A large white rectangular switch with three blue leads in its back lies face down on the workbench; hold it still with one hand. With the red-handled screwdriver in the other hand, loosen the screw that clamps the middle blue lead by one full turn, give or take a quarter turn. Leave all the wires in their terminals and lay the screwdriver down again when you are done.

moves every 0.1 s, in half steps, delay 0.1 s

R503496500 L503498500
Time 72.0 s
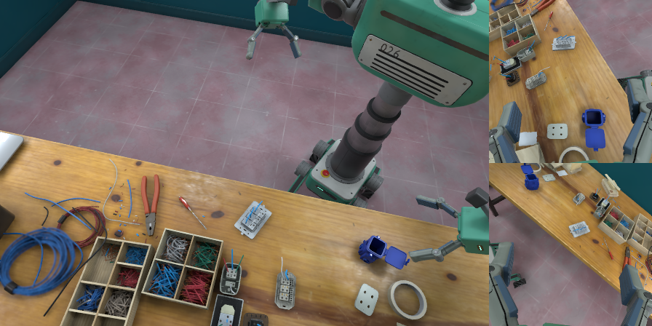C558 R524622404512566425405486473116e506609524 L595642298433568529542504591116e701563308

B501497501
B503488503
R500498503 B506476505
B509465508
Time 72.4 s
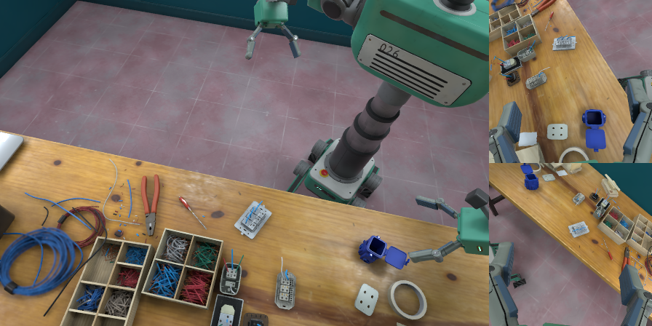C558 R523621403512566426405486473116e503609525 L594643298432568529542503591116e700563309

B512455510
R488502511 B514447512
L494494508 B516443514
B517440515
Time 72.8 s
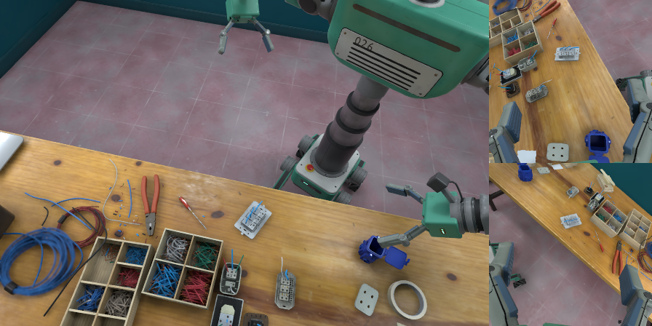C558 R503622409515566426406487470116e483611530 L578642307432568526539503592116e684562320

B517439515
B516440514
B515444513
B514449512
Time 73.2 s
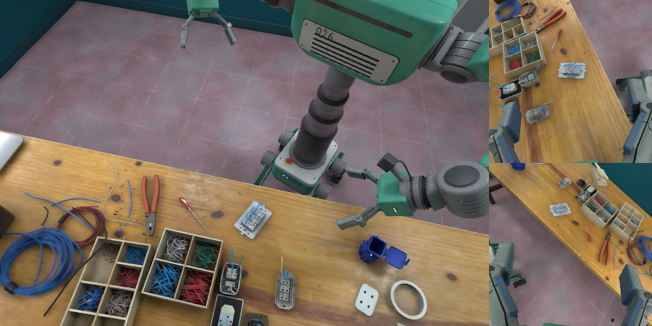C558 R478622414518566427407487465116e453610533 L558642315431568523535503594116e665563333

B512456510
B510465508
B507476506
B503488503
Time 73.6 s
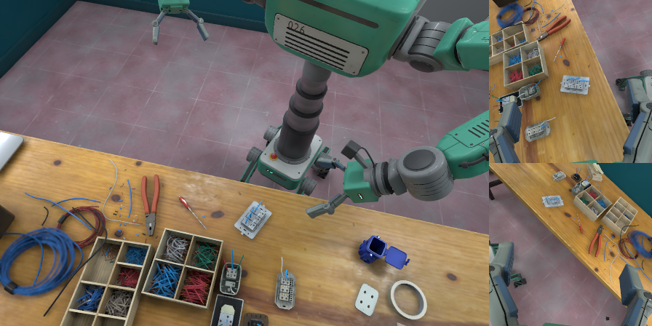C558 R461622417520565427408487463116e432608535 L544642321430569521532503595116e650563342

hold
hold
hold
hold
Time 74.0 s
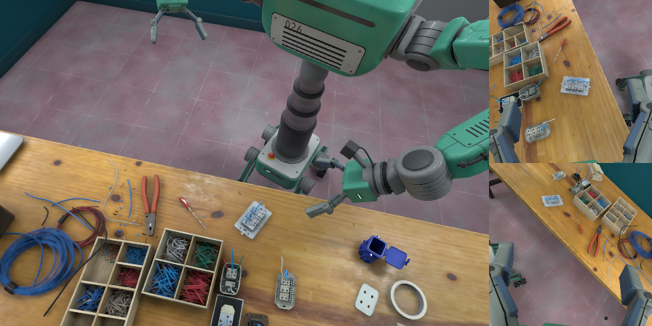C558 R462621417520566427408486462116e428607534 L544642320430568521532503595116e649564343

hold
hold
hold
hold
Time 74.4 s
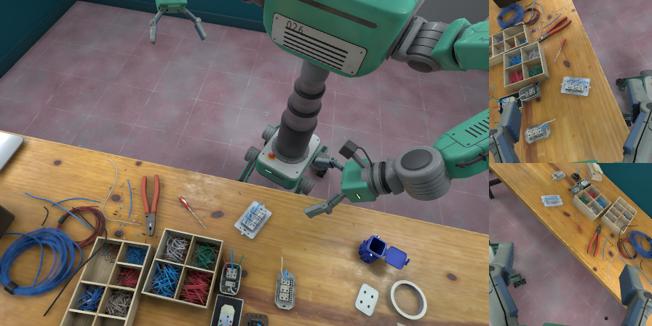C558 R460622417520565427408487462116e428609535 L543642321430568521532503595116e647563343

hold
R503498497501504501460 L503500500500500500473
R503506483506518503460 L499510501499502499500
R502514466511536503460e490428453 L493520502500504497500
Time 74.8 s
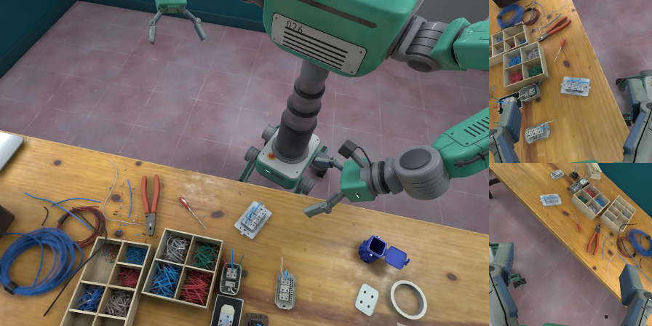C558 R460622417518566427407487465116e428609535 L543643321430569521532504595116e647563343

R502524452514550503500e488406424 L489528500499506496500
R502534443516556501460e493390398 L486534500499506496500
R502540441517562500460e507376370 L484536502499506496500
R502544438518566498466e523380341 L484538502497508494500
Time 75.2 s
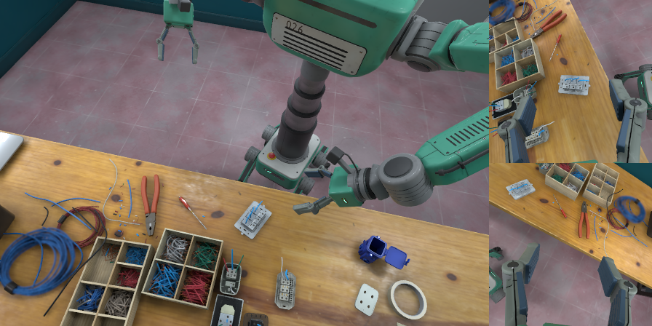C558 R460629406491575434401488501069e426589520 L540650321434571523536503593089e642565340

R502552432521572495500e535396324 L483542503497508494500
R502558429521576490500e550424314 L482544502497508494500
R503564428518580487500e560452318 L480546503497508494500
R503568428517582486500 L480546503497508494500
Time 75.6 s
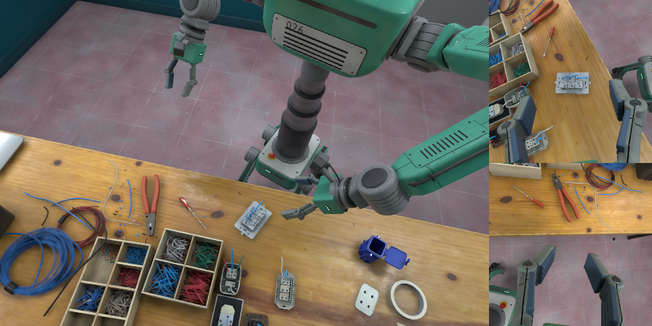C558 R460642390466585460415489551040e433567483 L535660321439575526542503591089e633569337

R503570428514582480500 L479546505497510494500
R502574426511584477500 L477546503497510492500
R502578426505582477500 L476546505497508492500
R503578428501580476500 L476546505496508493500
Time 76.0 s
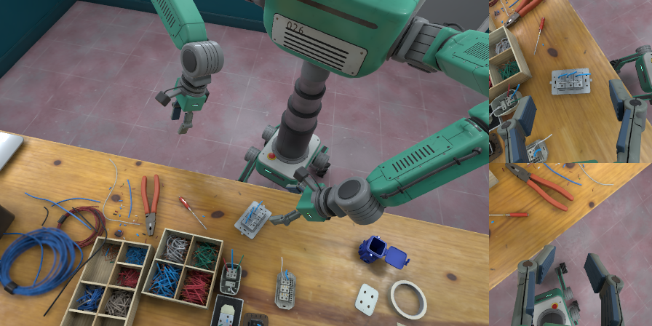C558 R460659373464593493460491591040e444570449 L530671322445578529549502587089e622575334

R503576431498580476500 L477544506497508494500
R502574429494578477500 L479542505497508494500
R502572432490574479500 L480540503497508494500
R501570436487572482500 L482538504497508494500
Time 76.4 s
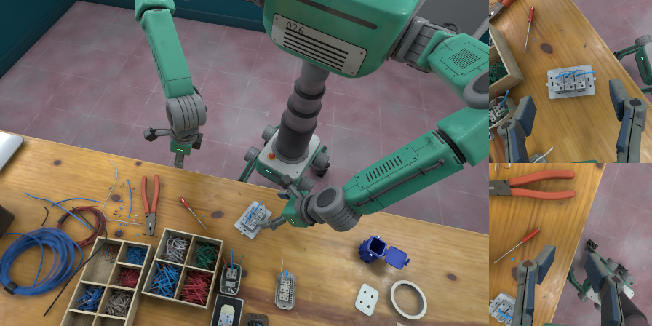C558 R461676357482598509518494598040e450587430 L525682322451581531555501584089e612581333

R501566439486566486500 L482536504497508494500
R501562445484560487500 L483532503497506494500
R499554452484554490500 L486528503497504494500
R498544459486546492500 L489524503497504497500
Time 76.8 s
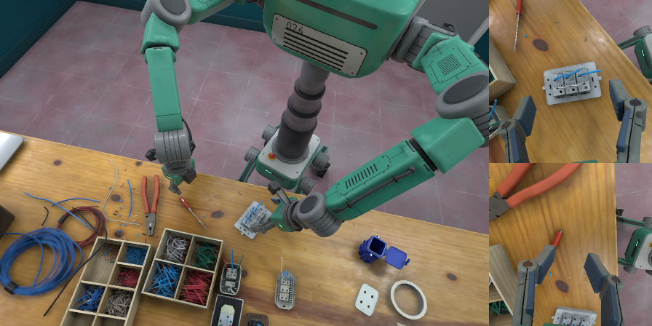C558 R462692343497600505562498578040e455604421 L521690322456584532559500581089e604587333

R498522476490526496500 L493512504
R497504494
hold
hold
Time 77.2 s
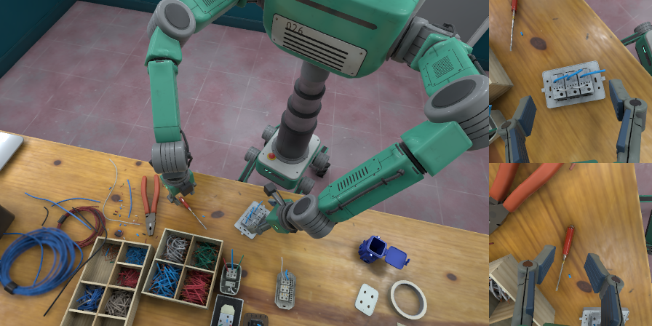C558 R462697339500600501574499567040e458610418 L520693322457584532560500580089e600589333

hold
hold
R499496504
R497494506 L501494504
R497494506500502500500
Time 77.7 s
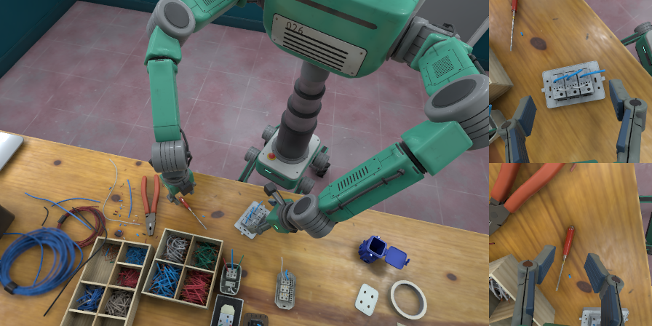C558 R461696339500600500574500567040e457610418 L520693322457584532560500580089e601589333

L500496503
hold
hold
R501522499500500500490 L493522507500502497500
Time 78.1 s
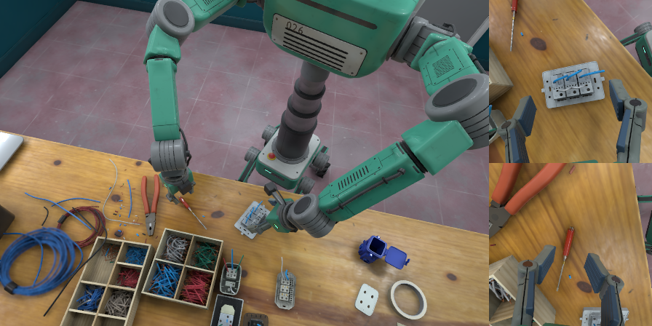C558 R461696339500600500575500567040e457610419 L520692322457584532560500580089e601589333

R501546493497498500500 L486544511
R500550494 L486550509
R499536499500500500500 L492536506e490542493
R501522504 L499524507
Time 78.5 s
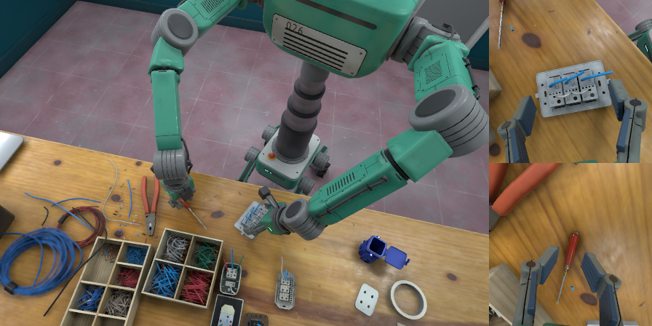C558 R461705338500600500574500567030e459616417 L518701324459585533561499579089e596595333

R501514504499500501470 L500514503499500501460
R501506504 L499506501500500500460
R501502504 L500500503500500500460
hold
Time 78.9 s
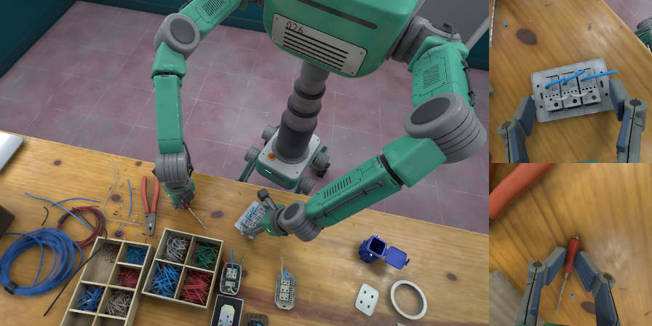C558 R461708338500600499574501567014e460619416 L517705324459585533561499579089e596599332

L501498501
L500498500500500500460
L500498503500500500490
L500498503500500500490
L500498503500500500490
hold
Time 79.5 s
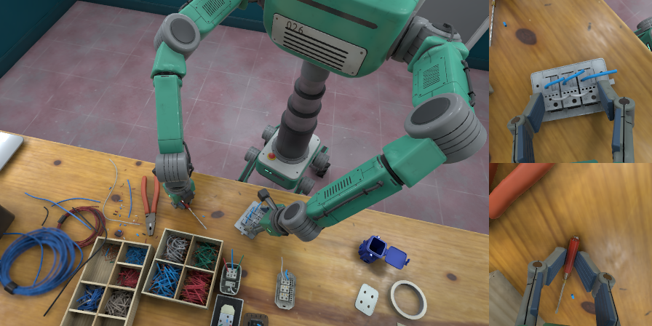C558 R461708338500600499574501567014e460619416 L517705324458585533561499579066e596599332

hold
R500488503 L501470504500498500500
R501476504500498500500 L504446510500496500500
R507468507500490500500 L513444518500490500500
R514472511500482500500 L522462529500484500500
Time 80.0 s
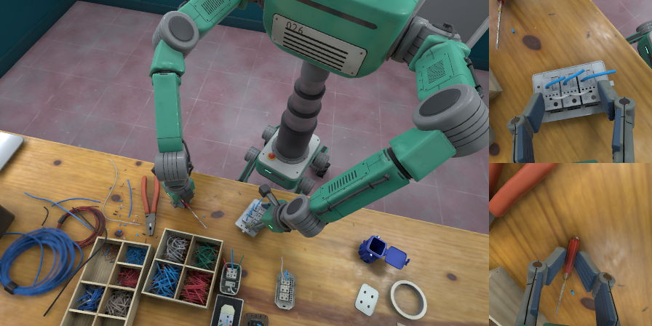C558 R461706338500600500573500568014e459617417 L518698325457585531559500581067e598594333

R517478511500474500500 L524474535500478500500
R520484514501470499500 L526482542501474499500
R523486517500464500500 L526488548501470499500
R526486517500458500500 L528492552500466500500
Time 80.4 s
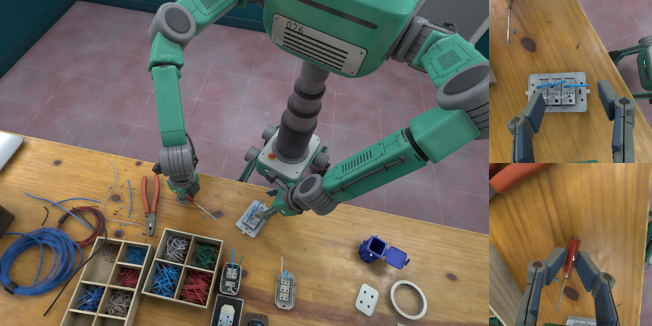C558 R465702340500600500557500582014e458613418 L524693333453585524543499590067e602583334

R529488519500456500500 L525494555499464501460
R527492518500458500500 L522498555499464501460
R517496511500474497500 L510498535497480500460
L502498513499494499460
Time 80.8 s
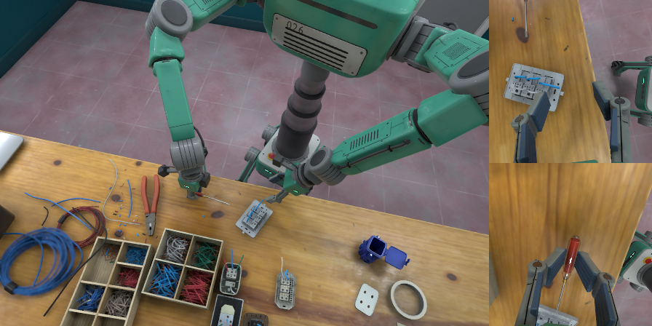C558 R471700343500600500529500596014e456610419 L529693344448585510519500598056e605577337

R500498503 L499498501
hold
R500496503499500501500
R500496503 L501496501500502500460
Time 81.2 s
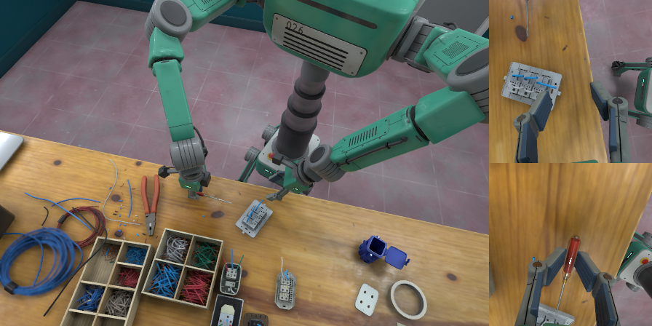C558 R471700343501600500528500596014e456610420 L529693345448585509518500598041e604576337

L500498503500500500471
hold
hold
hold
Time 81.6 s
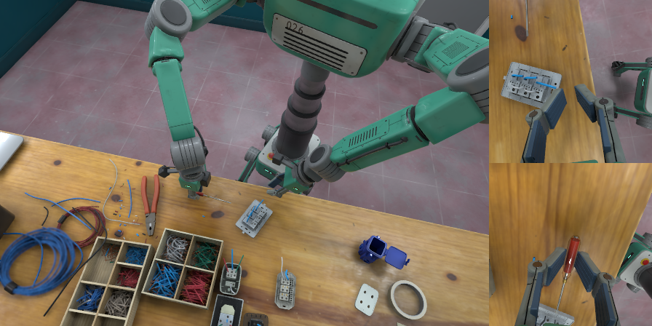C558 R471700343500600500528500596014e456610420 L529693345448585509518500598007e604576337

R511498508500482500500 L496494490500508500540
R524498515500464500500 L490492476500516500540
R531500519500450500500 L485490466500522500540
R536502524500444500500 L483492463500526500540
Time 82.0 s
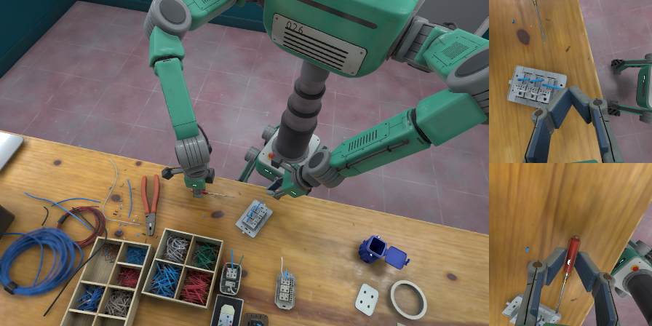C558 R475701345500600500510500600014e455609420 L527693341449585513526500597000e604577337

R539506526500440500500 L483496461500528500540
R540508525500436500500 L481498459500528500540
R538512524500438500500 L481502459500528500540
R537512522500442500500 L484506462500526500538
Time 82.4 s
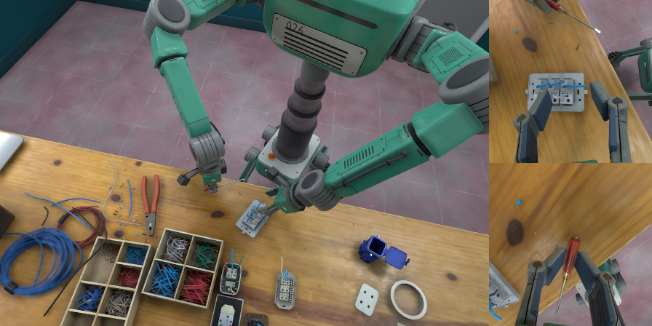C558 R483703350500600500463500593014e454609420 L523692332453585524546500589056e603581335

R533512521500448500500 L487508468500522500500
R527512518500458500500 L488506475500518500500
R517506511501476499500 L494502486499510501500
L497498497
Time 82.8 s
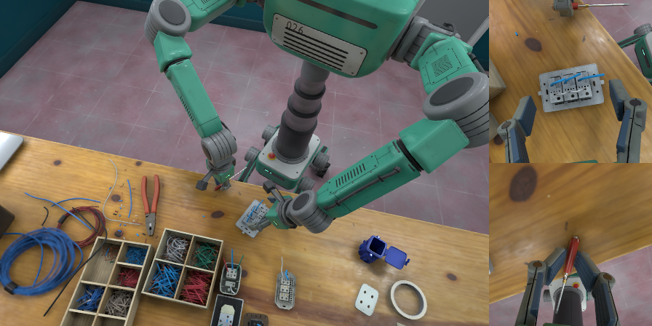C558 R490706354500600500433500574014e455610420 L520695325458585532559499581089e599589334

hold
L500498503500500500500
hold
hold
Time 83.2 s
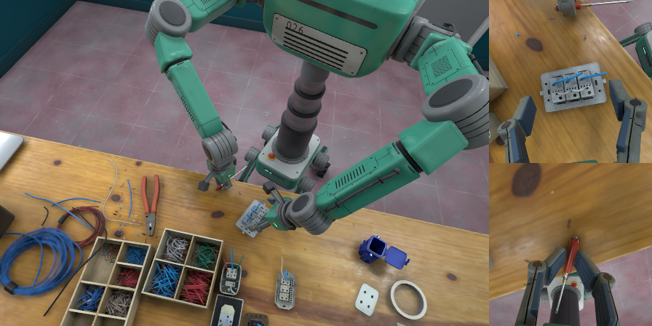C558 R490706354501600501432500574014e455611420 L520695324457585532560500580089e599590333

R500496503499500501500 L500496503
hold
R500500503 L499508504
R500504503 L494532506
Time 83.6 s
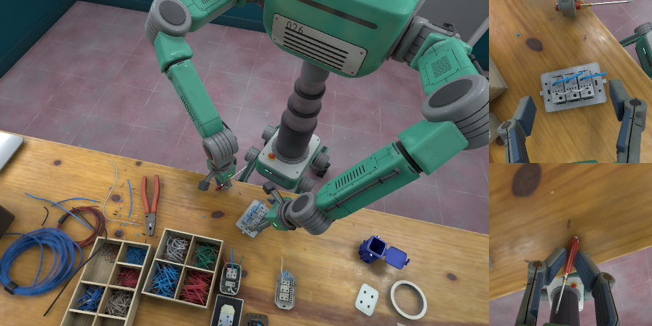C558 R490706354500600500432500574014e455610420 L520695324457585532560500580089e599590333

R500506503 L493544507
R499506501 L494538506
R500504503 L497524503
L500516503
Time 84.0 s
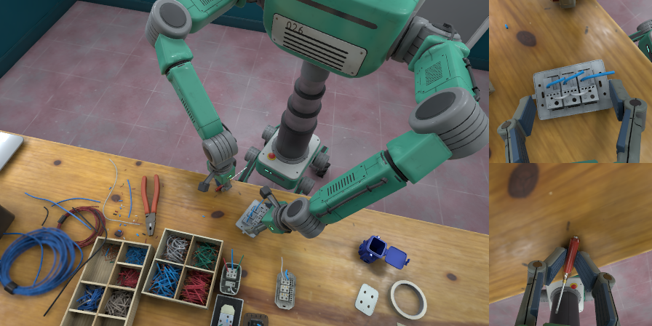C558 R490708354500600500432500574014e455611420 L519704325457585532560500580089e597596332

L500506503
R500498503 L500500503
hold
R500498503500500500513 L500498503500500500460
L501498501500500500460
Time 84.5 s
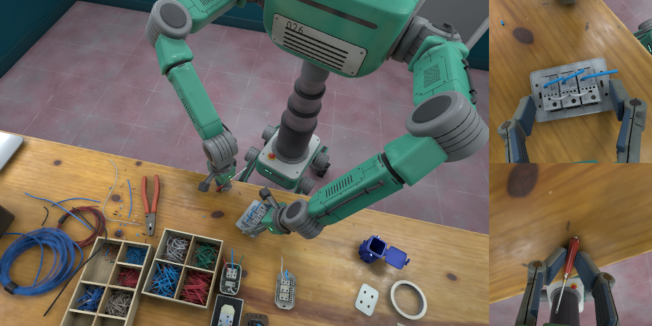C558 R490708354500600500432500574014e455612419 L518706325457585532560500580089e596598332

L501496501500500500460
hold
L500496503
L500496503499500499460
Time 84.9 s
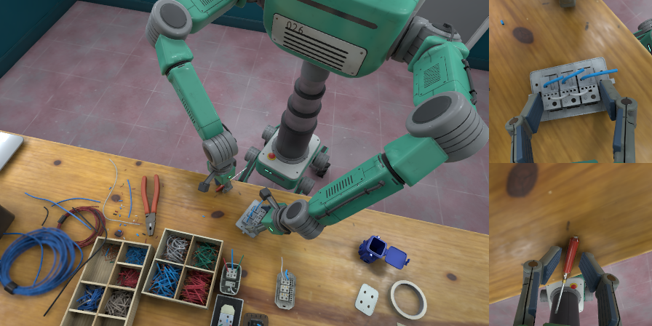C558 R490708354500600500432500574027e455612419 L518705325457585532560500580068e596598332

L500498503499500499490
L500498503500500500490
L500498503500500500490
hold
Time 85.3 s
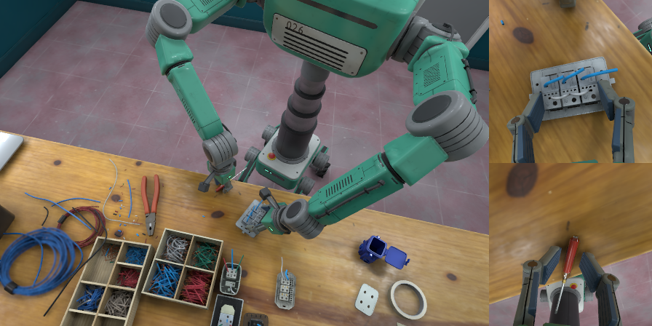C558 R490708354500600500432500574027e455612419 L519705325457585532560500580066e596598332

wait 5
R501496501
hold
hold
hold
R501488501 L500488503500500500500
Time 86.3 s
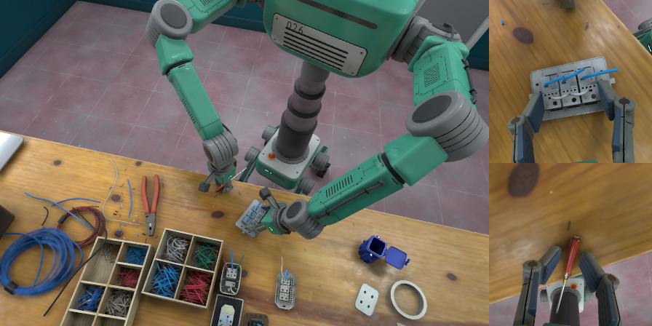C558 R490708354500600500432500574027e456612419 L519705325457585532560500580066e596598332

R503480503 L501478504501498501500
R501474504 L509468511501494501500
R500476503499504499500 L517464522500488500500
R500482503499518499500 L522466532500482500500
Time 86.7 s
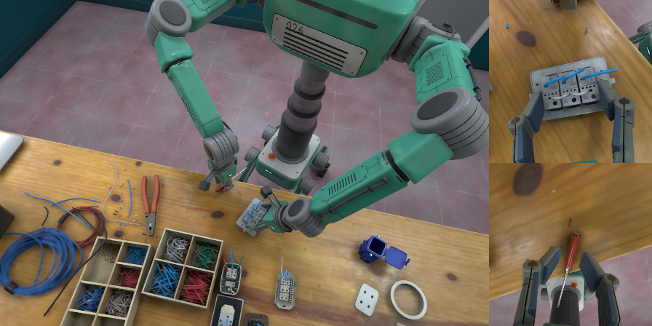C558 R490705354500600500432500574027e455610420 L519702326456584532558500581066e598595332

R500490503500534500472 L526470542500476500500
R499494501500554500500 L530476549500472500500
R500494503500572500500 L530482555500468500500
R500496503500582500500 L526490559500466500500
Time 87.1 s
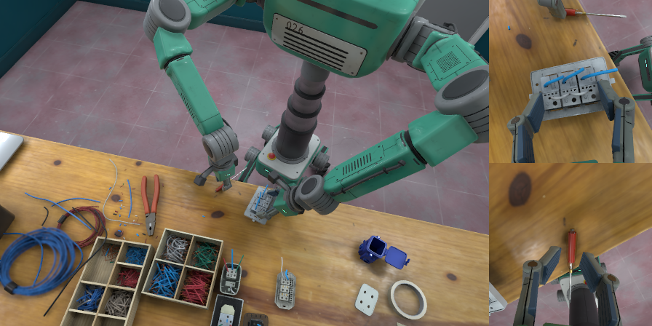C558 R490703354500600500453500588027e455608420 L525696334451584523543500590066e604584334

R500498503500584500500 L525494563497464500500
R500498503500586500500 L521496565494460500500
R501496501500586500500 L518498568493458502500e479494510
R500496503500580500500 L511502569489458500500e455502515
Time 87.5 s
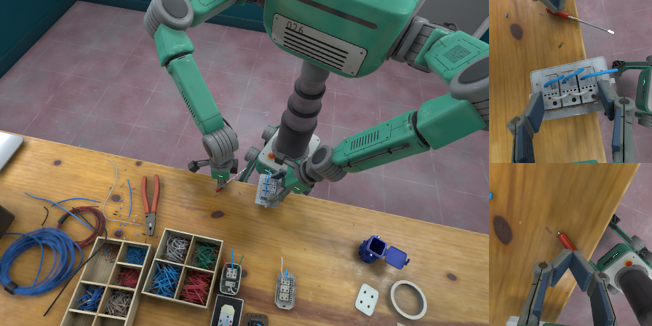C558 R490703354500600500515500599000e457605419 L531695347447584506515502599066e606578336

R499496501500574500500 L504504568486458500500e432510521
R499498504500558500500 L497508567486458497500e413518532
R500500503500542500500 L491512567484458496500
R500500503500526500500 L484516562483460495500
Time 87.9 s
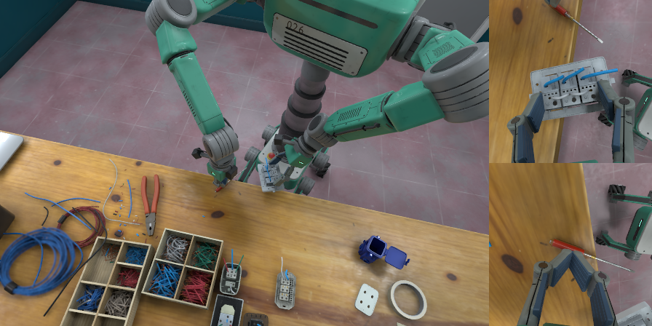C558 R490703354500600500564500577000e459602418 L532697362449584482483511598066e592580340

R499500501500514500500 L480518558483460495500
L475522554483462495500
R500502503 L474524550484466493500e419558555
L474524544487470493500e444570532
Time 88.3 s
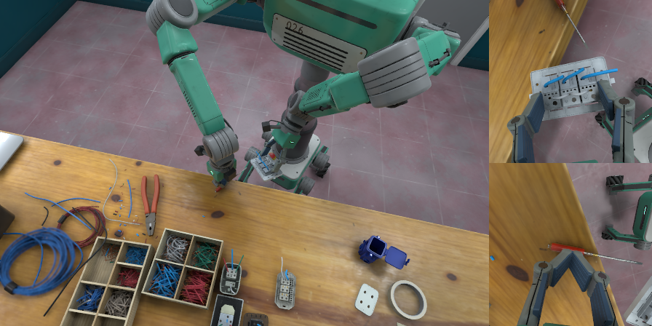C558 R490704354500600500574500567000e460603418 L528702374462582457455524586066e569588354

R501500501 L474522539491472494500e462576516
L476520530494476497500e476574507
L482518524497482497500e486564503
L490510513499490499500e494540500
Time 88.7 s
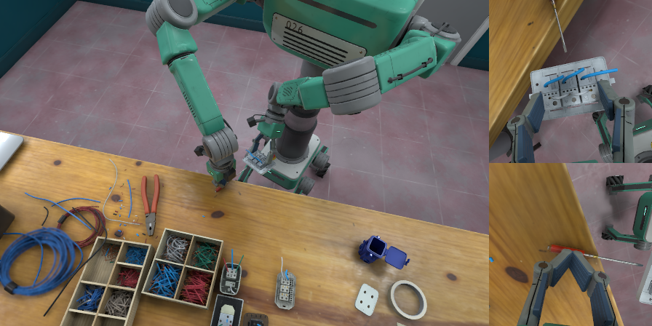C558 R490704354500600500574500568000e460603418 L522707383476580445439533573066e559603359

hold
hold
hold
hold
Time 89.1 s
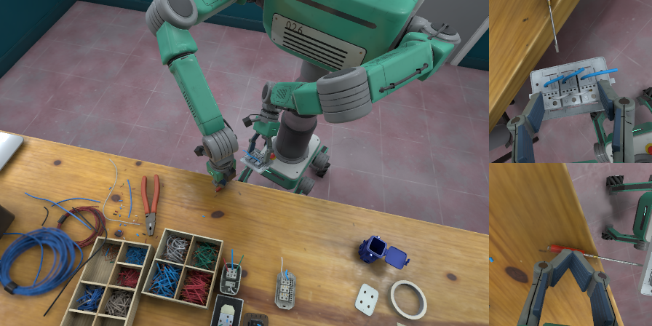C558 R490704354500600500574500568000e460603418 L520709385480580443437534570066e558608360

hold
R503498500 L504496499
R504498499
hold
L503498500
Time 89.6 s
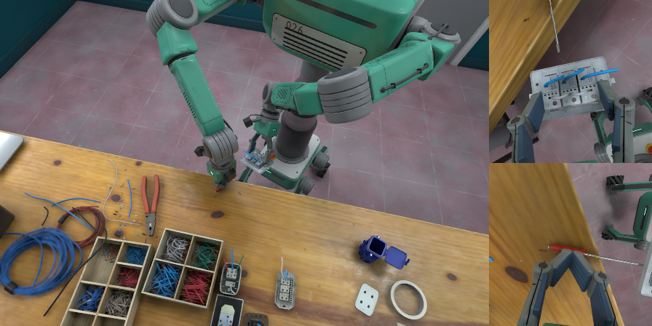C558 R490704353500600500574500568000e460603418 L521709384479580443437533570066e558608359

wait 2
R503500503 L497496497e506506491
R504502501 L494496492e510514487
R503506500 L491496489e511518486
R503506500 L491496489e511520486
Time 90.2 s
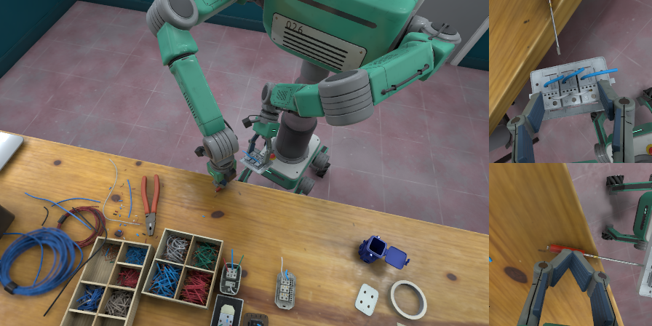C558 R490705354500600500574500568000e460603417 L520709383480580443437534570066e559609358

R501506501 L491496492e508512489
R503506503 L494498492
R503508503 L494496494
hold
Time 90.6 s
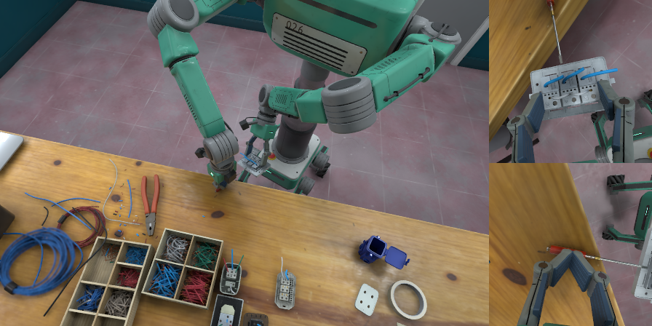C558 R490706353500600500574500568000e460604417 L518709381480580443437534570066e561611356

R503510503 L499496499
L500498497
hold
hold
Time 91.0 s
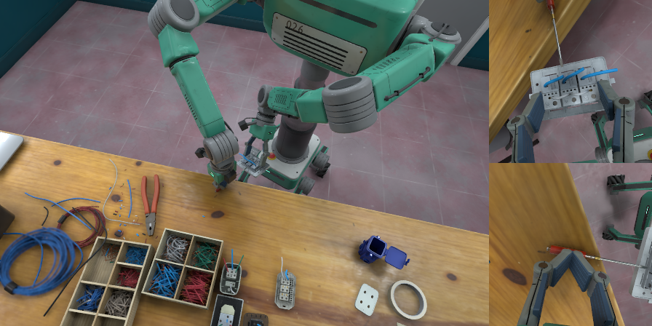C558 R490706353500600500574500568000e460604417 L517708381479580443437533570066e561611356

hold
R503516503 L499498499
R503520503 L497498497
R503524503 L497498497
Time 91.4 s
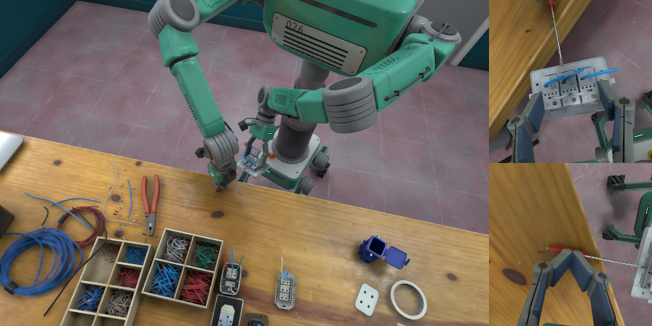C558 R490706353500600500574500568000e460605417 L517709380479580443437533570066e561611355

R503526503
R503528503 L499498496
hold
R503530503 L500498497
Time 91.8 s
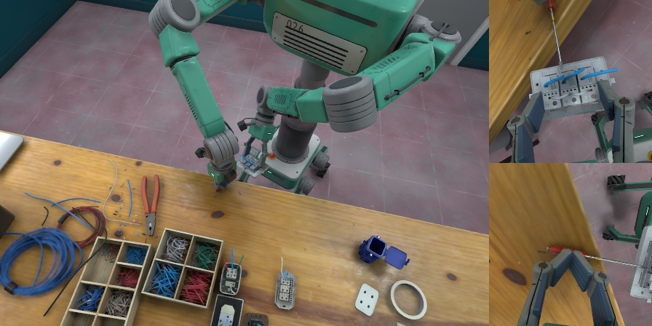C558 R490706353500600500574500568000e460605417 L516708380479580443437534570066e561611355

hold
hold
hold
hold
L500500497
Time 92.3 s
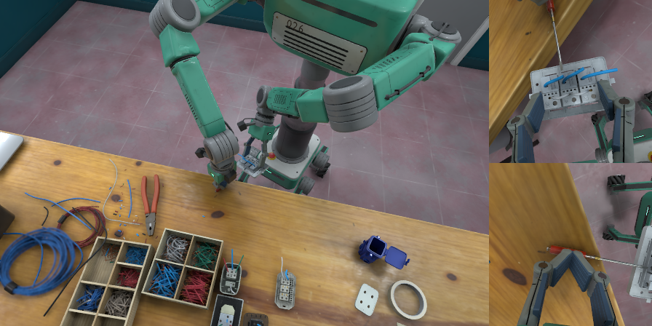C558 R490706353500600500574500568000e461605417 L516708380479580443437533570066e561611355

hold
L500498497
hold
hold
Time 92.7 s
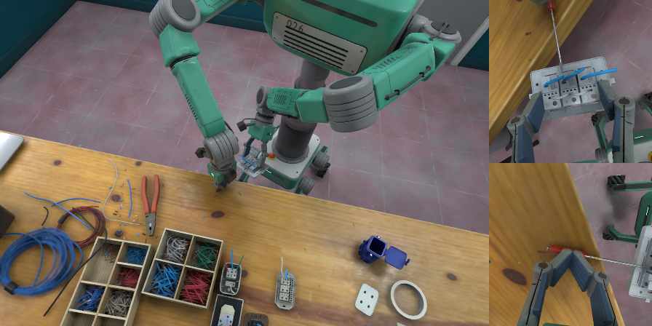C558 R490706353500600500574500568000e461605417 L516708380479580443437534570066e561611355

L499500496
L498500493499498499500
L498498493
L497498494500500500500
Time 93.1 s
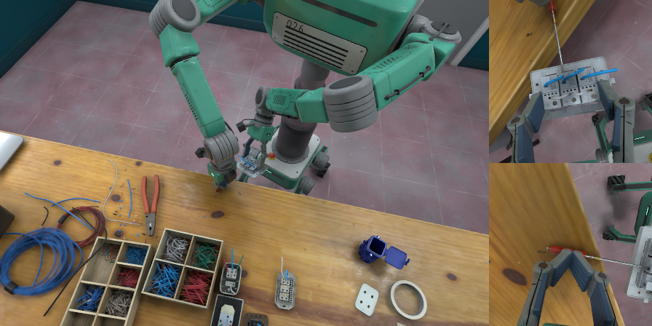C558 R490706353500600500574500568000e461605417 L515709379480579442436534569066e561612355

L497498494
L497498494
hold
L497498497
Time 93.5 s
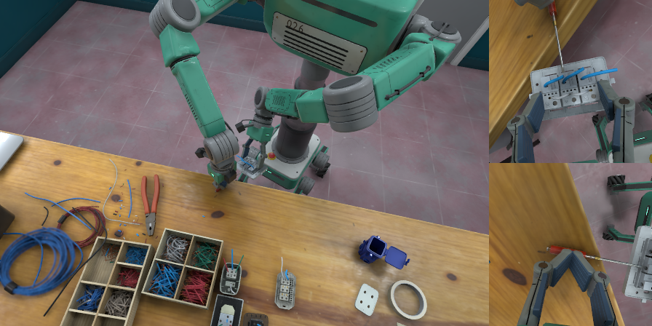C558 R491706353500600500574500568000e461605417 L515709379480579443436534569066e561611355

hold
hold
L496500496494502494500
L496500496490502490500e492520509
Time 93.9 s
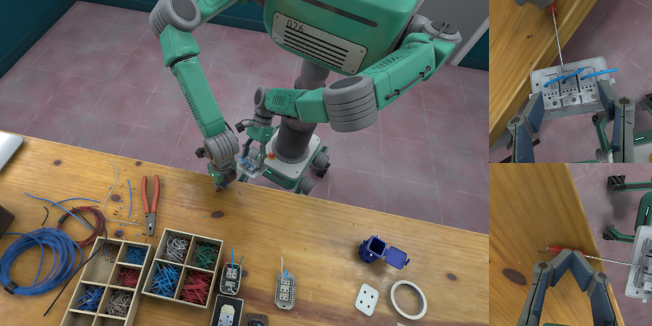C558 R491706353500600500574500568000e461605417 L515708379481579442437535569066e561611355

L497498494503500506500e520530477
L498498493517500520500
L498498493504500504500
L499500496486500486500
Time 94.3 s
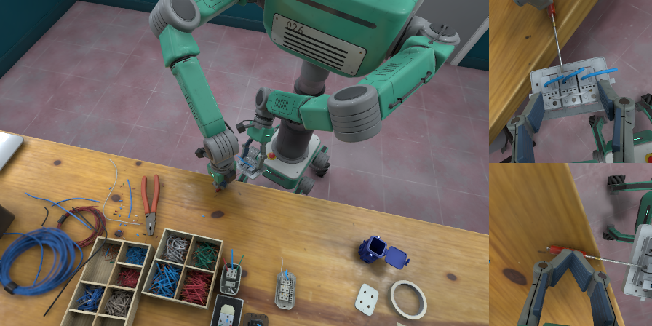C558 R490706353500600500574500567000e460605417 L514709378478581445436530571066e564615352

L497500497496500496500
L499498496516500515500
L500500494506500506500
L499502496486500489500
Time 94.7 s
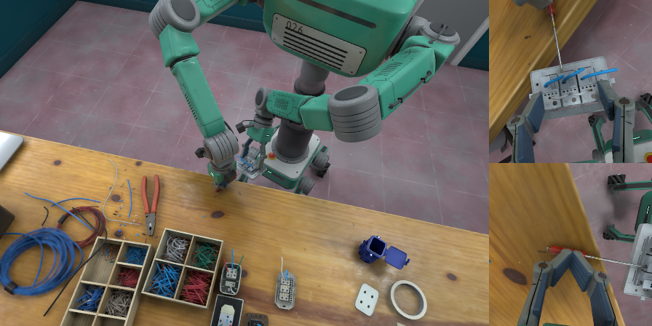C558 R490706353500600499574500567000e460605417 L514709379478581446436529571066e564615352

L497502497491500494500
L499500496507500507500
hold
L500500494500500500500
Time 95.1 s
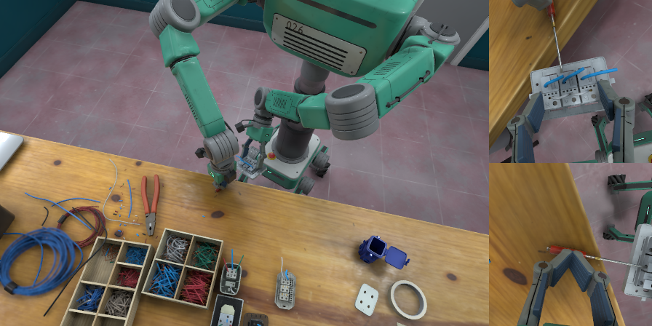C558 R491706353500600499574500567000e460606417 L514709379479580444436532570066e563615353

L499500496497500497500
hold
hold
R501532504 L499500496503500503500
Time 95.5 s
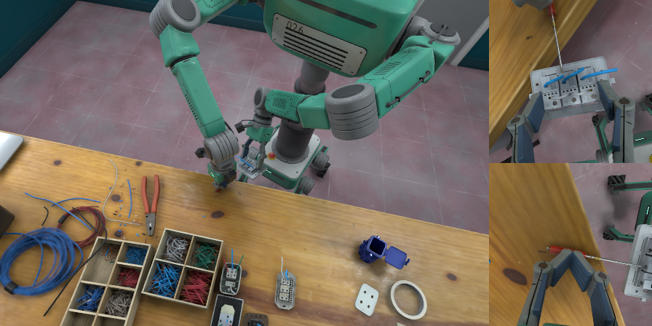C558 R491706353500600499574500567000e460605417 L514709379480579443436534569066e563615353

R501534504 L498500493506500506500
R500536506 L498498493510500510500
R499538507 L498498493514500514500
L498498493517500517500
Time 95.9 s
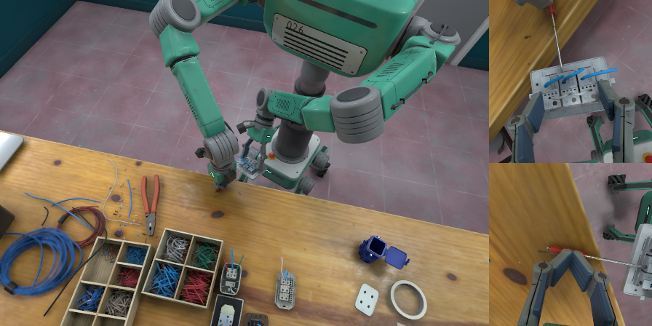C558 R491706353500600499574501567000e460606417 L514708378476581447435527571066e565615351

L498498493520500520500
L498498493520500520500
R496540510 L498500493516500515500
L497500494509498508500
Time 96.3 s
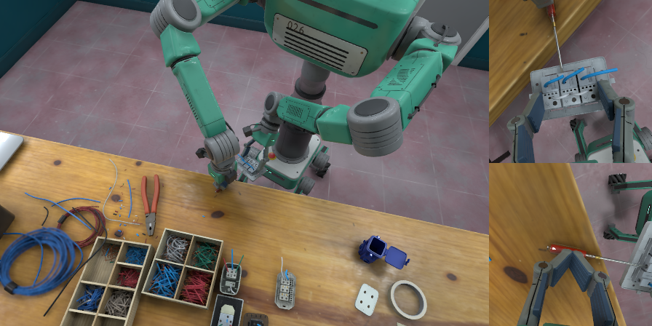C558 R491706353500600499574501567000e460605417 L515708378465584459433509574066e573616344

hold
hold
R490542516 L496500496503498500500
R489542517
R488542521
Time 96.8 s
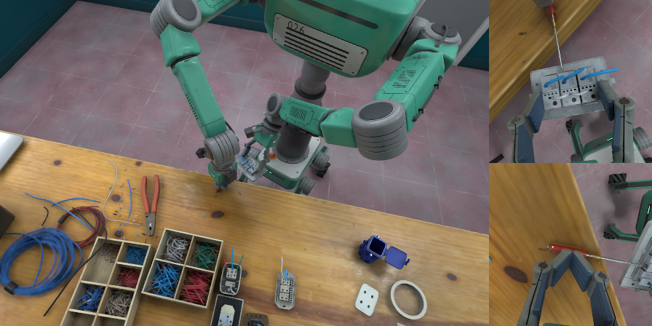C558 R491706353500600499574501567000e460605417 L515708378464584460433506574066e575616342

R485542524
R483542526
hold
R489544520
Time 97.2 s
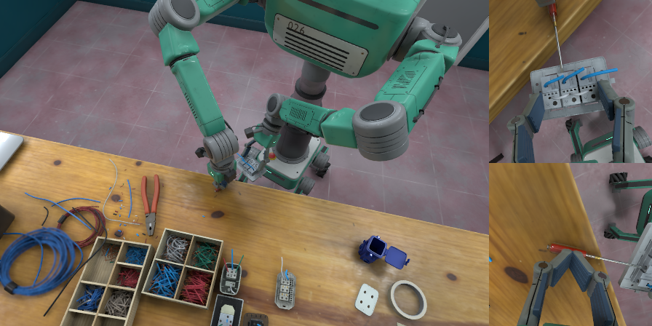C558 R490706353500600498574501567000e459605418 L515708378463584461434505575066e575616342

L499500496501496501500
hold
hold
L499500496493500490500
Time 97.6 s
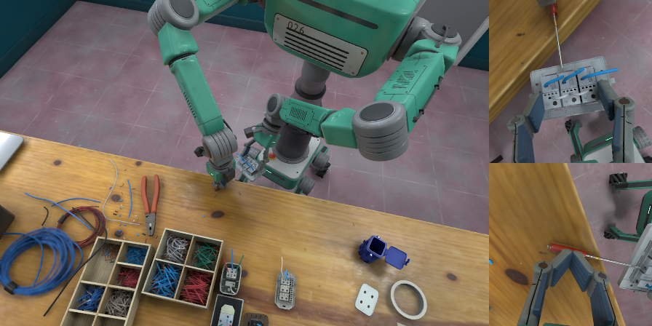C558 R490706354500600498574501567000e459605418 L515708378463584461434505575066e576616342

R490542519 L497500497484502482500
L496502499479500479500
R492542517 L494502500477500480500
R493542516 L494502500481500485500
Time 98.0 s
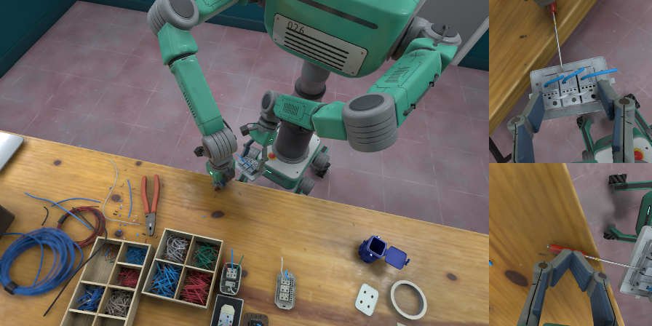C558 R489706354500600498574501567000e459605418 L514708378472583453436521574066e569614347

R493542516 L496502499489500489500
R493544516
R493546516
R492548517
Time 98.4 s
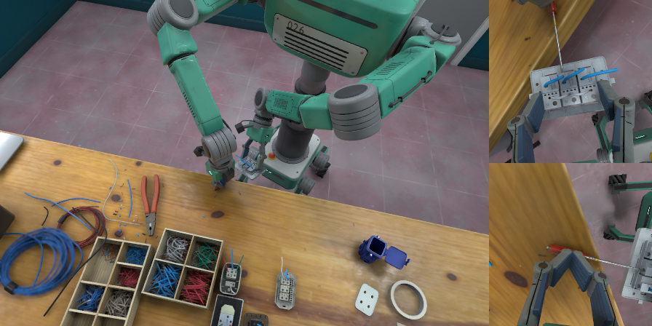C558 R489706354500600498574501567000e458605418 L514709378479580444438533571066e563614353

hold
hold
R492550517 L497500497501500501500
R490550519 L499498496506502506500
R490552519 L497498494510502507500
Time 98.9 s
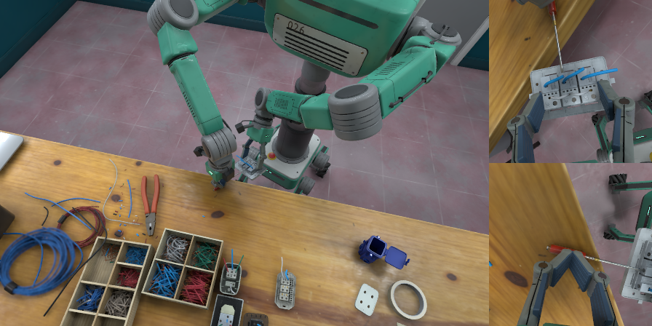C558 R489706354501600498574501567000e458605418 L514709378479581445438533572066e564614352

R489552520 L497498494511500508500
L497498494513498513500
L496498496516498515500
L496498496517498514500
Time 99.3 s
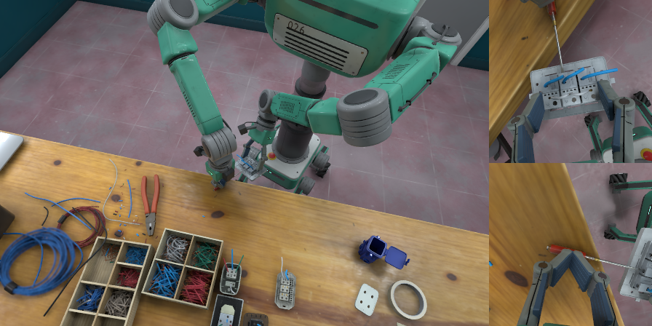C558 R489706354500600498574501567000e458605418 L515708378473583452438523575066e568614348

L496498496516498513500
hold
L496500496504498504500
hold
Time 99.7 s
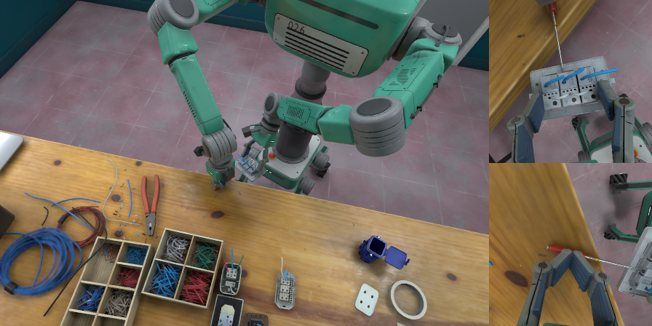C558 R489706354500600498574501567000e458605419 L515708378467585459436511576066e573615343

hold
hold
L496498496507498507500
L497498494514498514500
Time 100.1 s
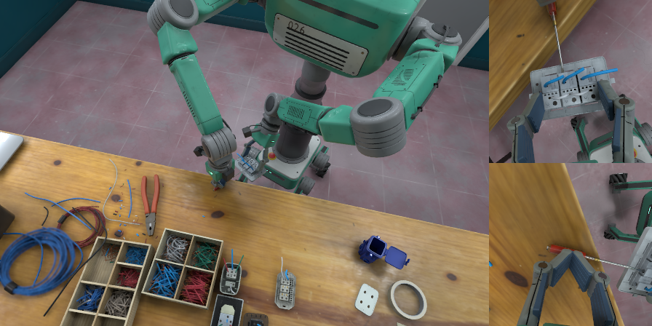C558 R489706354501600498574501567000e458605419 L515708378466585460436511576066e574615343

L497498494519498518500
L497498494521498518500
L497498494521498518500
L497498494521498518500
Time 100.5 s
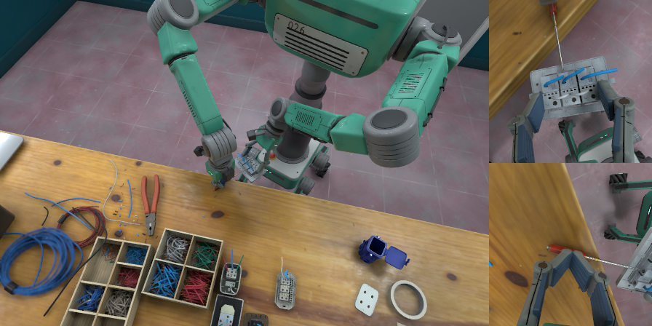C558 R489706354500600498574501567000e458605419 L515708377457585470436494577066e582617337

L497498494519498515500
L497498494514498514500
L497498494509498508500
hold
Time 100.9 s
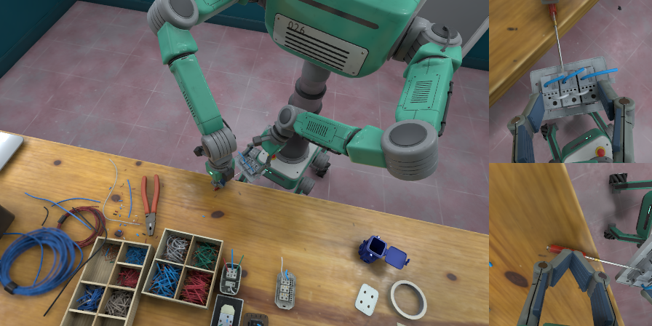C558 R489706354501600498574501567000e458605419 L515708377448583482438477575066e592621332

hold
L496500496506498506500
L497500497510498510500e528508488
L499498499
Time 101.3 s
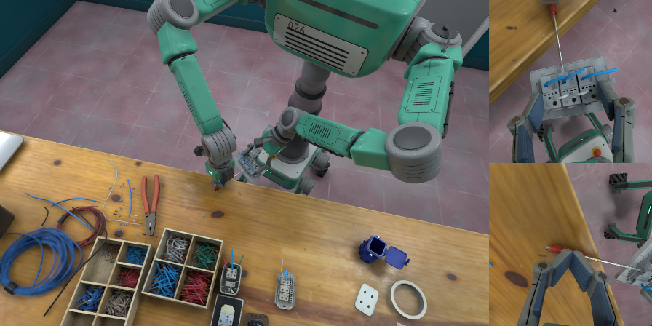C558 R489706354501600498574501567000e458605419 L515708377446582484438473574066e594622331

L501498501
L509498508497498497500
R490550519 L517498517493498493500
R495546514 L530498529487500487500
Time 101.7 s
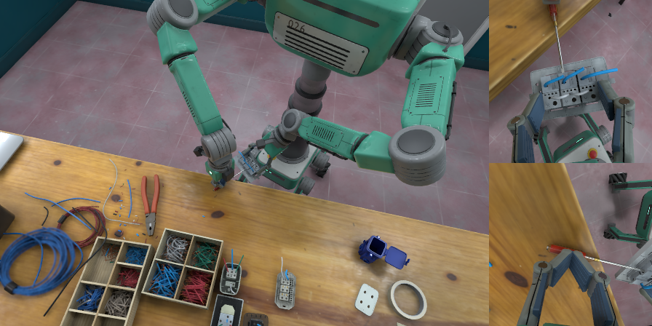C558 R489706354501600498574501567000e458604419 L516708377444581485438471573066e595622331

R500540508 L533496529480502483500
R502528507 L528486508481510485500
R503514506 L525476483484520487500
R504502504 L528470466486528489500
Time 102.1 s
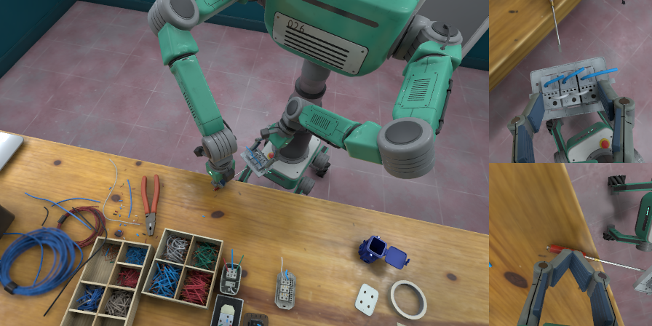C558 R489706354500600499574501567000e459604418 L523706382451584477439486578066e589618333

R504488504 L531466460484534487500
R504476504 L531468454487538493500
R503470503499496501530 L528472449493542496500
R501480501497476497500 L520480436496544499500
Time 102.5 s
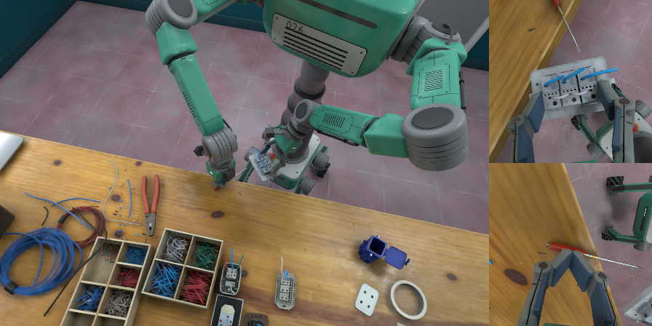C558 R490704354500600500574500568000e459602418 L529700372452585480459499591066e598604331

R500492500496454493500 L512486428500548500500
R497498500494434489500 L503492425500550500500
R496498499493418487500 L496494427500550500500
R494498500494410486500 L488498427500548500500
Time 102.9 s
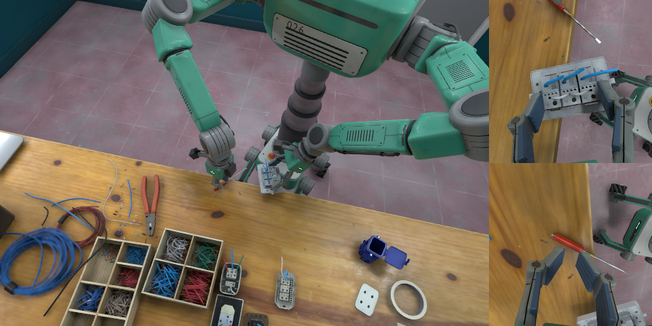C558 R490702354505600498549499587028e455603421 L532698357448585497494500600066e611590329

R496498501497406483500 L481500425500546500500
R496498501500408483500 L474506427499546499500
R497500500501412484500 L469510431499544499500
R497498500504424487500 L467514437500540500500
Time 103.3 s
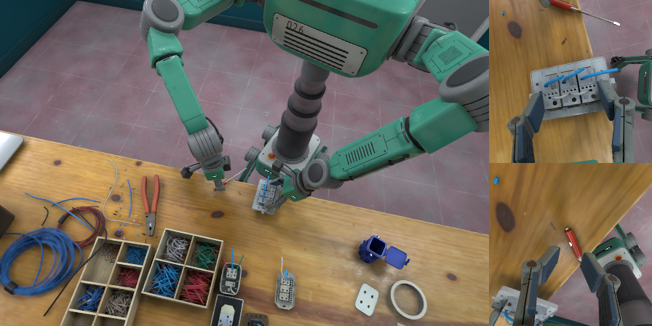C558 R489702353517598503481500598030e450612423 L528699340450585516530500595066e600580337

R499498501506440491500 L465516444500534500500
R501498501503460494500 L467516451499530501500
R500498503501478496500 L473512459499524501500
R500496503500490500500 L484506479500514500500
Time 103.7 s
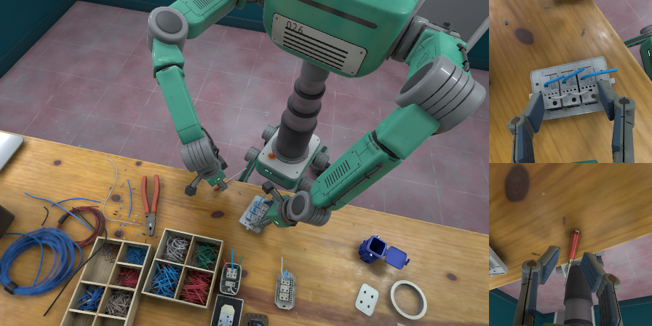C558 R488702353521597515440500580030e454618421 L520702326457585529555500583066e587588340

hold
R503496503500500500500
hold
L501496501
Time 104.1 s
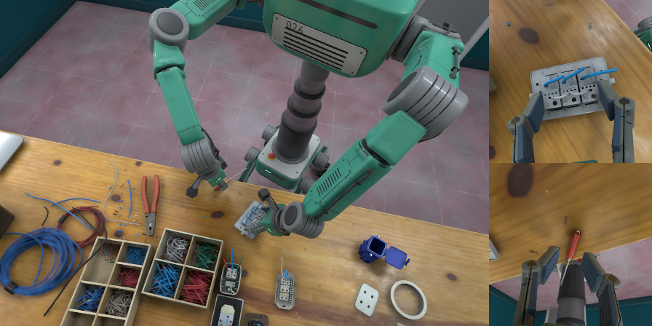C558 R488702353520597517436500577030e454618420 L518703323459585531561500580066e584591340

hold
hold
L501496504
R499498504 L503496506
hold
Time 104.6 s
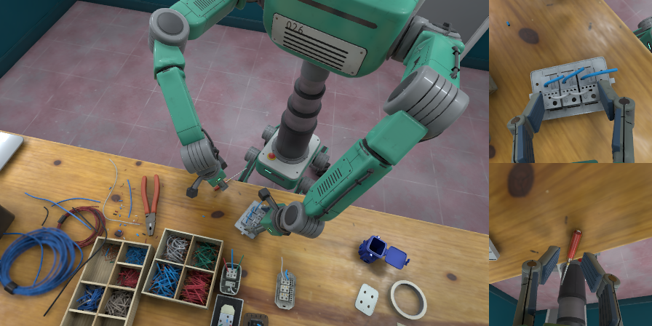C558 R488702353520596517436500577030e454618420 L518703324458585531560500580066e585591340

L500496503
hold
hold
R503512503 L501502501501500501500
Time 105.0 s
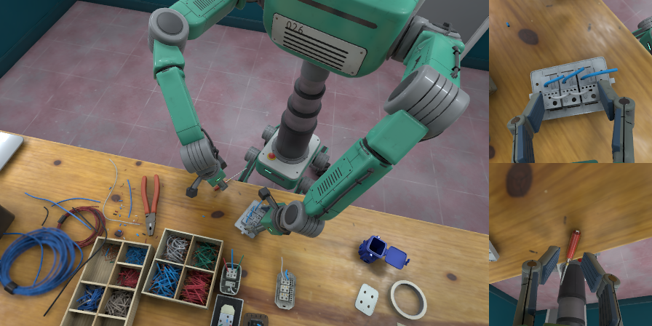C558 R488702353520596517436500577030e454618421 L518703324458585531560500580066e585591340

R504526504 L501506501503500503500
R501528504 L501506501
R500518503 L501504501
R500510503 L500500503
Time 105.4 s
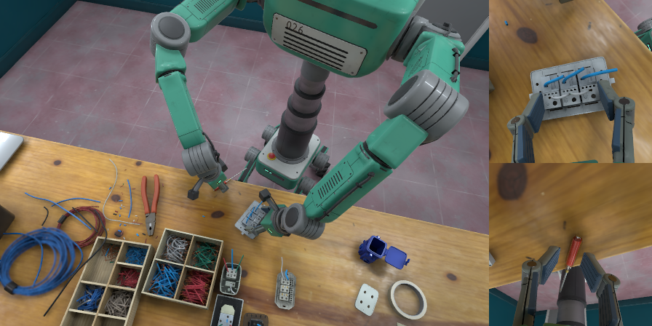C558 R488707353520596517436500577030e455621420 L518705324457584533560500580066e585593339

R500506503 L500498503
L500498503
hold
R500500503500500500470 L500498503500500500522
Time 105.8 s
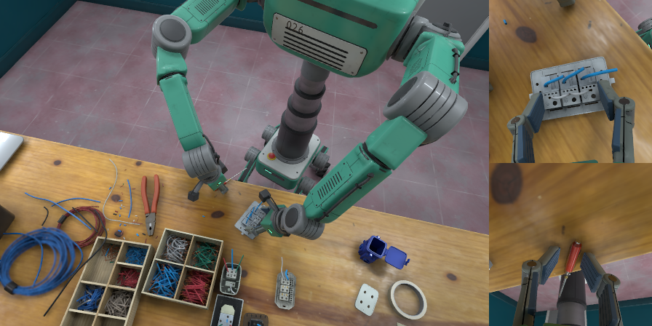C558 R488708353520596517436500577030e455622420 L518705324457584532560500580066e585594339

hold
hold
L501498501
hold
hold
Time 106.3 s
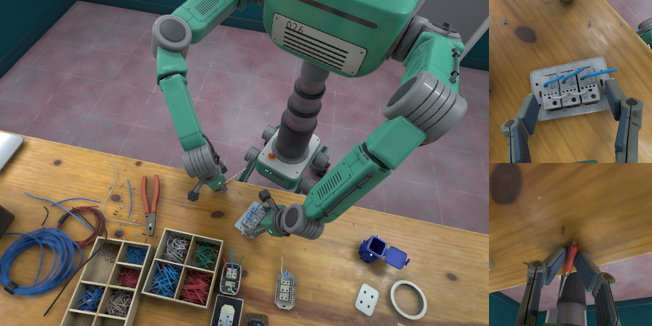C558 R488708353520596517436500577015e455622420 L518705324457584532560500580088e585594339

hold
hold
R500490503500502500500 L503480500
R500478503500506500500 L507462498
R500462500500516500500 L504442501e514468503
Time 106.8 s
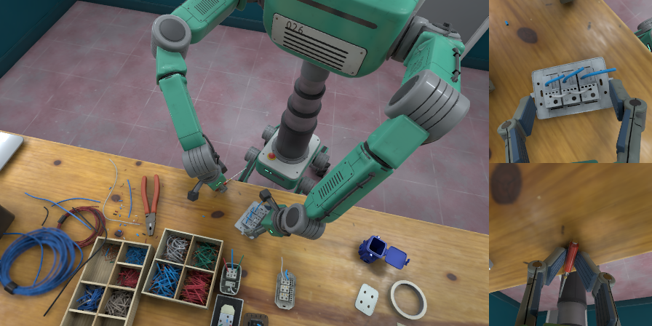C558 R488708353521596517437500578014e455622420 L518703323457584532560500580089e585593339

R499450499499528501500 L497432506501500501500e513464507
R497444497500540500500 L487426510504500507500e509464511
R494442497500548500500 L480426517507500510460e509470508
R493444496500554500500 L473430522509500511460e513480501
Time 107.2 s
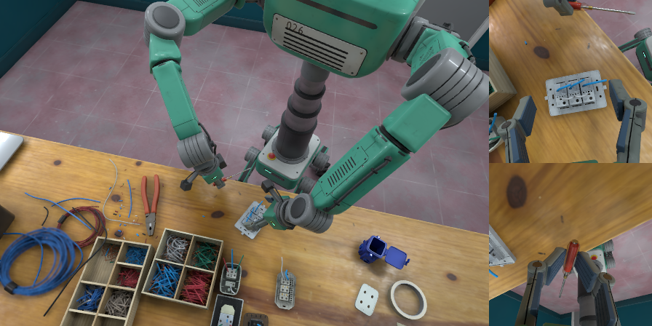C558 R488697352523597511458500591014e451616422 L517689325454582534560500580089e589583341

R494444494500560500500 L469434523511500514460e514490497
R494448494499562499500 L469446523513502515500
R491450494500562500500 L469454523513502518500
R491454494501562499500 L469466523513500518460
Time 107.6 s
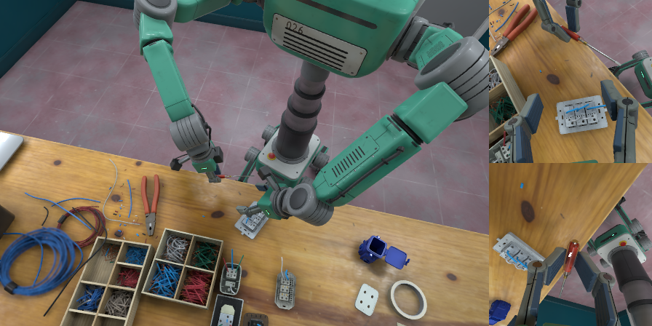C558 R486686351526597499502501600014e447606427 L510676329447574541561500579061e593578341

R494460494500560500500 L472476520512500517478
R496466496500554500500 L478484517510500513500
R494472497500548500500 L483490514507500510500
R494480497500540500500 L489496509504500507500
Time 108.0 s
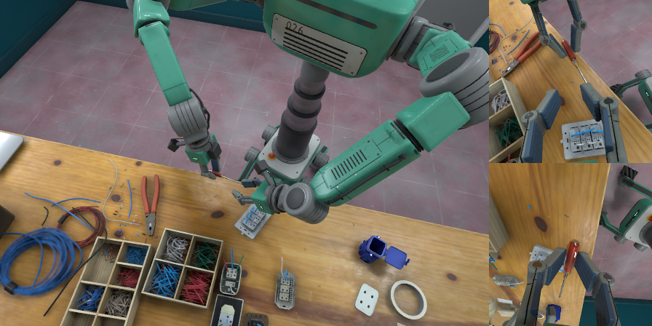C558 R485678349523597488544500590014e445597431 L504672333439564547561500579029e595581338

R497486497500530500500 L493498507503500506500
R499492499500516500500
R500496503500506500500 L500496503
hold
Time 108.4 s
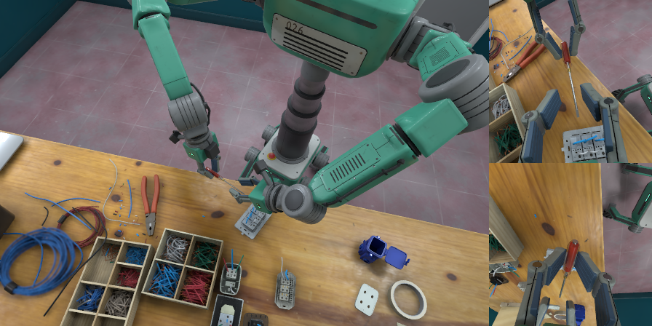C558 R484676349521597484560500580014e446593432 L503672334437562548561500579029e596583337

hold
R501496501 L483516517500496500500
L468532533
L468530533500498500500
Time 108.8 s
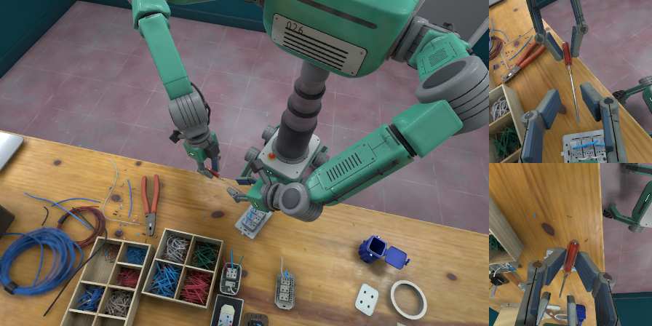C558 R484676349521597484561500580014e446593432 L500674336437561547560500580029e595584337

L479516519
L492508511500498500500
L499502507500498500471
hold
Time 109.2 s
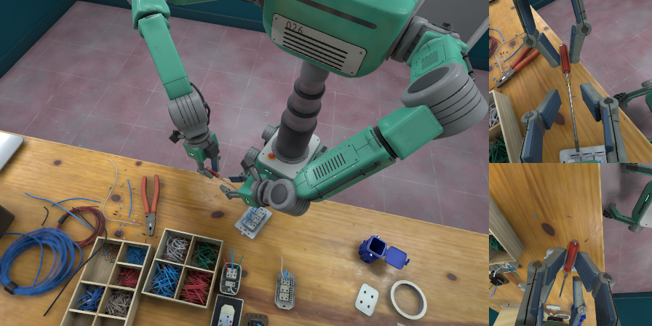C558 R484676349521597484560500580014e446593432 L496678340436562546559500581029e590588338

hold
hold
hold
hold
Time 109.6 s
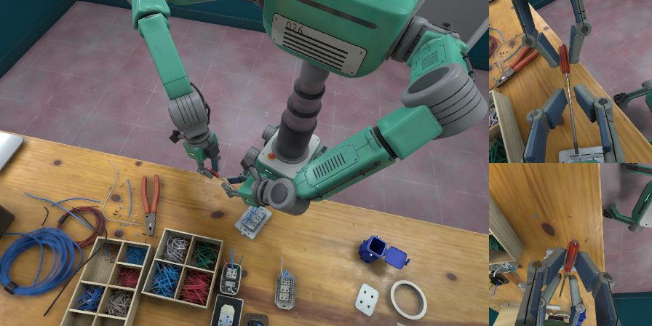C558 R484676349521597484560500580014e446593432 L496679340436562546558500581003e590588338

hold
hold
R501498501500500500514 L501496501
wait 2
L501496501
hold
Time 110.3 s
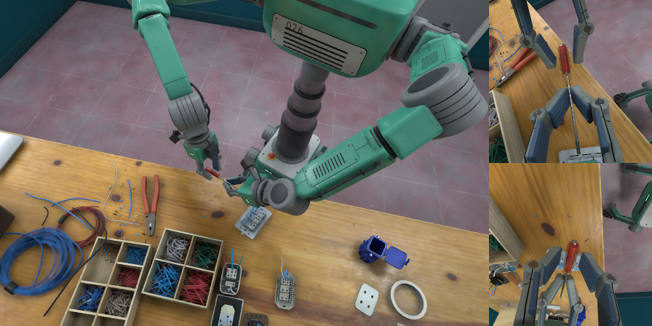C558 R484676349521596484560500580028e446593432 L496679340436562546559500581003e590588338

hold
R501496501496500501500
R500498503475498497500
R500498506453496494500
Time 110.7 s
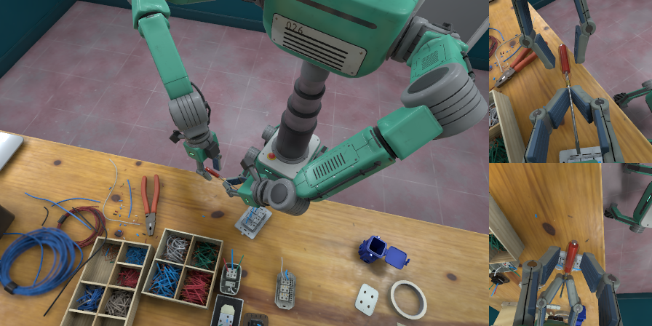C558 R484676348521596481560503580029e445592432 L496679340436562546559500581003e590588338

R497496509443494492500
R499496507440492492500
R503498506443488492500e464512546
R507498507453484494500e444582552
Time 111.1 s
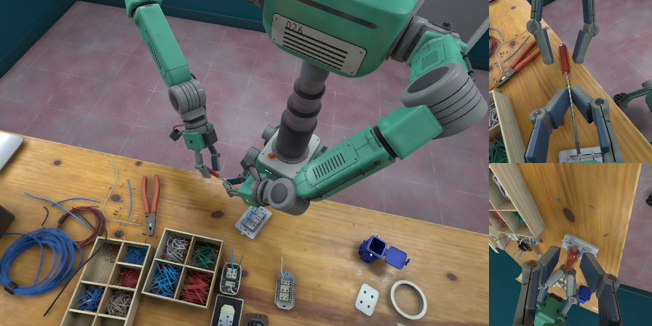C558 R483677349527579445557533575029e437590444 L496678340436562546559500581003e590588338

R504500507458484495500e436626563
R496500504459486496500e451624561
R499498504458486498500
R500500503446476498500
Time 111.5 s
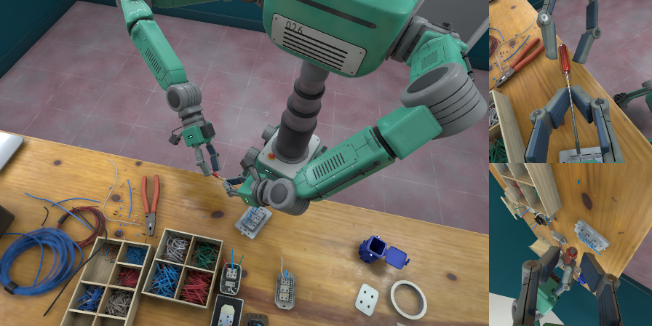C558 R483677350537557427550554568029e426611457 L496679340436562546558500581003e590588338

R500504503429462501500e492596540
R497504500422454505500
R494500497421450509500e517536469
R500498500429446515500
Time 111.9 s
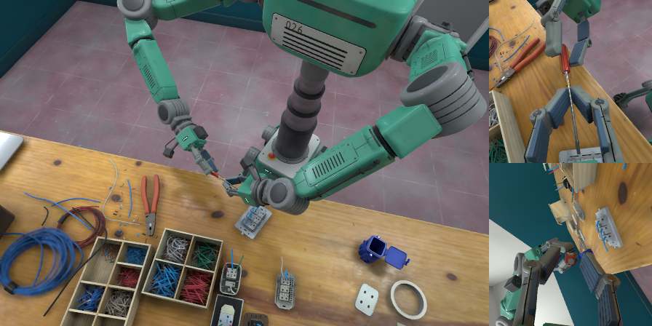C558 R482678350559518422532584543029e423629465 L496678340436562546558500581003e590588338

R503504503438450521500
R503500500448464525500
R503496500458482526500
R503494500471496519500
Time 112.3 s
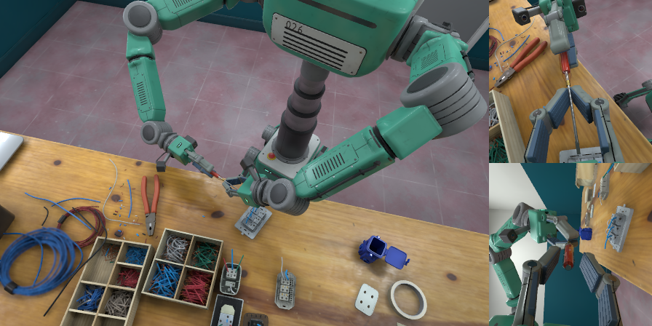C558 R482679350581500441506599509029e428633455 L496679340436562546558500581003e590588338

hold
hold
hold
hold
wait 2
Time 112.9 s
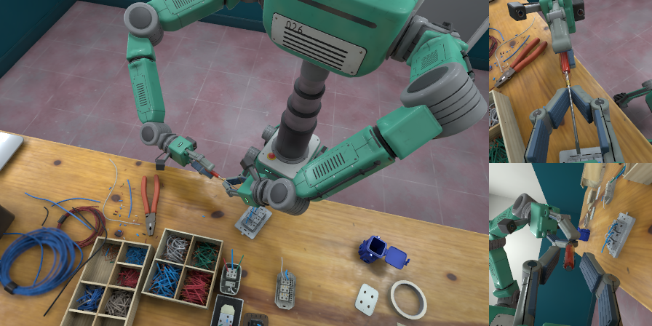C558 R482678350581499441501600500029e428634455 L496678340436562546558500581003e590588338

R504496499499500501500
hold
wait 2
R503494503
R503494503500500500471
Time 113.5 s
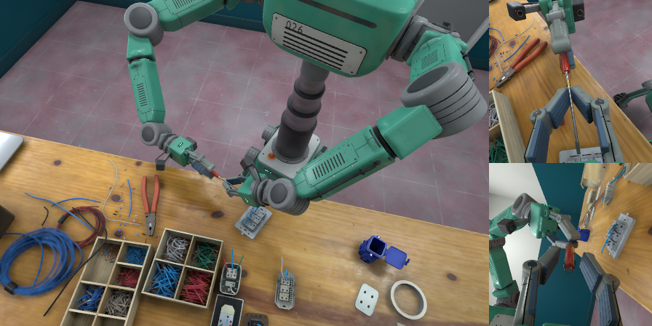C558 R482678350581499441500600499029e428635454 L496679340436562546558500581003e590588338

hold
R503496500
hold
hold
hold
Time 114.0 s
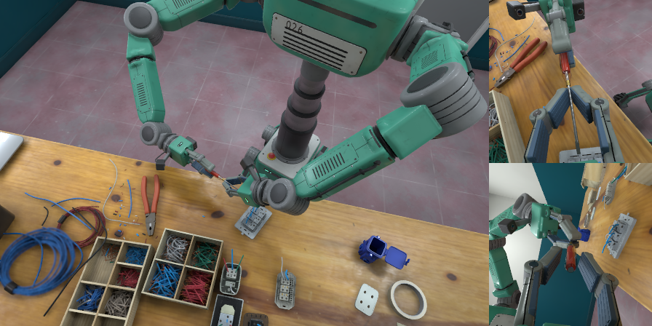C558 R482678350581499441501600500015e428634455 L496679340436562546558500581003e590588338

hold
hold
L504498499500500500524
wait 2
L504496501
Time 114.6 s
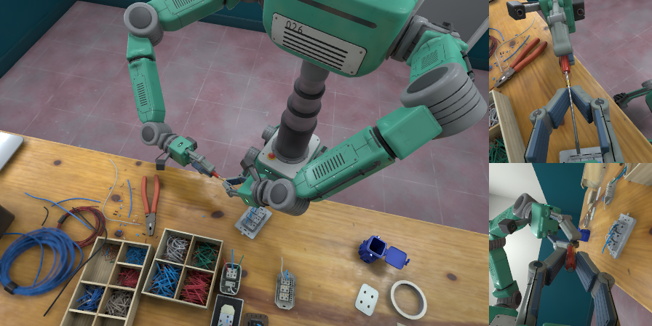C558 R482678350581499441501600500013e428634454 L496679340436562546559500581007e590588338

L503496503
hold
L522500486500500500540
L557508461500500500540
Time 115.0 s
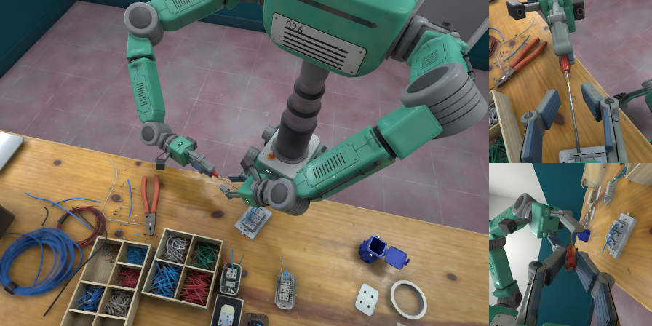C558 R482678350581499441501600499013e428634455 L496679340436562546559500581034e590588338

L580522444499502499540
L583540444494502494522
L576556448493502490500
L570566454491504489500
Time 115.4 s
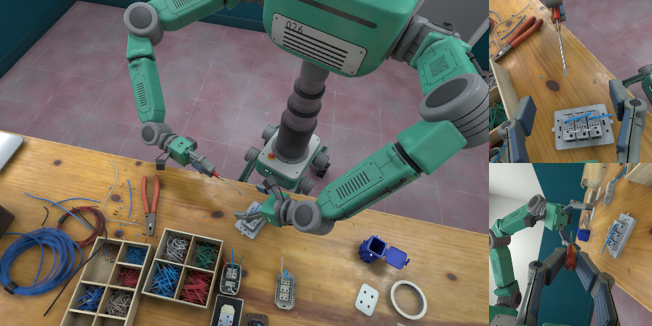C558 R482678350581499441500600500013e428634454 L512686328438565545559500581089e599590333

L553552465494504492500
L528524485
L507502498499500499500
hold
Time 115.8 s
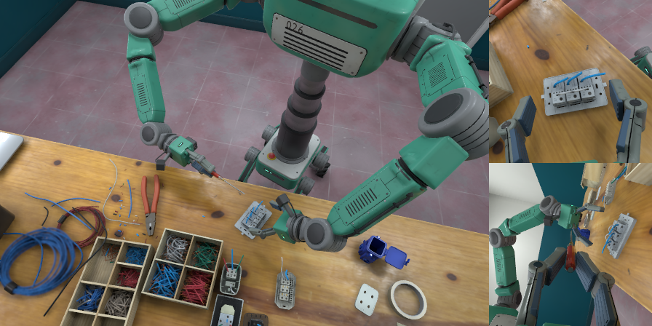C558 R482678350581499441500600500013e428634455 L521695322442569544561500579089e601595331

L500496503
hold
hold
L500496503
hold
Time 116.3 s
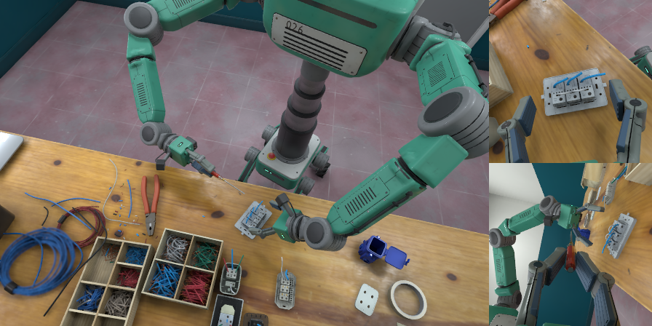C558 R482678350581499441500600500013e428634455 L521695322443569544561500579089e601595331

hold
hold
L492520509
L483544514
L487546513
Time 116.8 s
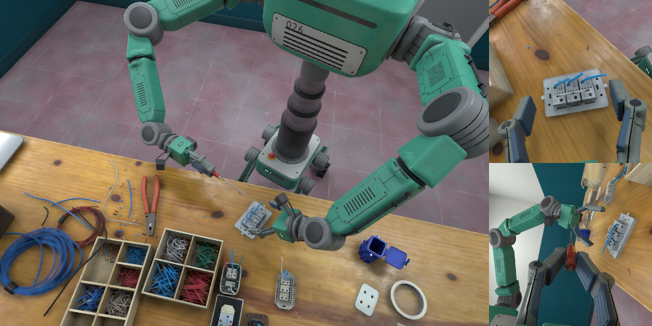C558 R482678350581499441500600499013e428634455 L520697323443569544561500579089e600596331

L496532507500498500460
L500516503500498500460
L500506503499500501460
L501500501
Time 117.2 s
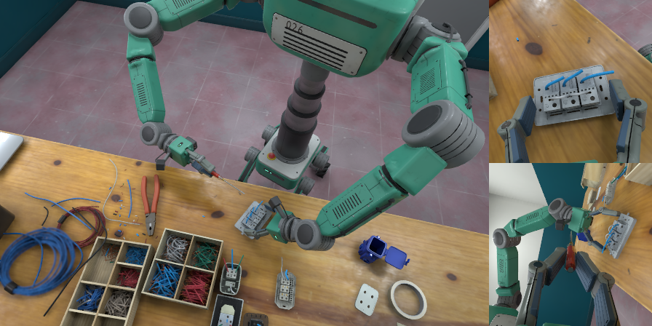C558 R482678350581499441501600500013e428634455 L518705324443569544560500580089e597603331

hold
L504496501500500500460
L503498503500500500490
L501498501500500500490
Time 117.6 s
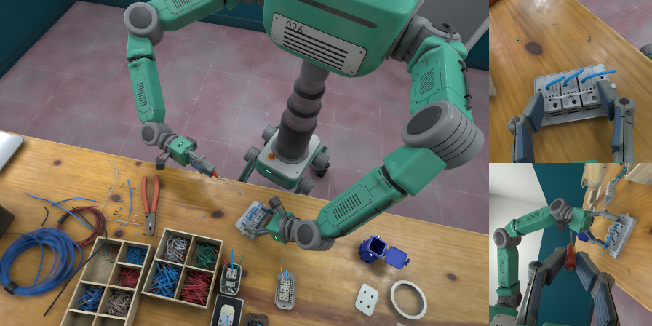C558 R482678350581499441501600499013e428634455 L518705324443569544561500580066e597603331

L501498501500500500490
hold
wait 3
R503496500496500504500 L501484501
R506496497489502509500 L501466501
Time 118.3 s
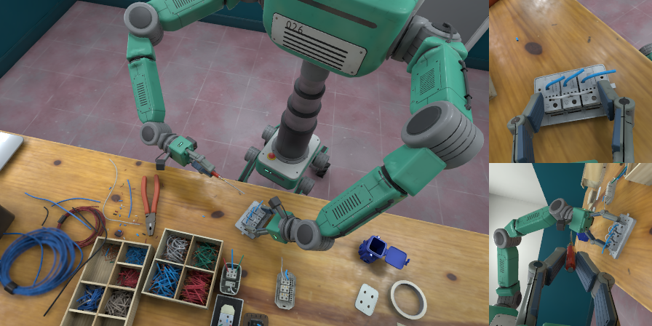C558 R482678350581499441501600500013e428634455 L518705324443569544561500580066e597603331

R507496498487502510500 L501440501
R506498500487502510500 L503422500
R504496499487502510500 L503414500
R506498497487502510500 L501414501
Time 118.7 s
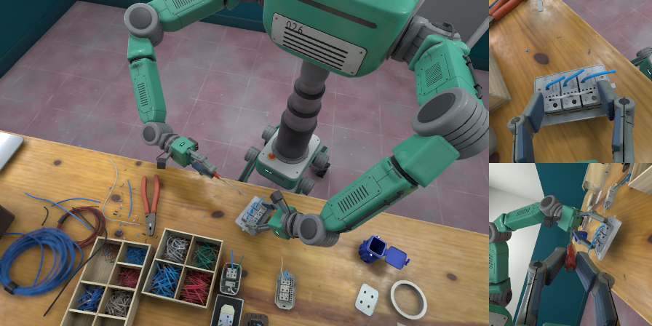C558 R483678349580500441493599491013e428635455 L518694324442569543560500580066e599594332

R507498498487502510500 L501426501
R507496498487500507500 L501442501
R504496499492500506500 L501460501
L501476501
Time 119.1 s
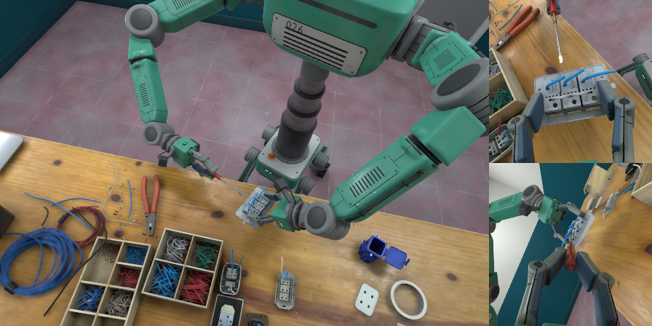C558 R484678349580500440487597482013e429636455 L518679324443569543560500580066e601582335

L503488503
L501492501
hold
hold
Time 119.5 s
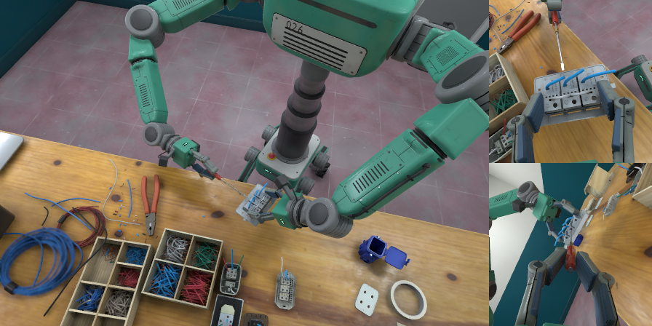C558 R484678348580500440485597480013e429636455 L518676324443569544561500580066e602580336

hold
R504498501
R508498497501500499500
R511498494
R510498493500500497500
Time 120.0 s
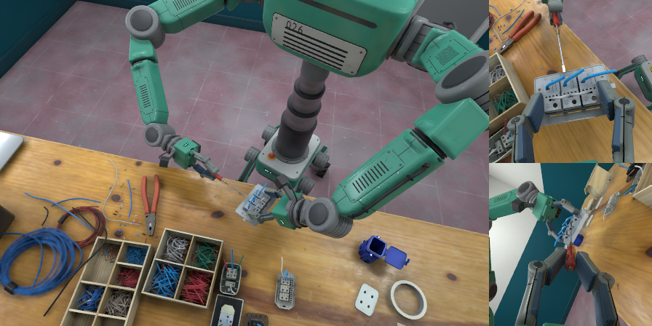C558 R485678348580500440486597481013e429637454 L518676324443569544561500580066e601580336

R508498494
R508496497
R508496497
R507496498
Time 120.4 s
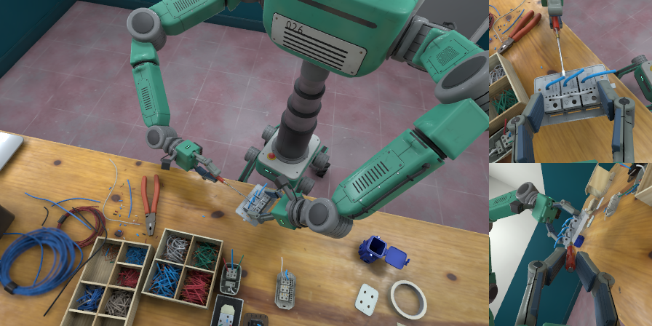C558 R486678346580499440487597481013e430638453 L518676324443569544561500580066e601580336

R507496498
R507496498
R508496497
R508496497
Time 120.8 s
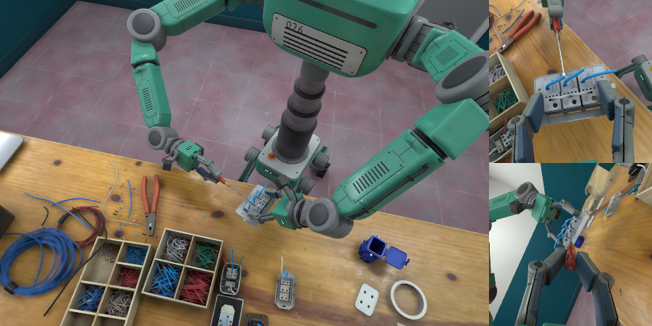C558 R487678346580499440487597481013e430638452 L518676324443569543560500580066e602580336

R501496501 L501496501
R501496504
hold
hold
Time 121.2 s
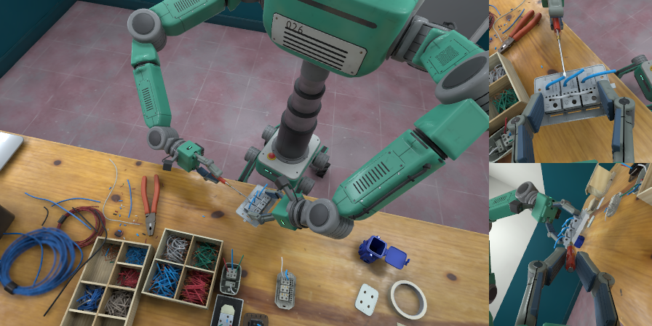C558 R487678346580499440487597481013e430638452 L518676324443569544561500580066e602580336

hold
hold
R503496500510500493500
R503496500517498488500
R503494500503498500500
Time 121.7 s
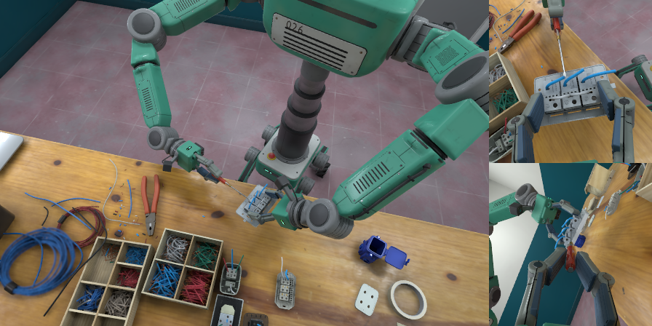C558 R487678346580499440491599486013e430637452 L518676324443569544561500580066e602580336

R503496500485500513500
R504496501476500519500
R504496501479500516500
R504496501496500501500
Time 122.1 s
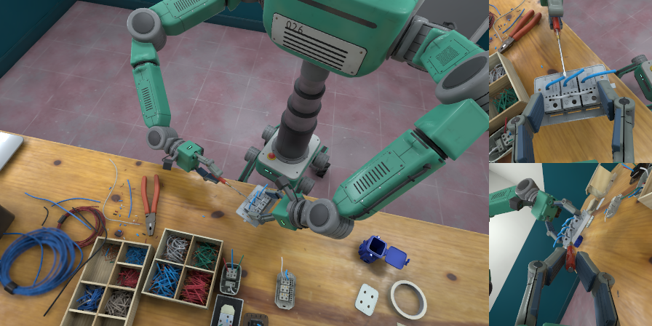C558 R487678346580500441482595476013e430637451 L518676324443569544561500580066e602580336

R503496503514500489500
R503496500522500483500
R503496500522500483500
R501496501506500497500
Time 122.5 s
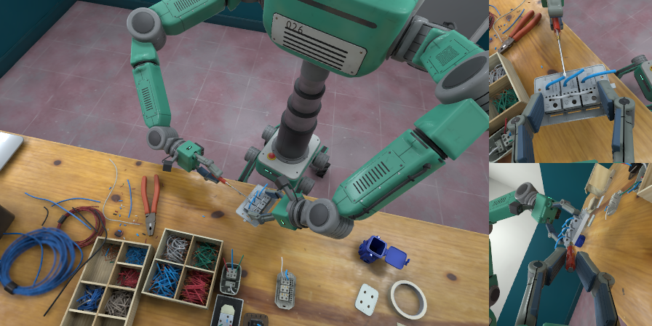C558 R487678345580499440490598485013e431636451 L518676324443569544561500580066e602580336

R503496503486500511500
R503496503476500519500
R503496503476500516500
R501496501494500503500
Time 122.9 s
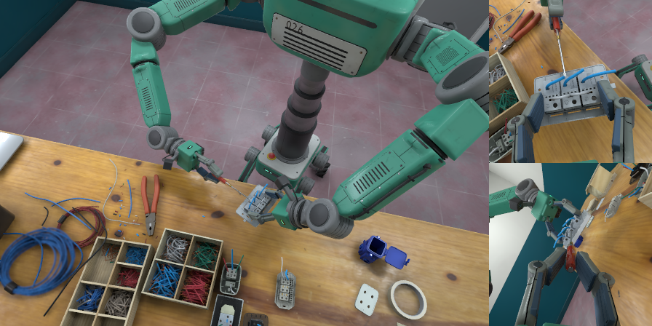C558 R488678346580500440482595476013e430636451 L518676324442569543561501579066e602580336

R501498501514500489500e504504493
R501496501522500483500
R501496501521500484500
R501496501506500497500
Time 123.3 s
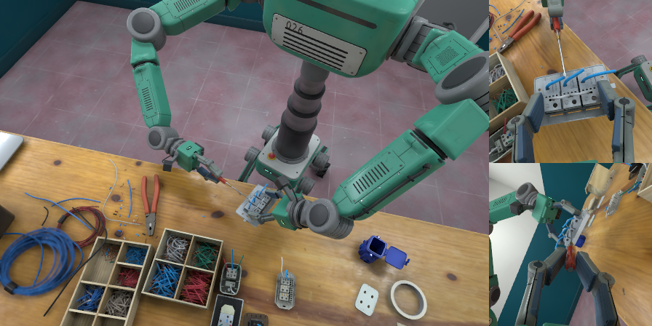C558 R487678346580499440490598485013e430637451 L518676324443569544561500580066e602581336

R501496501486500511500
R503496503478500517500
R503496503479500516500
R501496501494500503500
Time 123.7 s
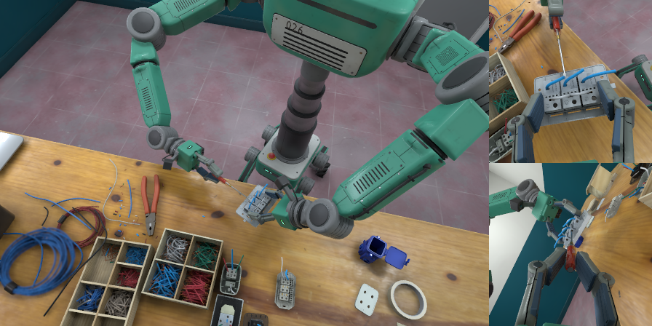C558 R488678346580499440483596476013e430637452 L518676324442569543561501579066e602581336

R501496501511500491500
R503496500511500491500
hold
hold
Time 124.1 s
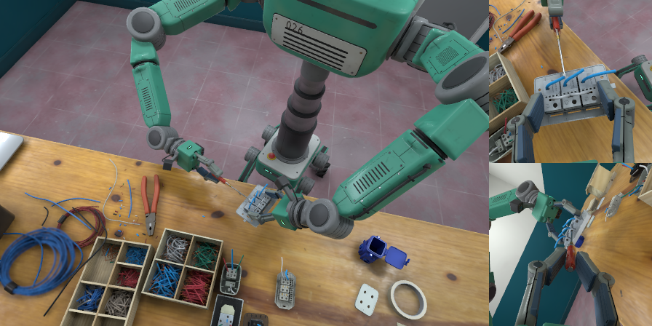C558 R488678346580499440486597480013e430636451 L518676324443569544561500580066e602581336

R504498501482500513500
R506498500459502527500e506528506
R504498501438500543500
R504498501422500558500
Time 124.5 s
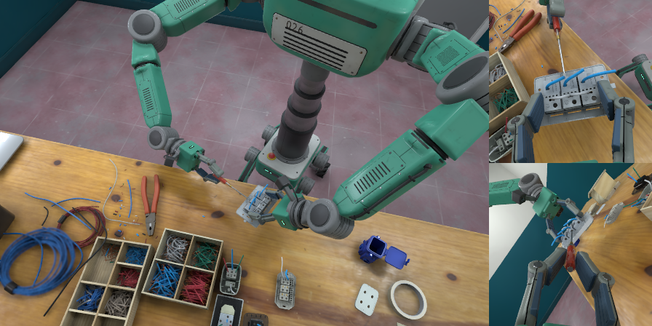C558 R488678345580498440473588462013e431639452 L518676324443569543561501579066e602580336

R504498501415500562500
R504496501415500562500e507534510
R504496501416500563500
R504498501416500563500
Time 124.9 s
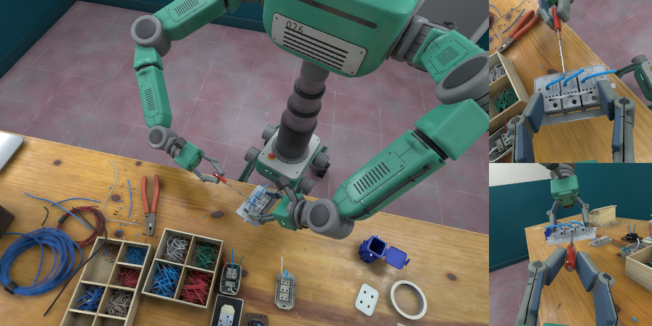C558 R488678346581499441444529423013e431645455 L518676324443569544561500580066e602580336

R504498501416500563500
R504498501415500562500e513536507
R503496500415500562500
R503496500416500563500
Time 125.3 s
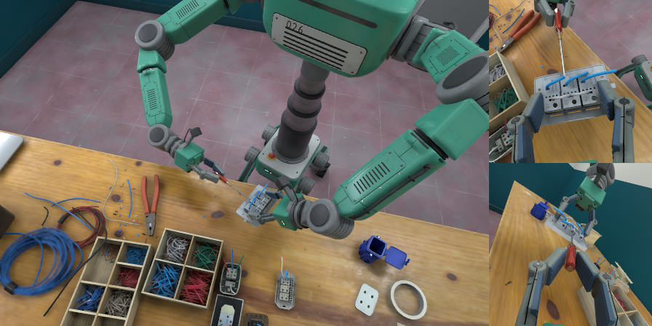C558 R488678346581501441449451429013e432651458 L518676324443569544561500580066e602580336

R504496501416500563500e514536505
R504496501415500562500
R503498500415500562500
R504496499416500563500
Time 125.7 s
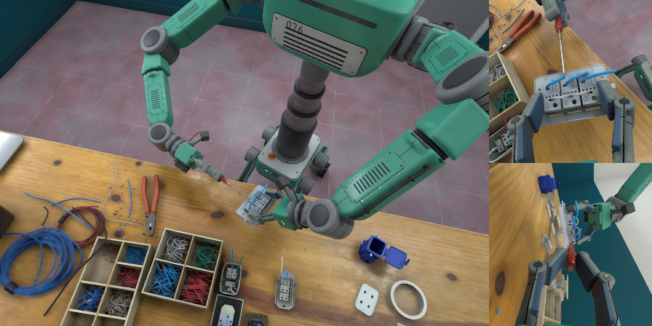C558 R488678346580502440486403479013e434658461 L518676324443569544561500580066e602580336

R504496499416500563500
R503496500416500563500e521536504
R504496501415500562500
R504498501415500562500
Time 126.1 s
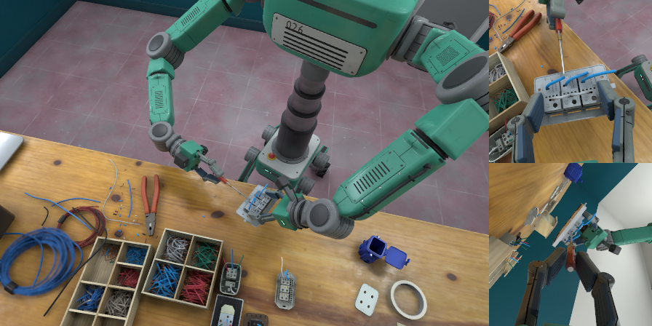C558 R488678345579502439533415540013e437664462 L518676324443569544561500580066e602580336

R506496500417500562500
R504496499416500563500e527534498
R503496500415500562500
R504496501415500562500e521522495
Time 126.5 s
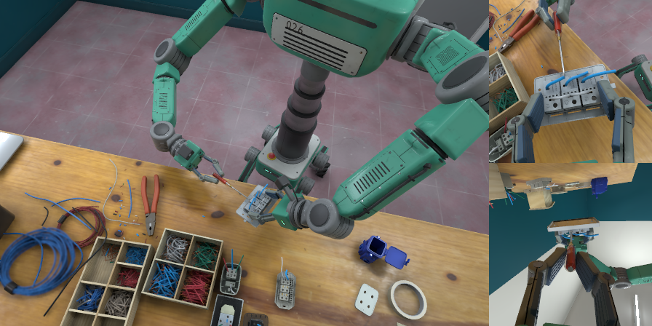C558 R488678345579501438561478577013e442671464 L518676324443569543561500580066e602580336

R504494501416500563500e510506493
R504496501416500563500e507504493
R504496501415500562500e507504493
R504496501419498560500
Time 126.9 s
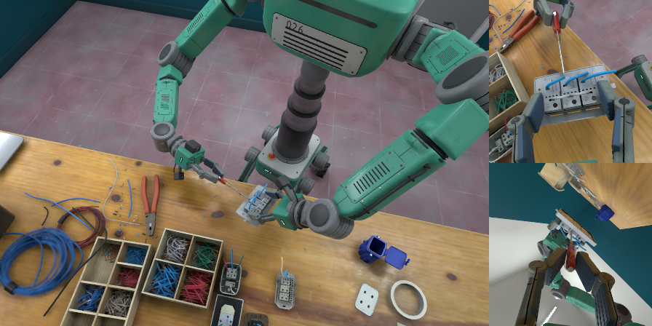C558 R488678345578499438552555565013e444674464 L518676324443569544561500580066e602580336

R504494501436498549500
R506496500455500532500
R506496500476500516500
hold
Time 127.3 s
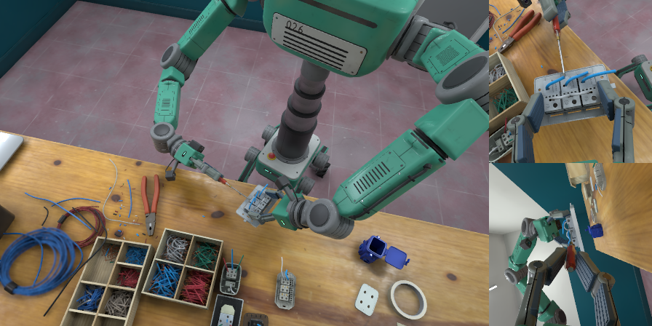C558 R488678345579499439528590534013e446676464 L518676324443569544561500580066e602580336

hold
R499496504
R494496509
R485496513503500497500
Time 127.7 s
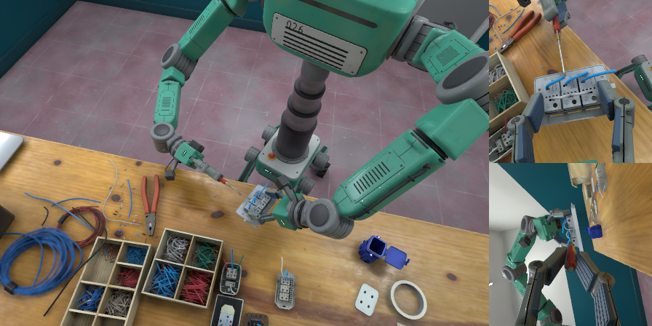C558 R487678346579498439527591533013e446676464 L518676324443569544561500580066e602580336

R480496517507500496500 L501498501
R480494517520500486500 L503502503
R483490517534498474500 L503510503
R487488513546498464500 L501522501
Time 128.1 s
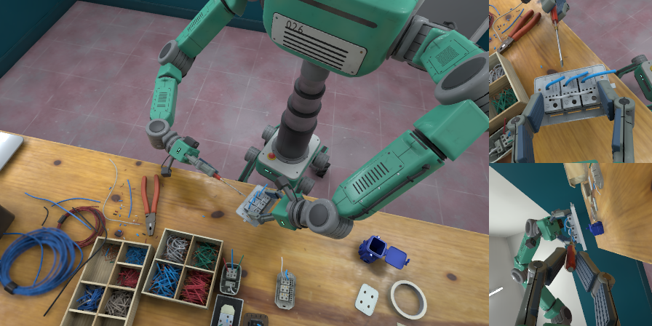C558 R483678349579499438534584542013e444675467 L518677324443569544561500579066e601581336

R493488507555498458500e476470499 L500534500
R496490504559500454500 L500544503
R496490504564500451500 L500552503
R496492504570498448500 L500556503
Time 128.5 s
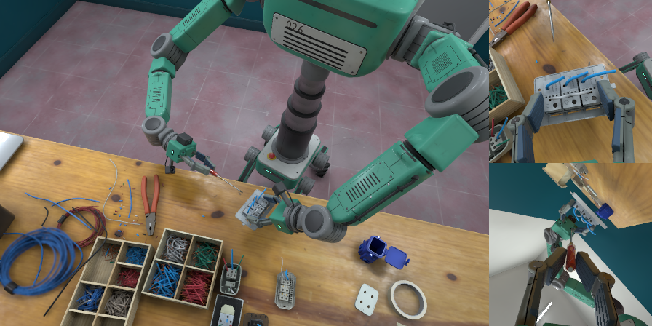C558 R481676350579498438556544570013e438669468 L518686324443569544561500579066e600587334

R493492502573500448500 L501556501
R491498497581504448500 L501554501
R489500494586506449500 L501548504499500501500
R484504490590510451500e476442482 L500538503
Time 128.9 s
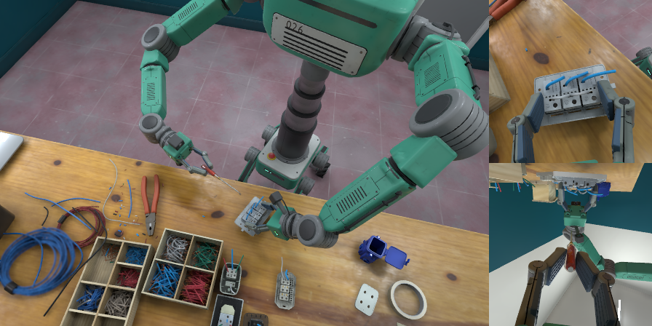C558 R479676350578503437561475575013e433660468 L517699324443569544561500579066e598597332

R480508486596514454500e478436476 L501528501
R479512482597522455500 L503518500
R479514479598528456500 L504510501
R477516478598534456500 L503504503
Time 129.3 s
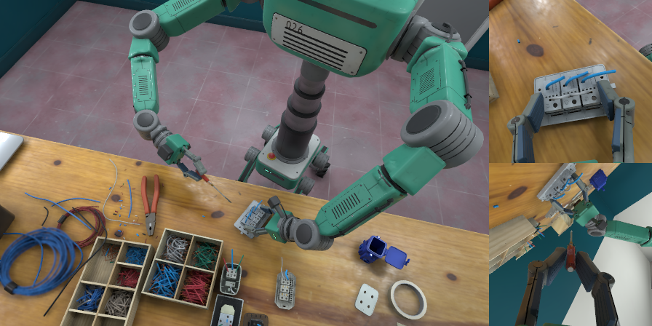C558 R474679346573521435547415526013e428646464 L517705324442569544561501579066e597603331

R476516476594540458500 L501500501
R478516476590546459500
R480518478587550459500 L503500500499500501522
R481516479582552459500
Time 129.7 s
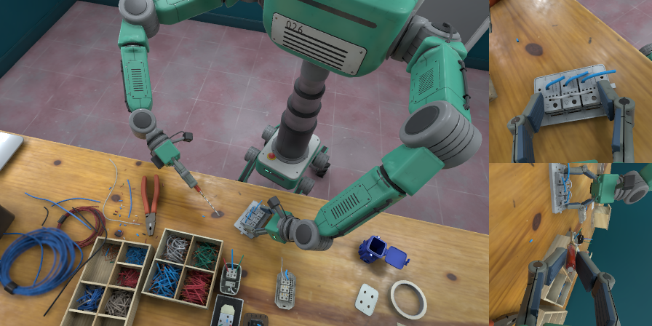C558 R469683341564543436512413452013e427627455 L517705324443569544561500579066e596604331

R484516482574552461500
R488514483566554464500
R491510486559552465500e535458453
R496506490552550464500e532470459
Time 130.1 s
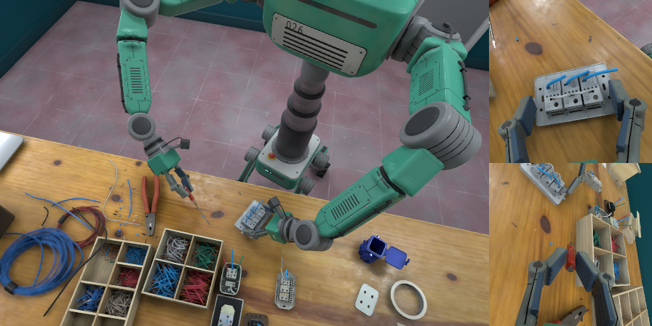C558 R465687337555559441464453420013e433611443 L517706324443569544561501579089e597604331

R500506494545546465500e528482466
R501504496538542467500
R503502497531536471500
R503498500518522484500
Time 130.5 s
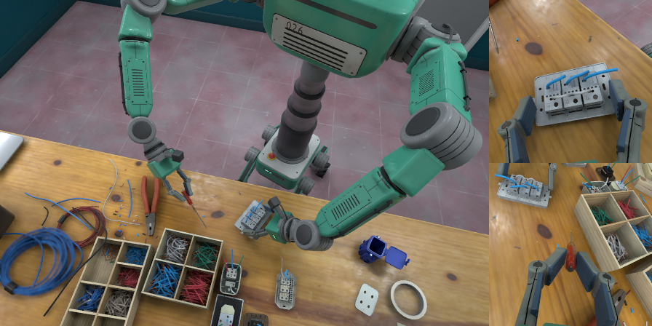C558 R464689335551564443430492429013e438605437 L517706324442569544561501579089e597604331

hold
hold
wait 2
R501498501
R500498503500500497500
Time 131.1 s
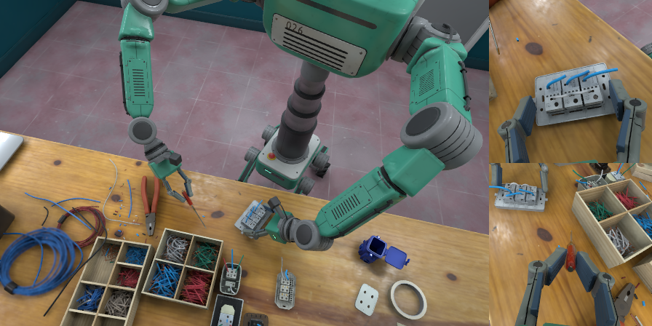C558 R465689335550565443426499433013e440604435 L517706324442569543561501579089e597604331

hold
R500498503500500500500
hold
hold
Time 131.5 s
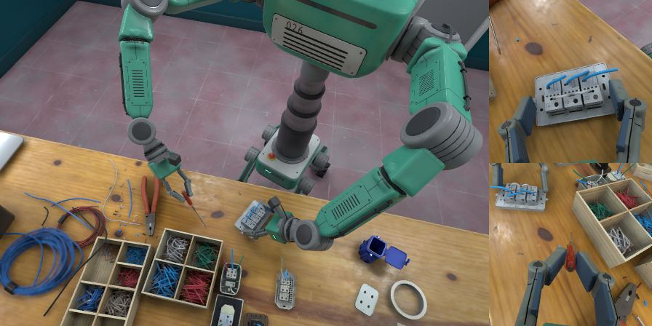C558 R464689335551565443426500433013e439604436 L517706324442569543561501579089e597604331

R501504501 L504480501
R500514503 L507464498
R497518509 L508458497
R492522514 L508458497
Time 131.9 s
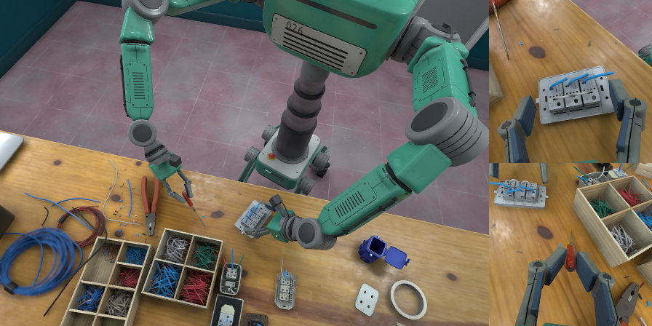C558 R464692335551565443426500433013e439606435 L518701324442569543561501579089e598601331

R489530517 L510458496500498500500
R486538517 L513458496501498501527
R490540516 L521458495504496504500
R493538513 L530456493506494506500
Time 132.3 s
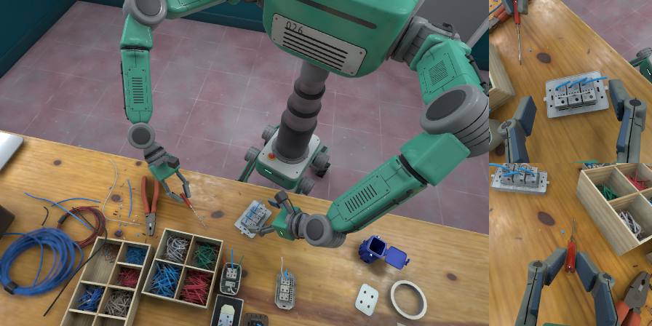C558 R461699338551564443426500433013e438611437 L520693323441568543560501580089e601594331

R494532509 L535454490504492507500
R496526507 L538452490506492508500
R499518504 L539454491506492508500
R500512503 L539456491506492508500
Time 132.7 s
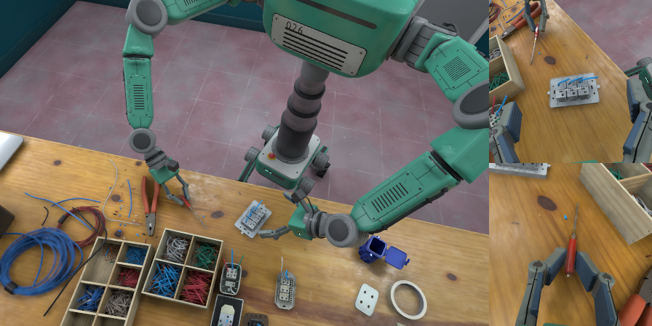C558 R460707340551564443426500433013e437617437 L528683320435563542554501584116e612588330

R503504503 L538454490506492508500
R503500503500500500516 L537456491506492508500
L524474495504496504500
hold
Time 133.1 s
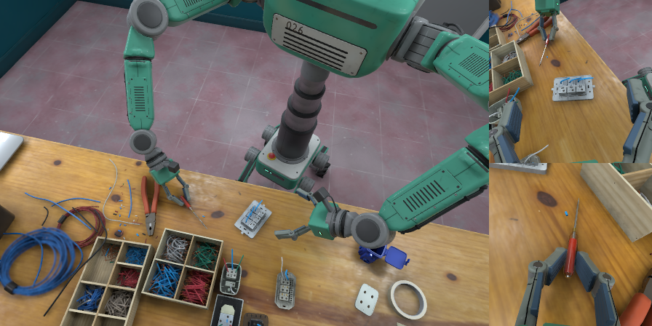C558 R460708340551564443426500433013e437619437 L536674318428558540549501587116e624583330

L499496501
L497496503500500500500
hold
hold
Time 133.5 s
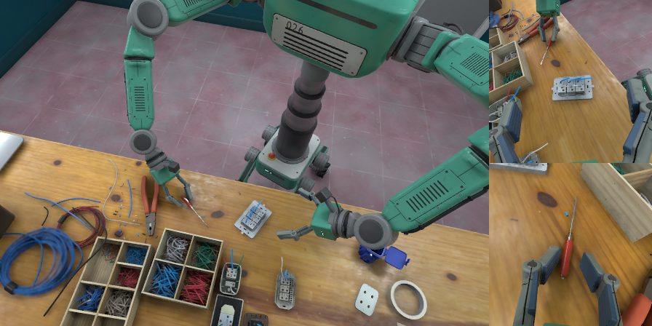C558 R460708340551564443426500433029e437619437 L536674318429557540549500587116e625583330

R497474506
R493448510500500500540
R490432516499502501540
R492434526499504499540
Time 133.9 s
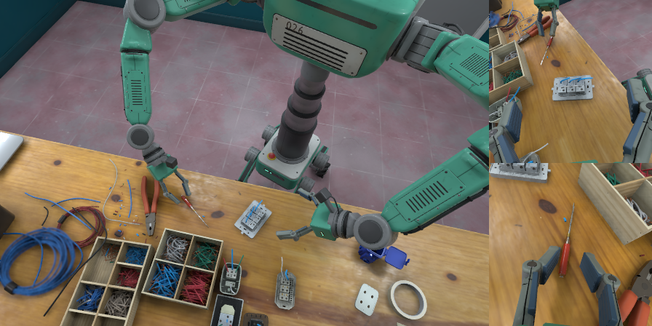C558 R459701341551564443426500433029e436614439 L536674318429557540549500587116e625583330

R489430534496508496540
R488428544494510494540
R488426550491510494540
R491432547491510494540
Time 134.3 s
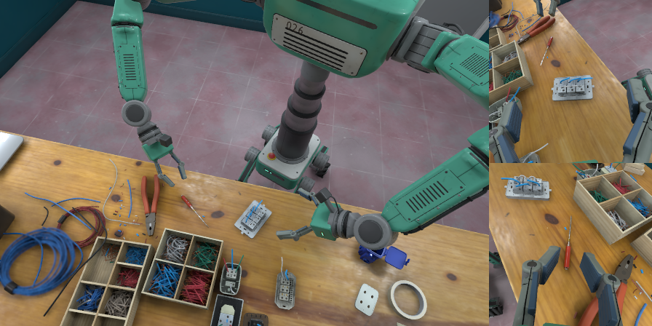C558 R457686349549561437421499438029e430602449 L536674318429557540549500587116e625583330

R496458530496506496540
R499486510500500497540 L501498501
R500498500501498499540
R501498499500500500533
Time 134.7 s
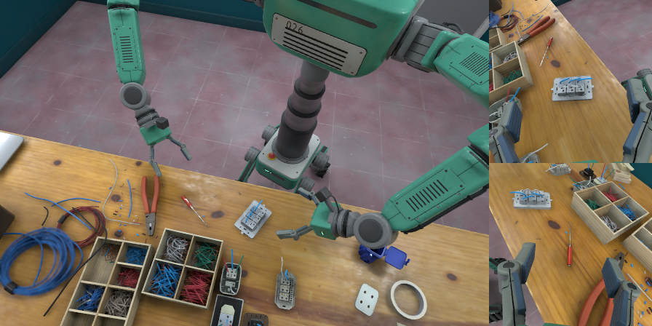C558 R455679354548558434419500441094e427597459 L536674318429557540549500587116e625583330

hold
R503496503
hold
hold
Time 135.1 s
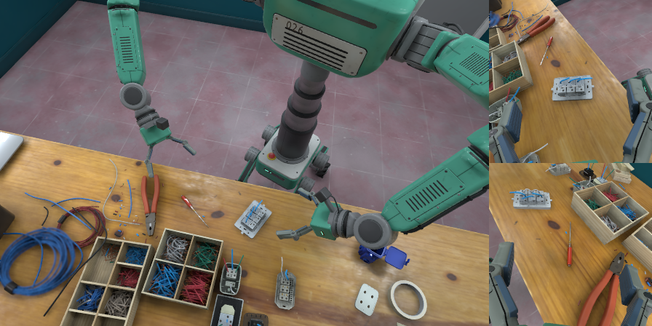C558 R456679354548558434419500441115e427597459 L536674318429558540549500587116e625583330

hold
hold
hold
hold
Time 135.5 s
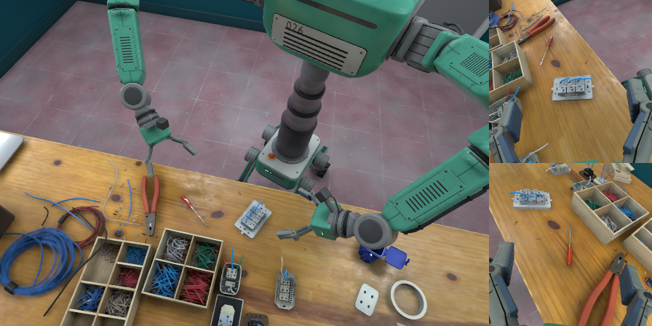C558 R456679354548558434419500441115e427597459 L536674318429558540549500587116e625583330

hold
hold
hold
hold
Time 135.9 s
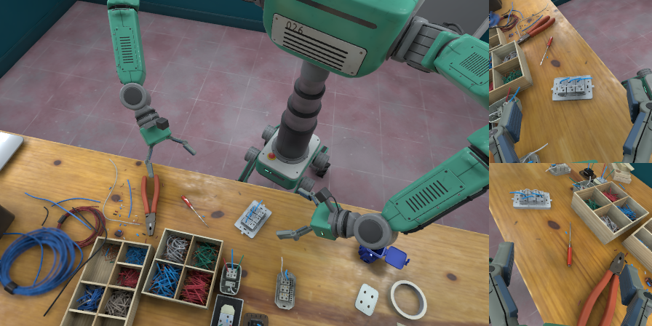C558 R456679354548558434419500441115e427597459 L536674318429557540549500587116e625583330

done
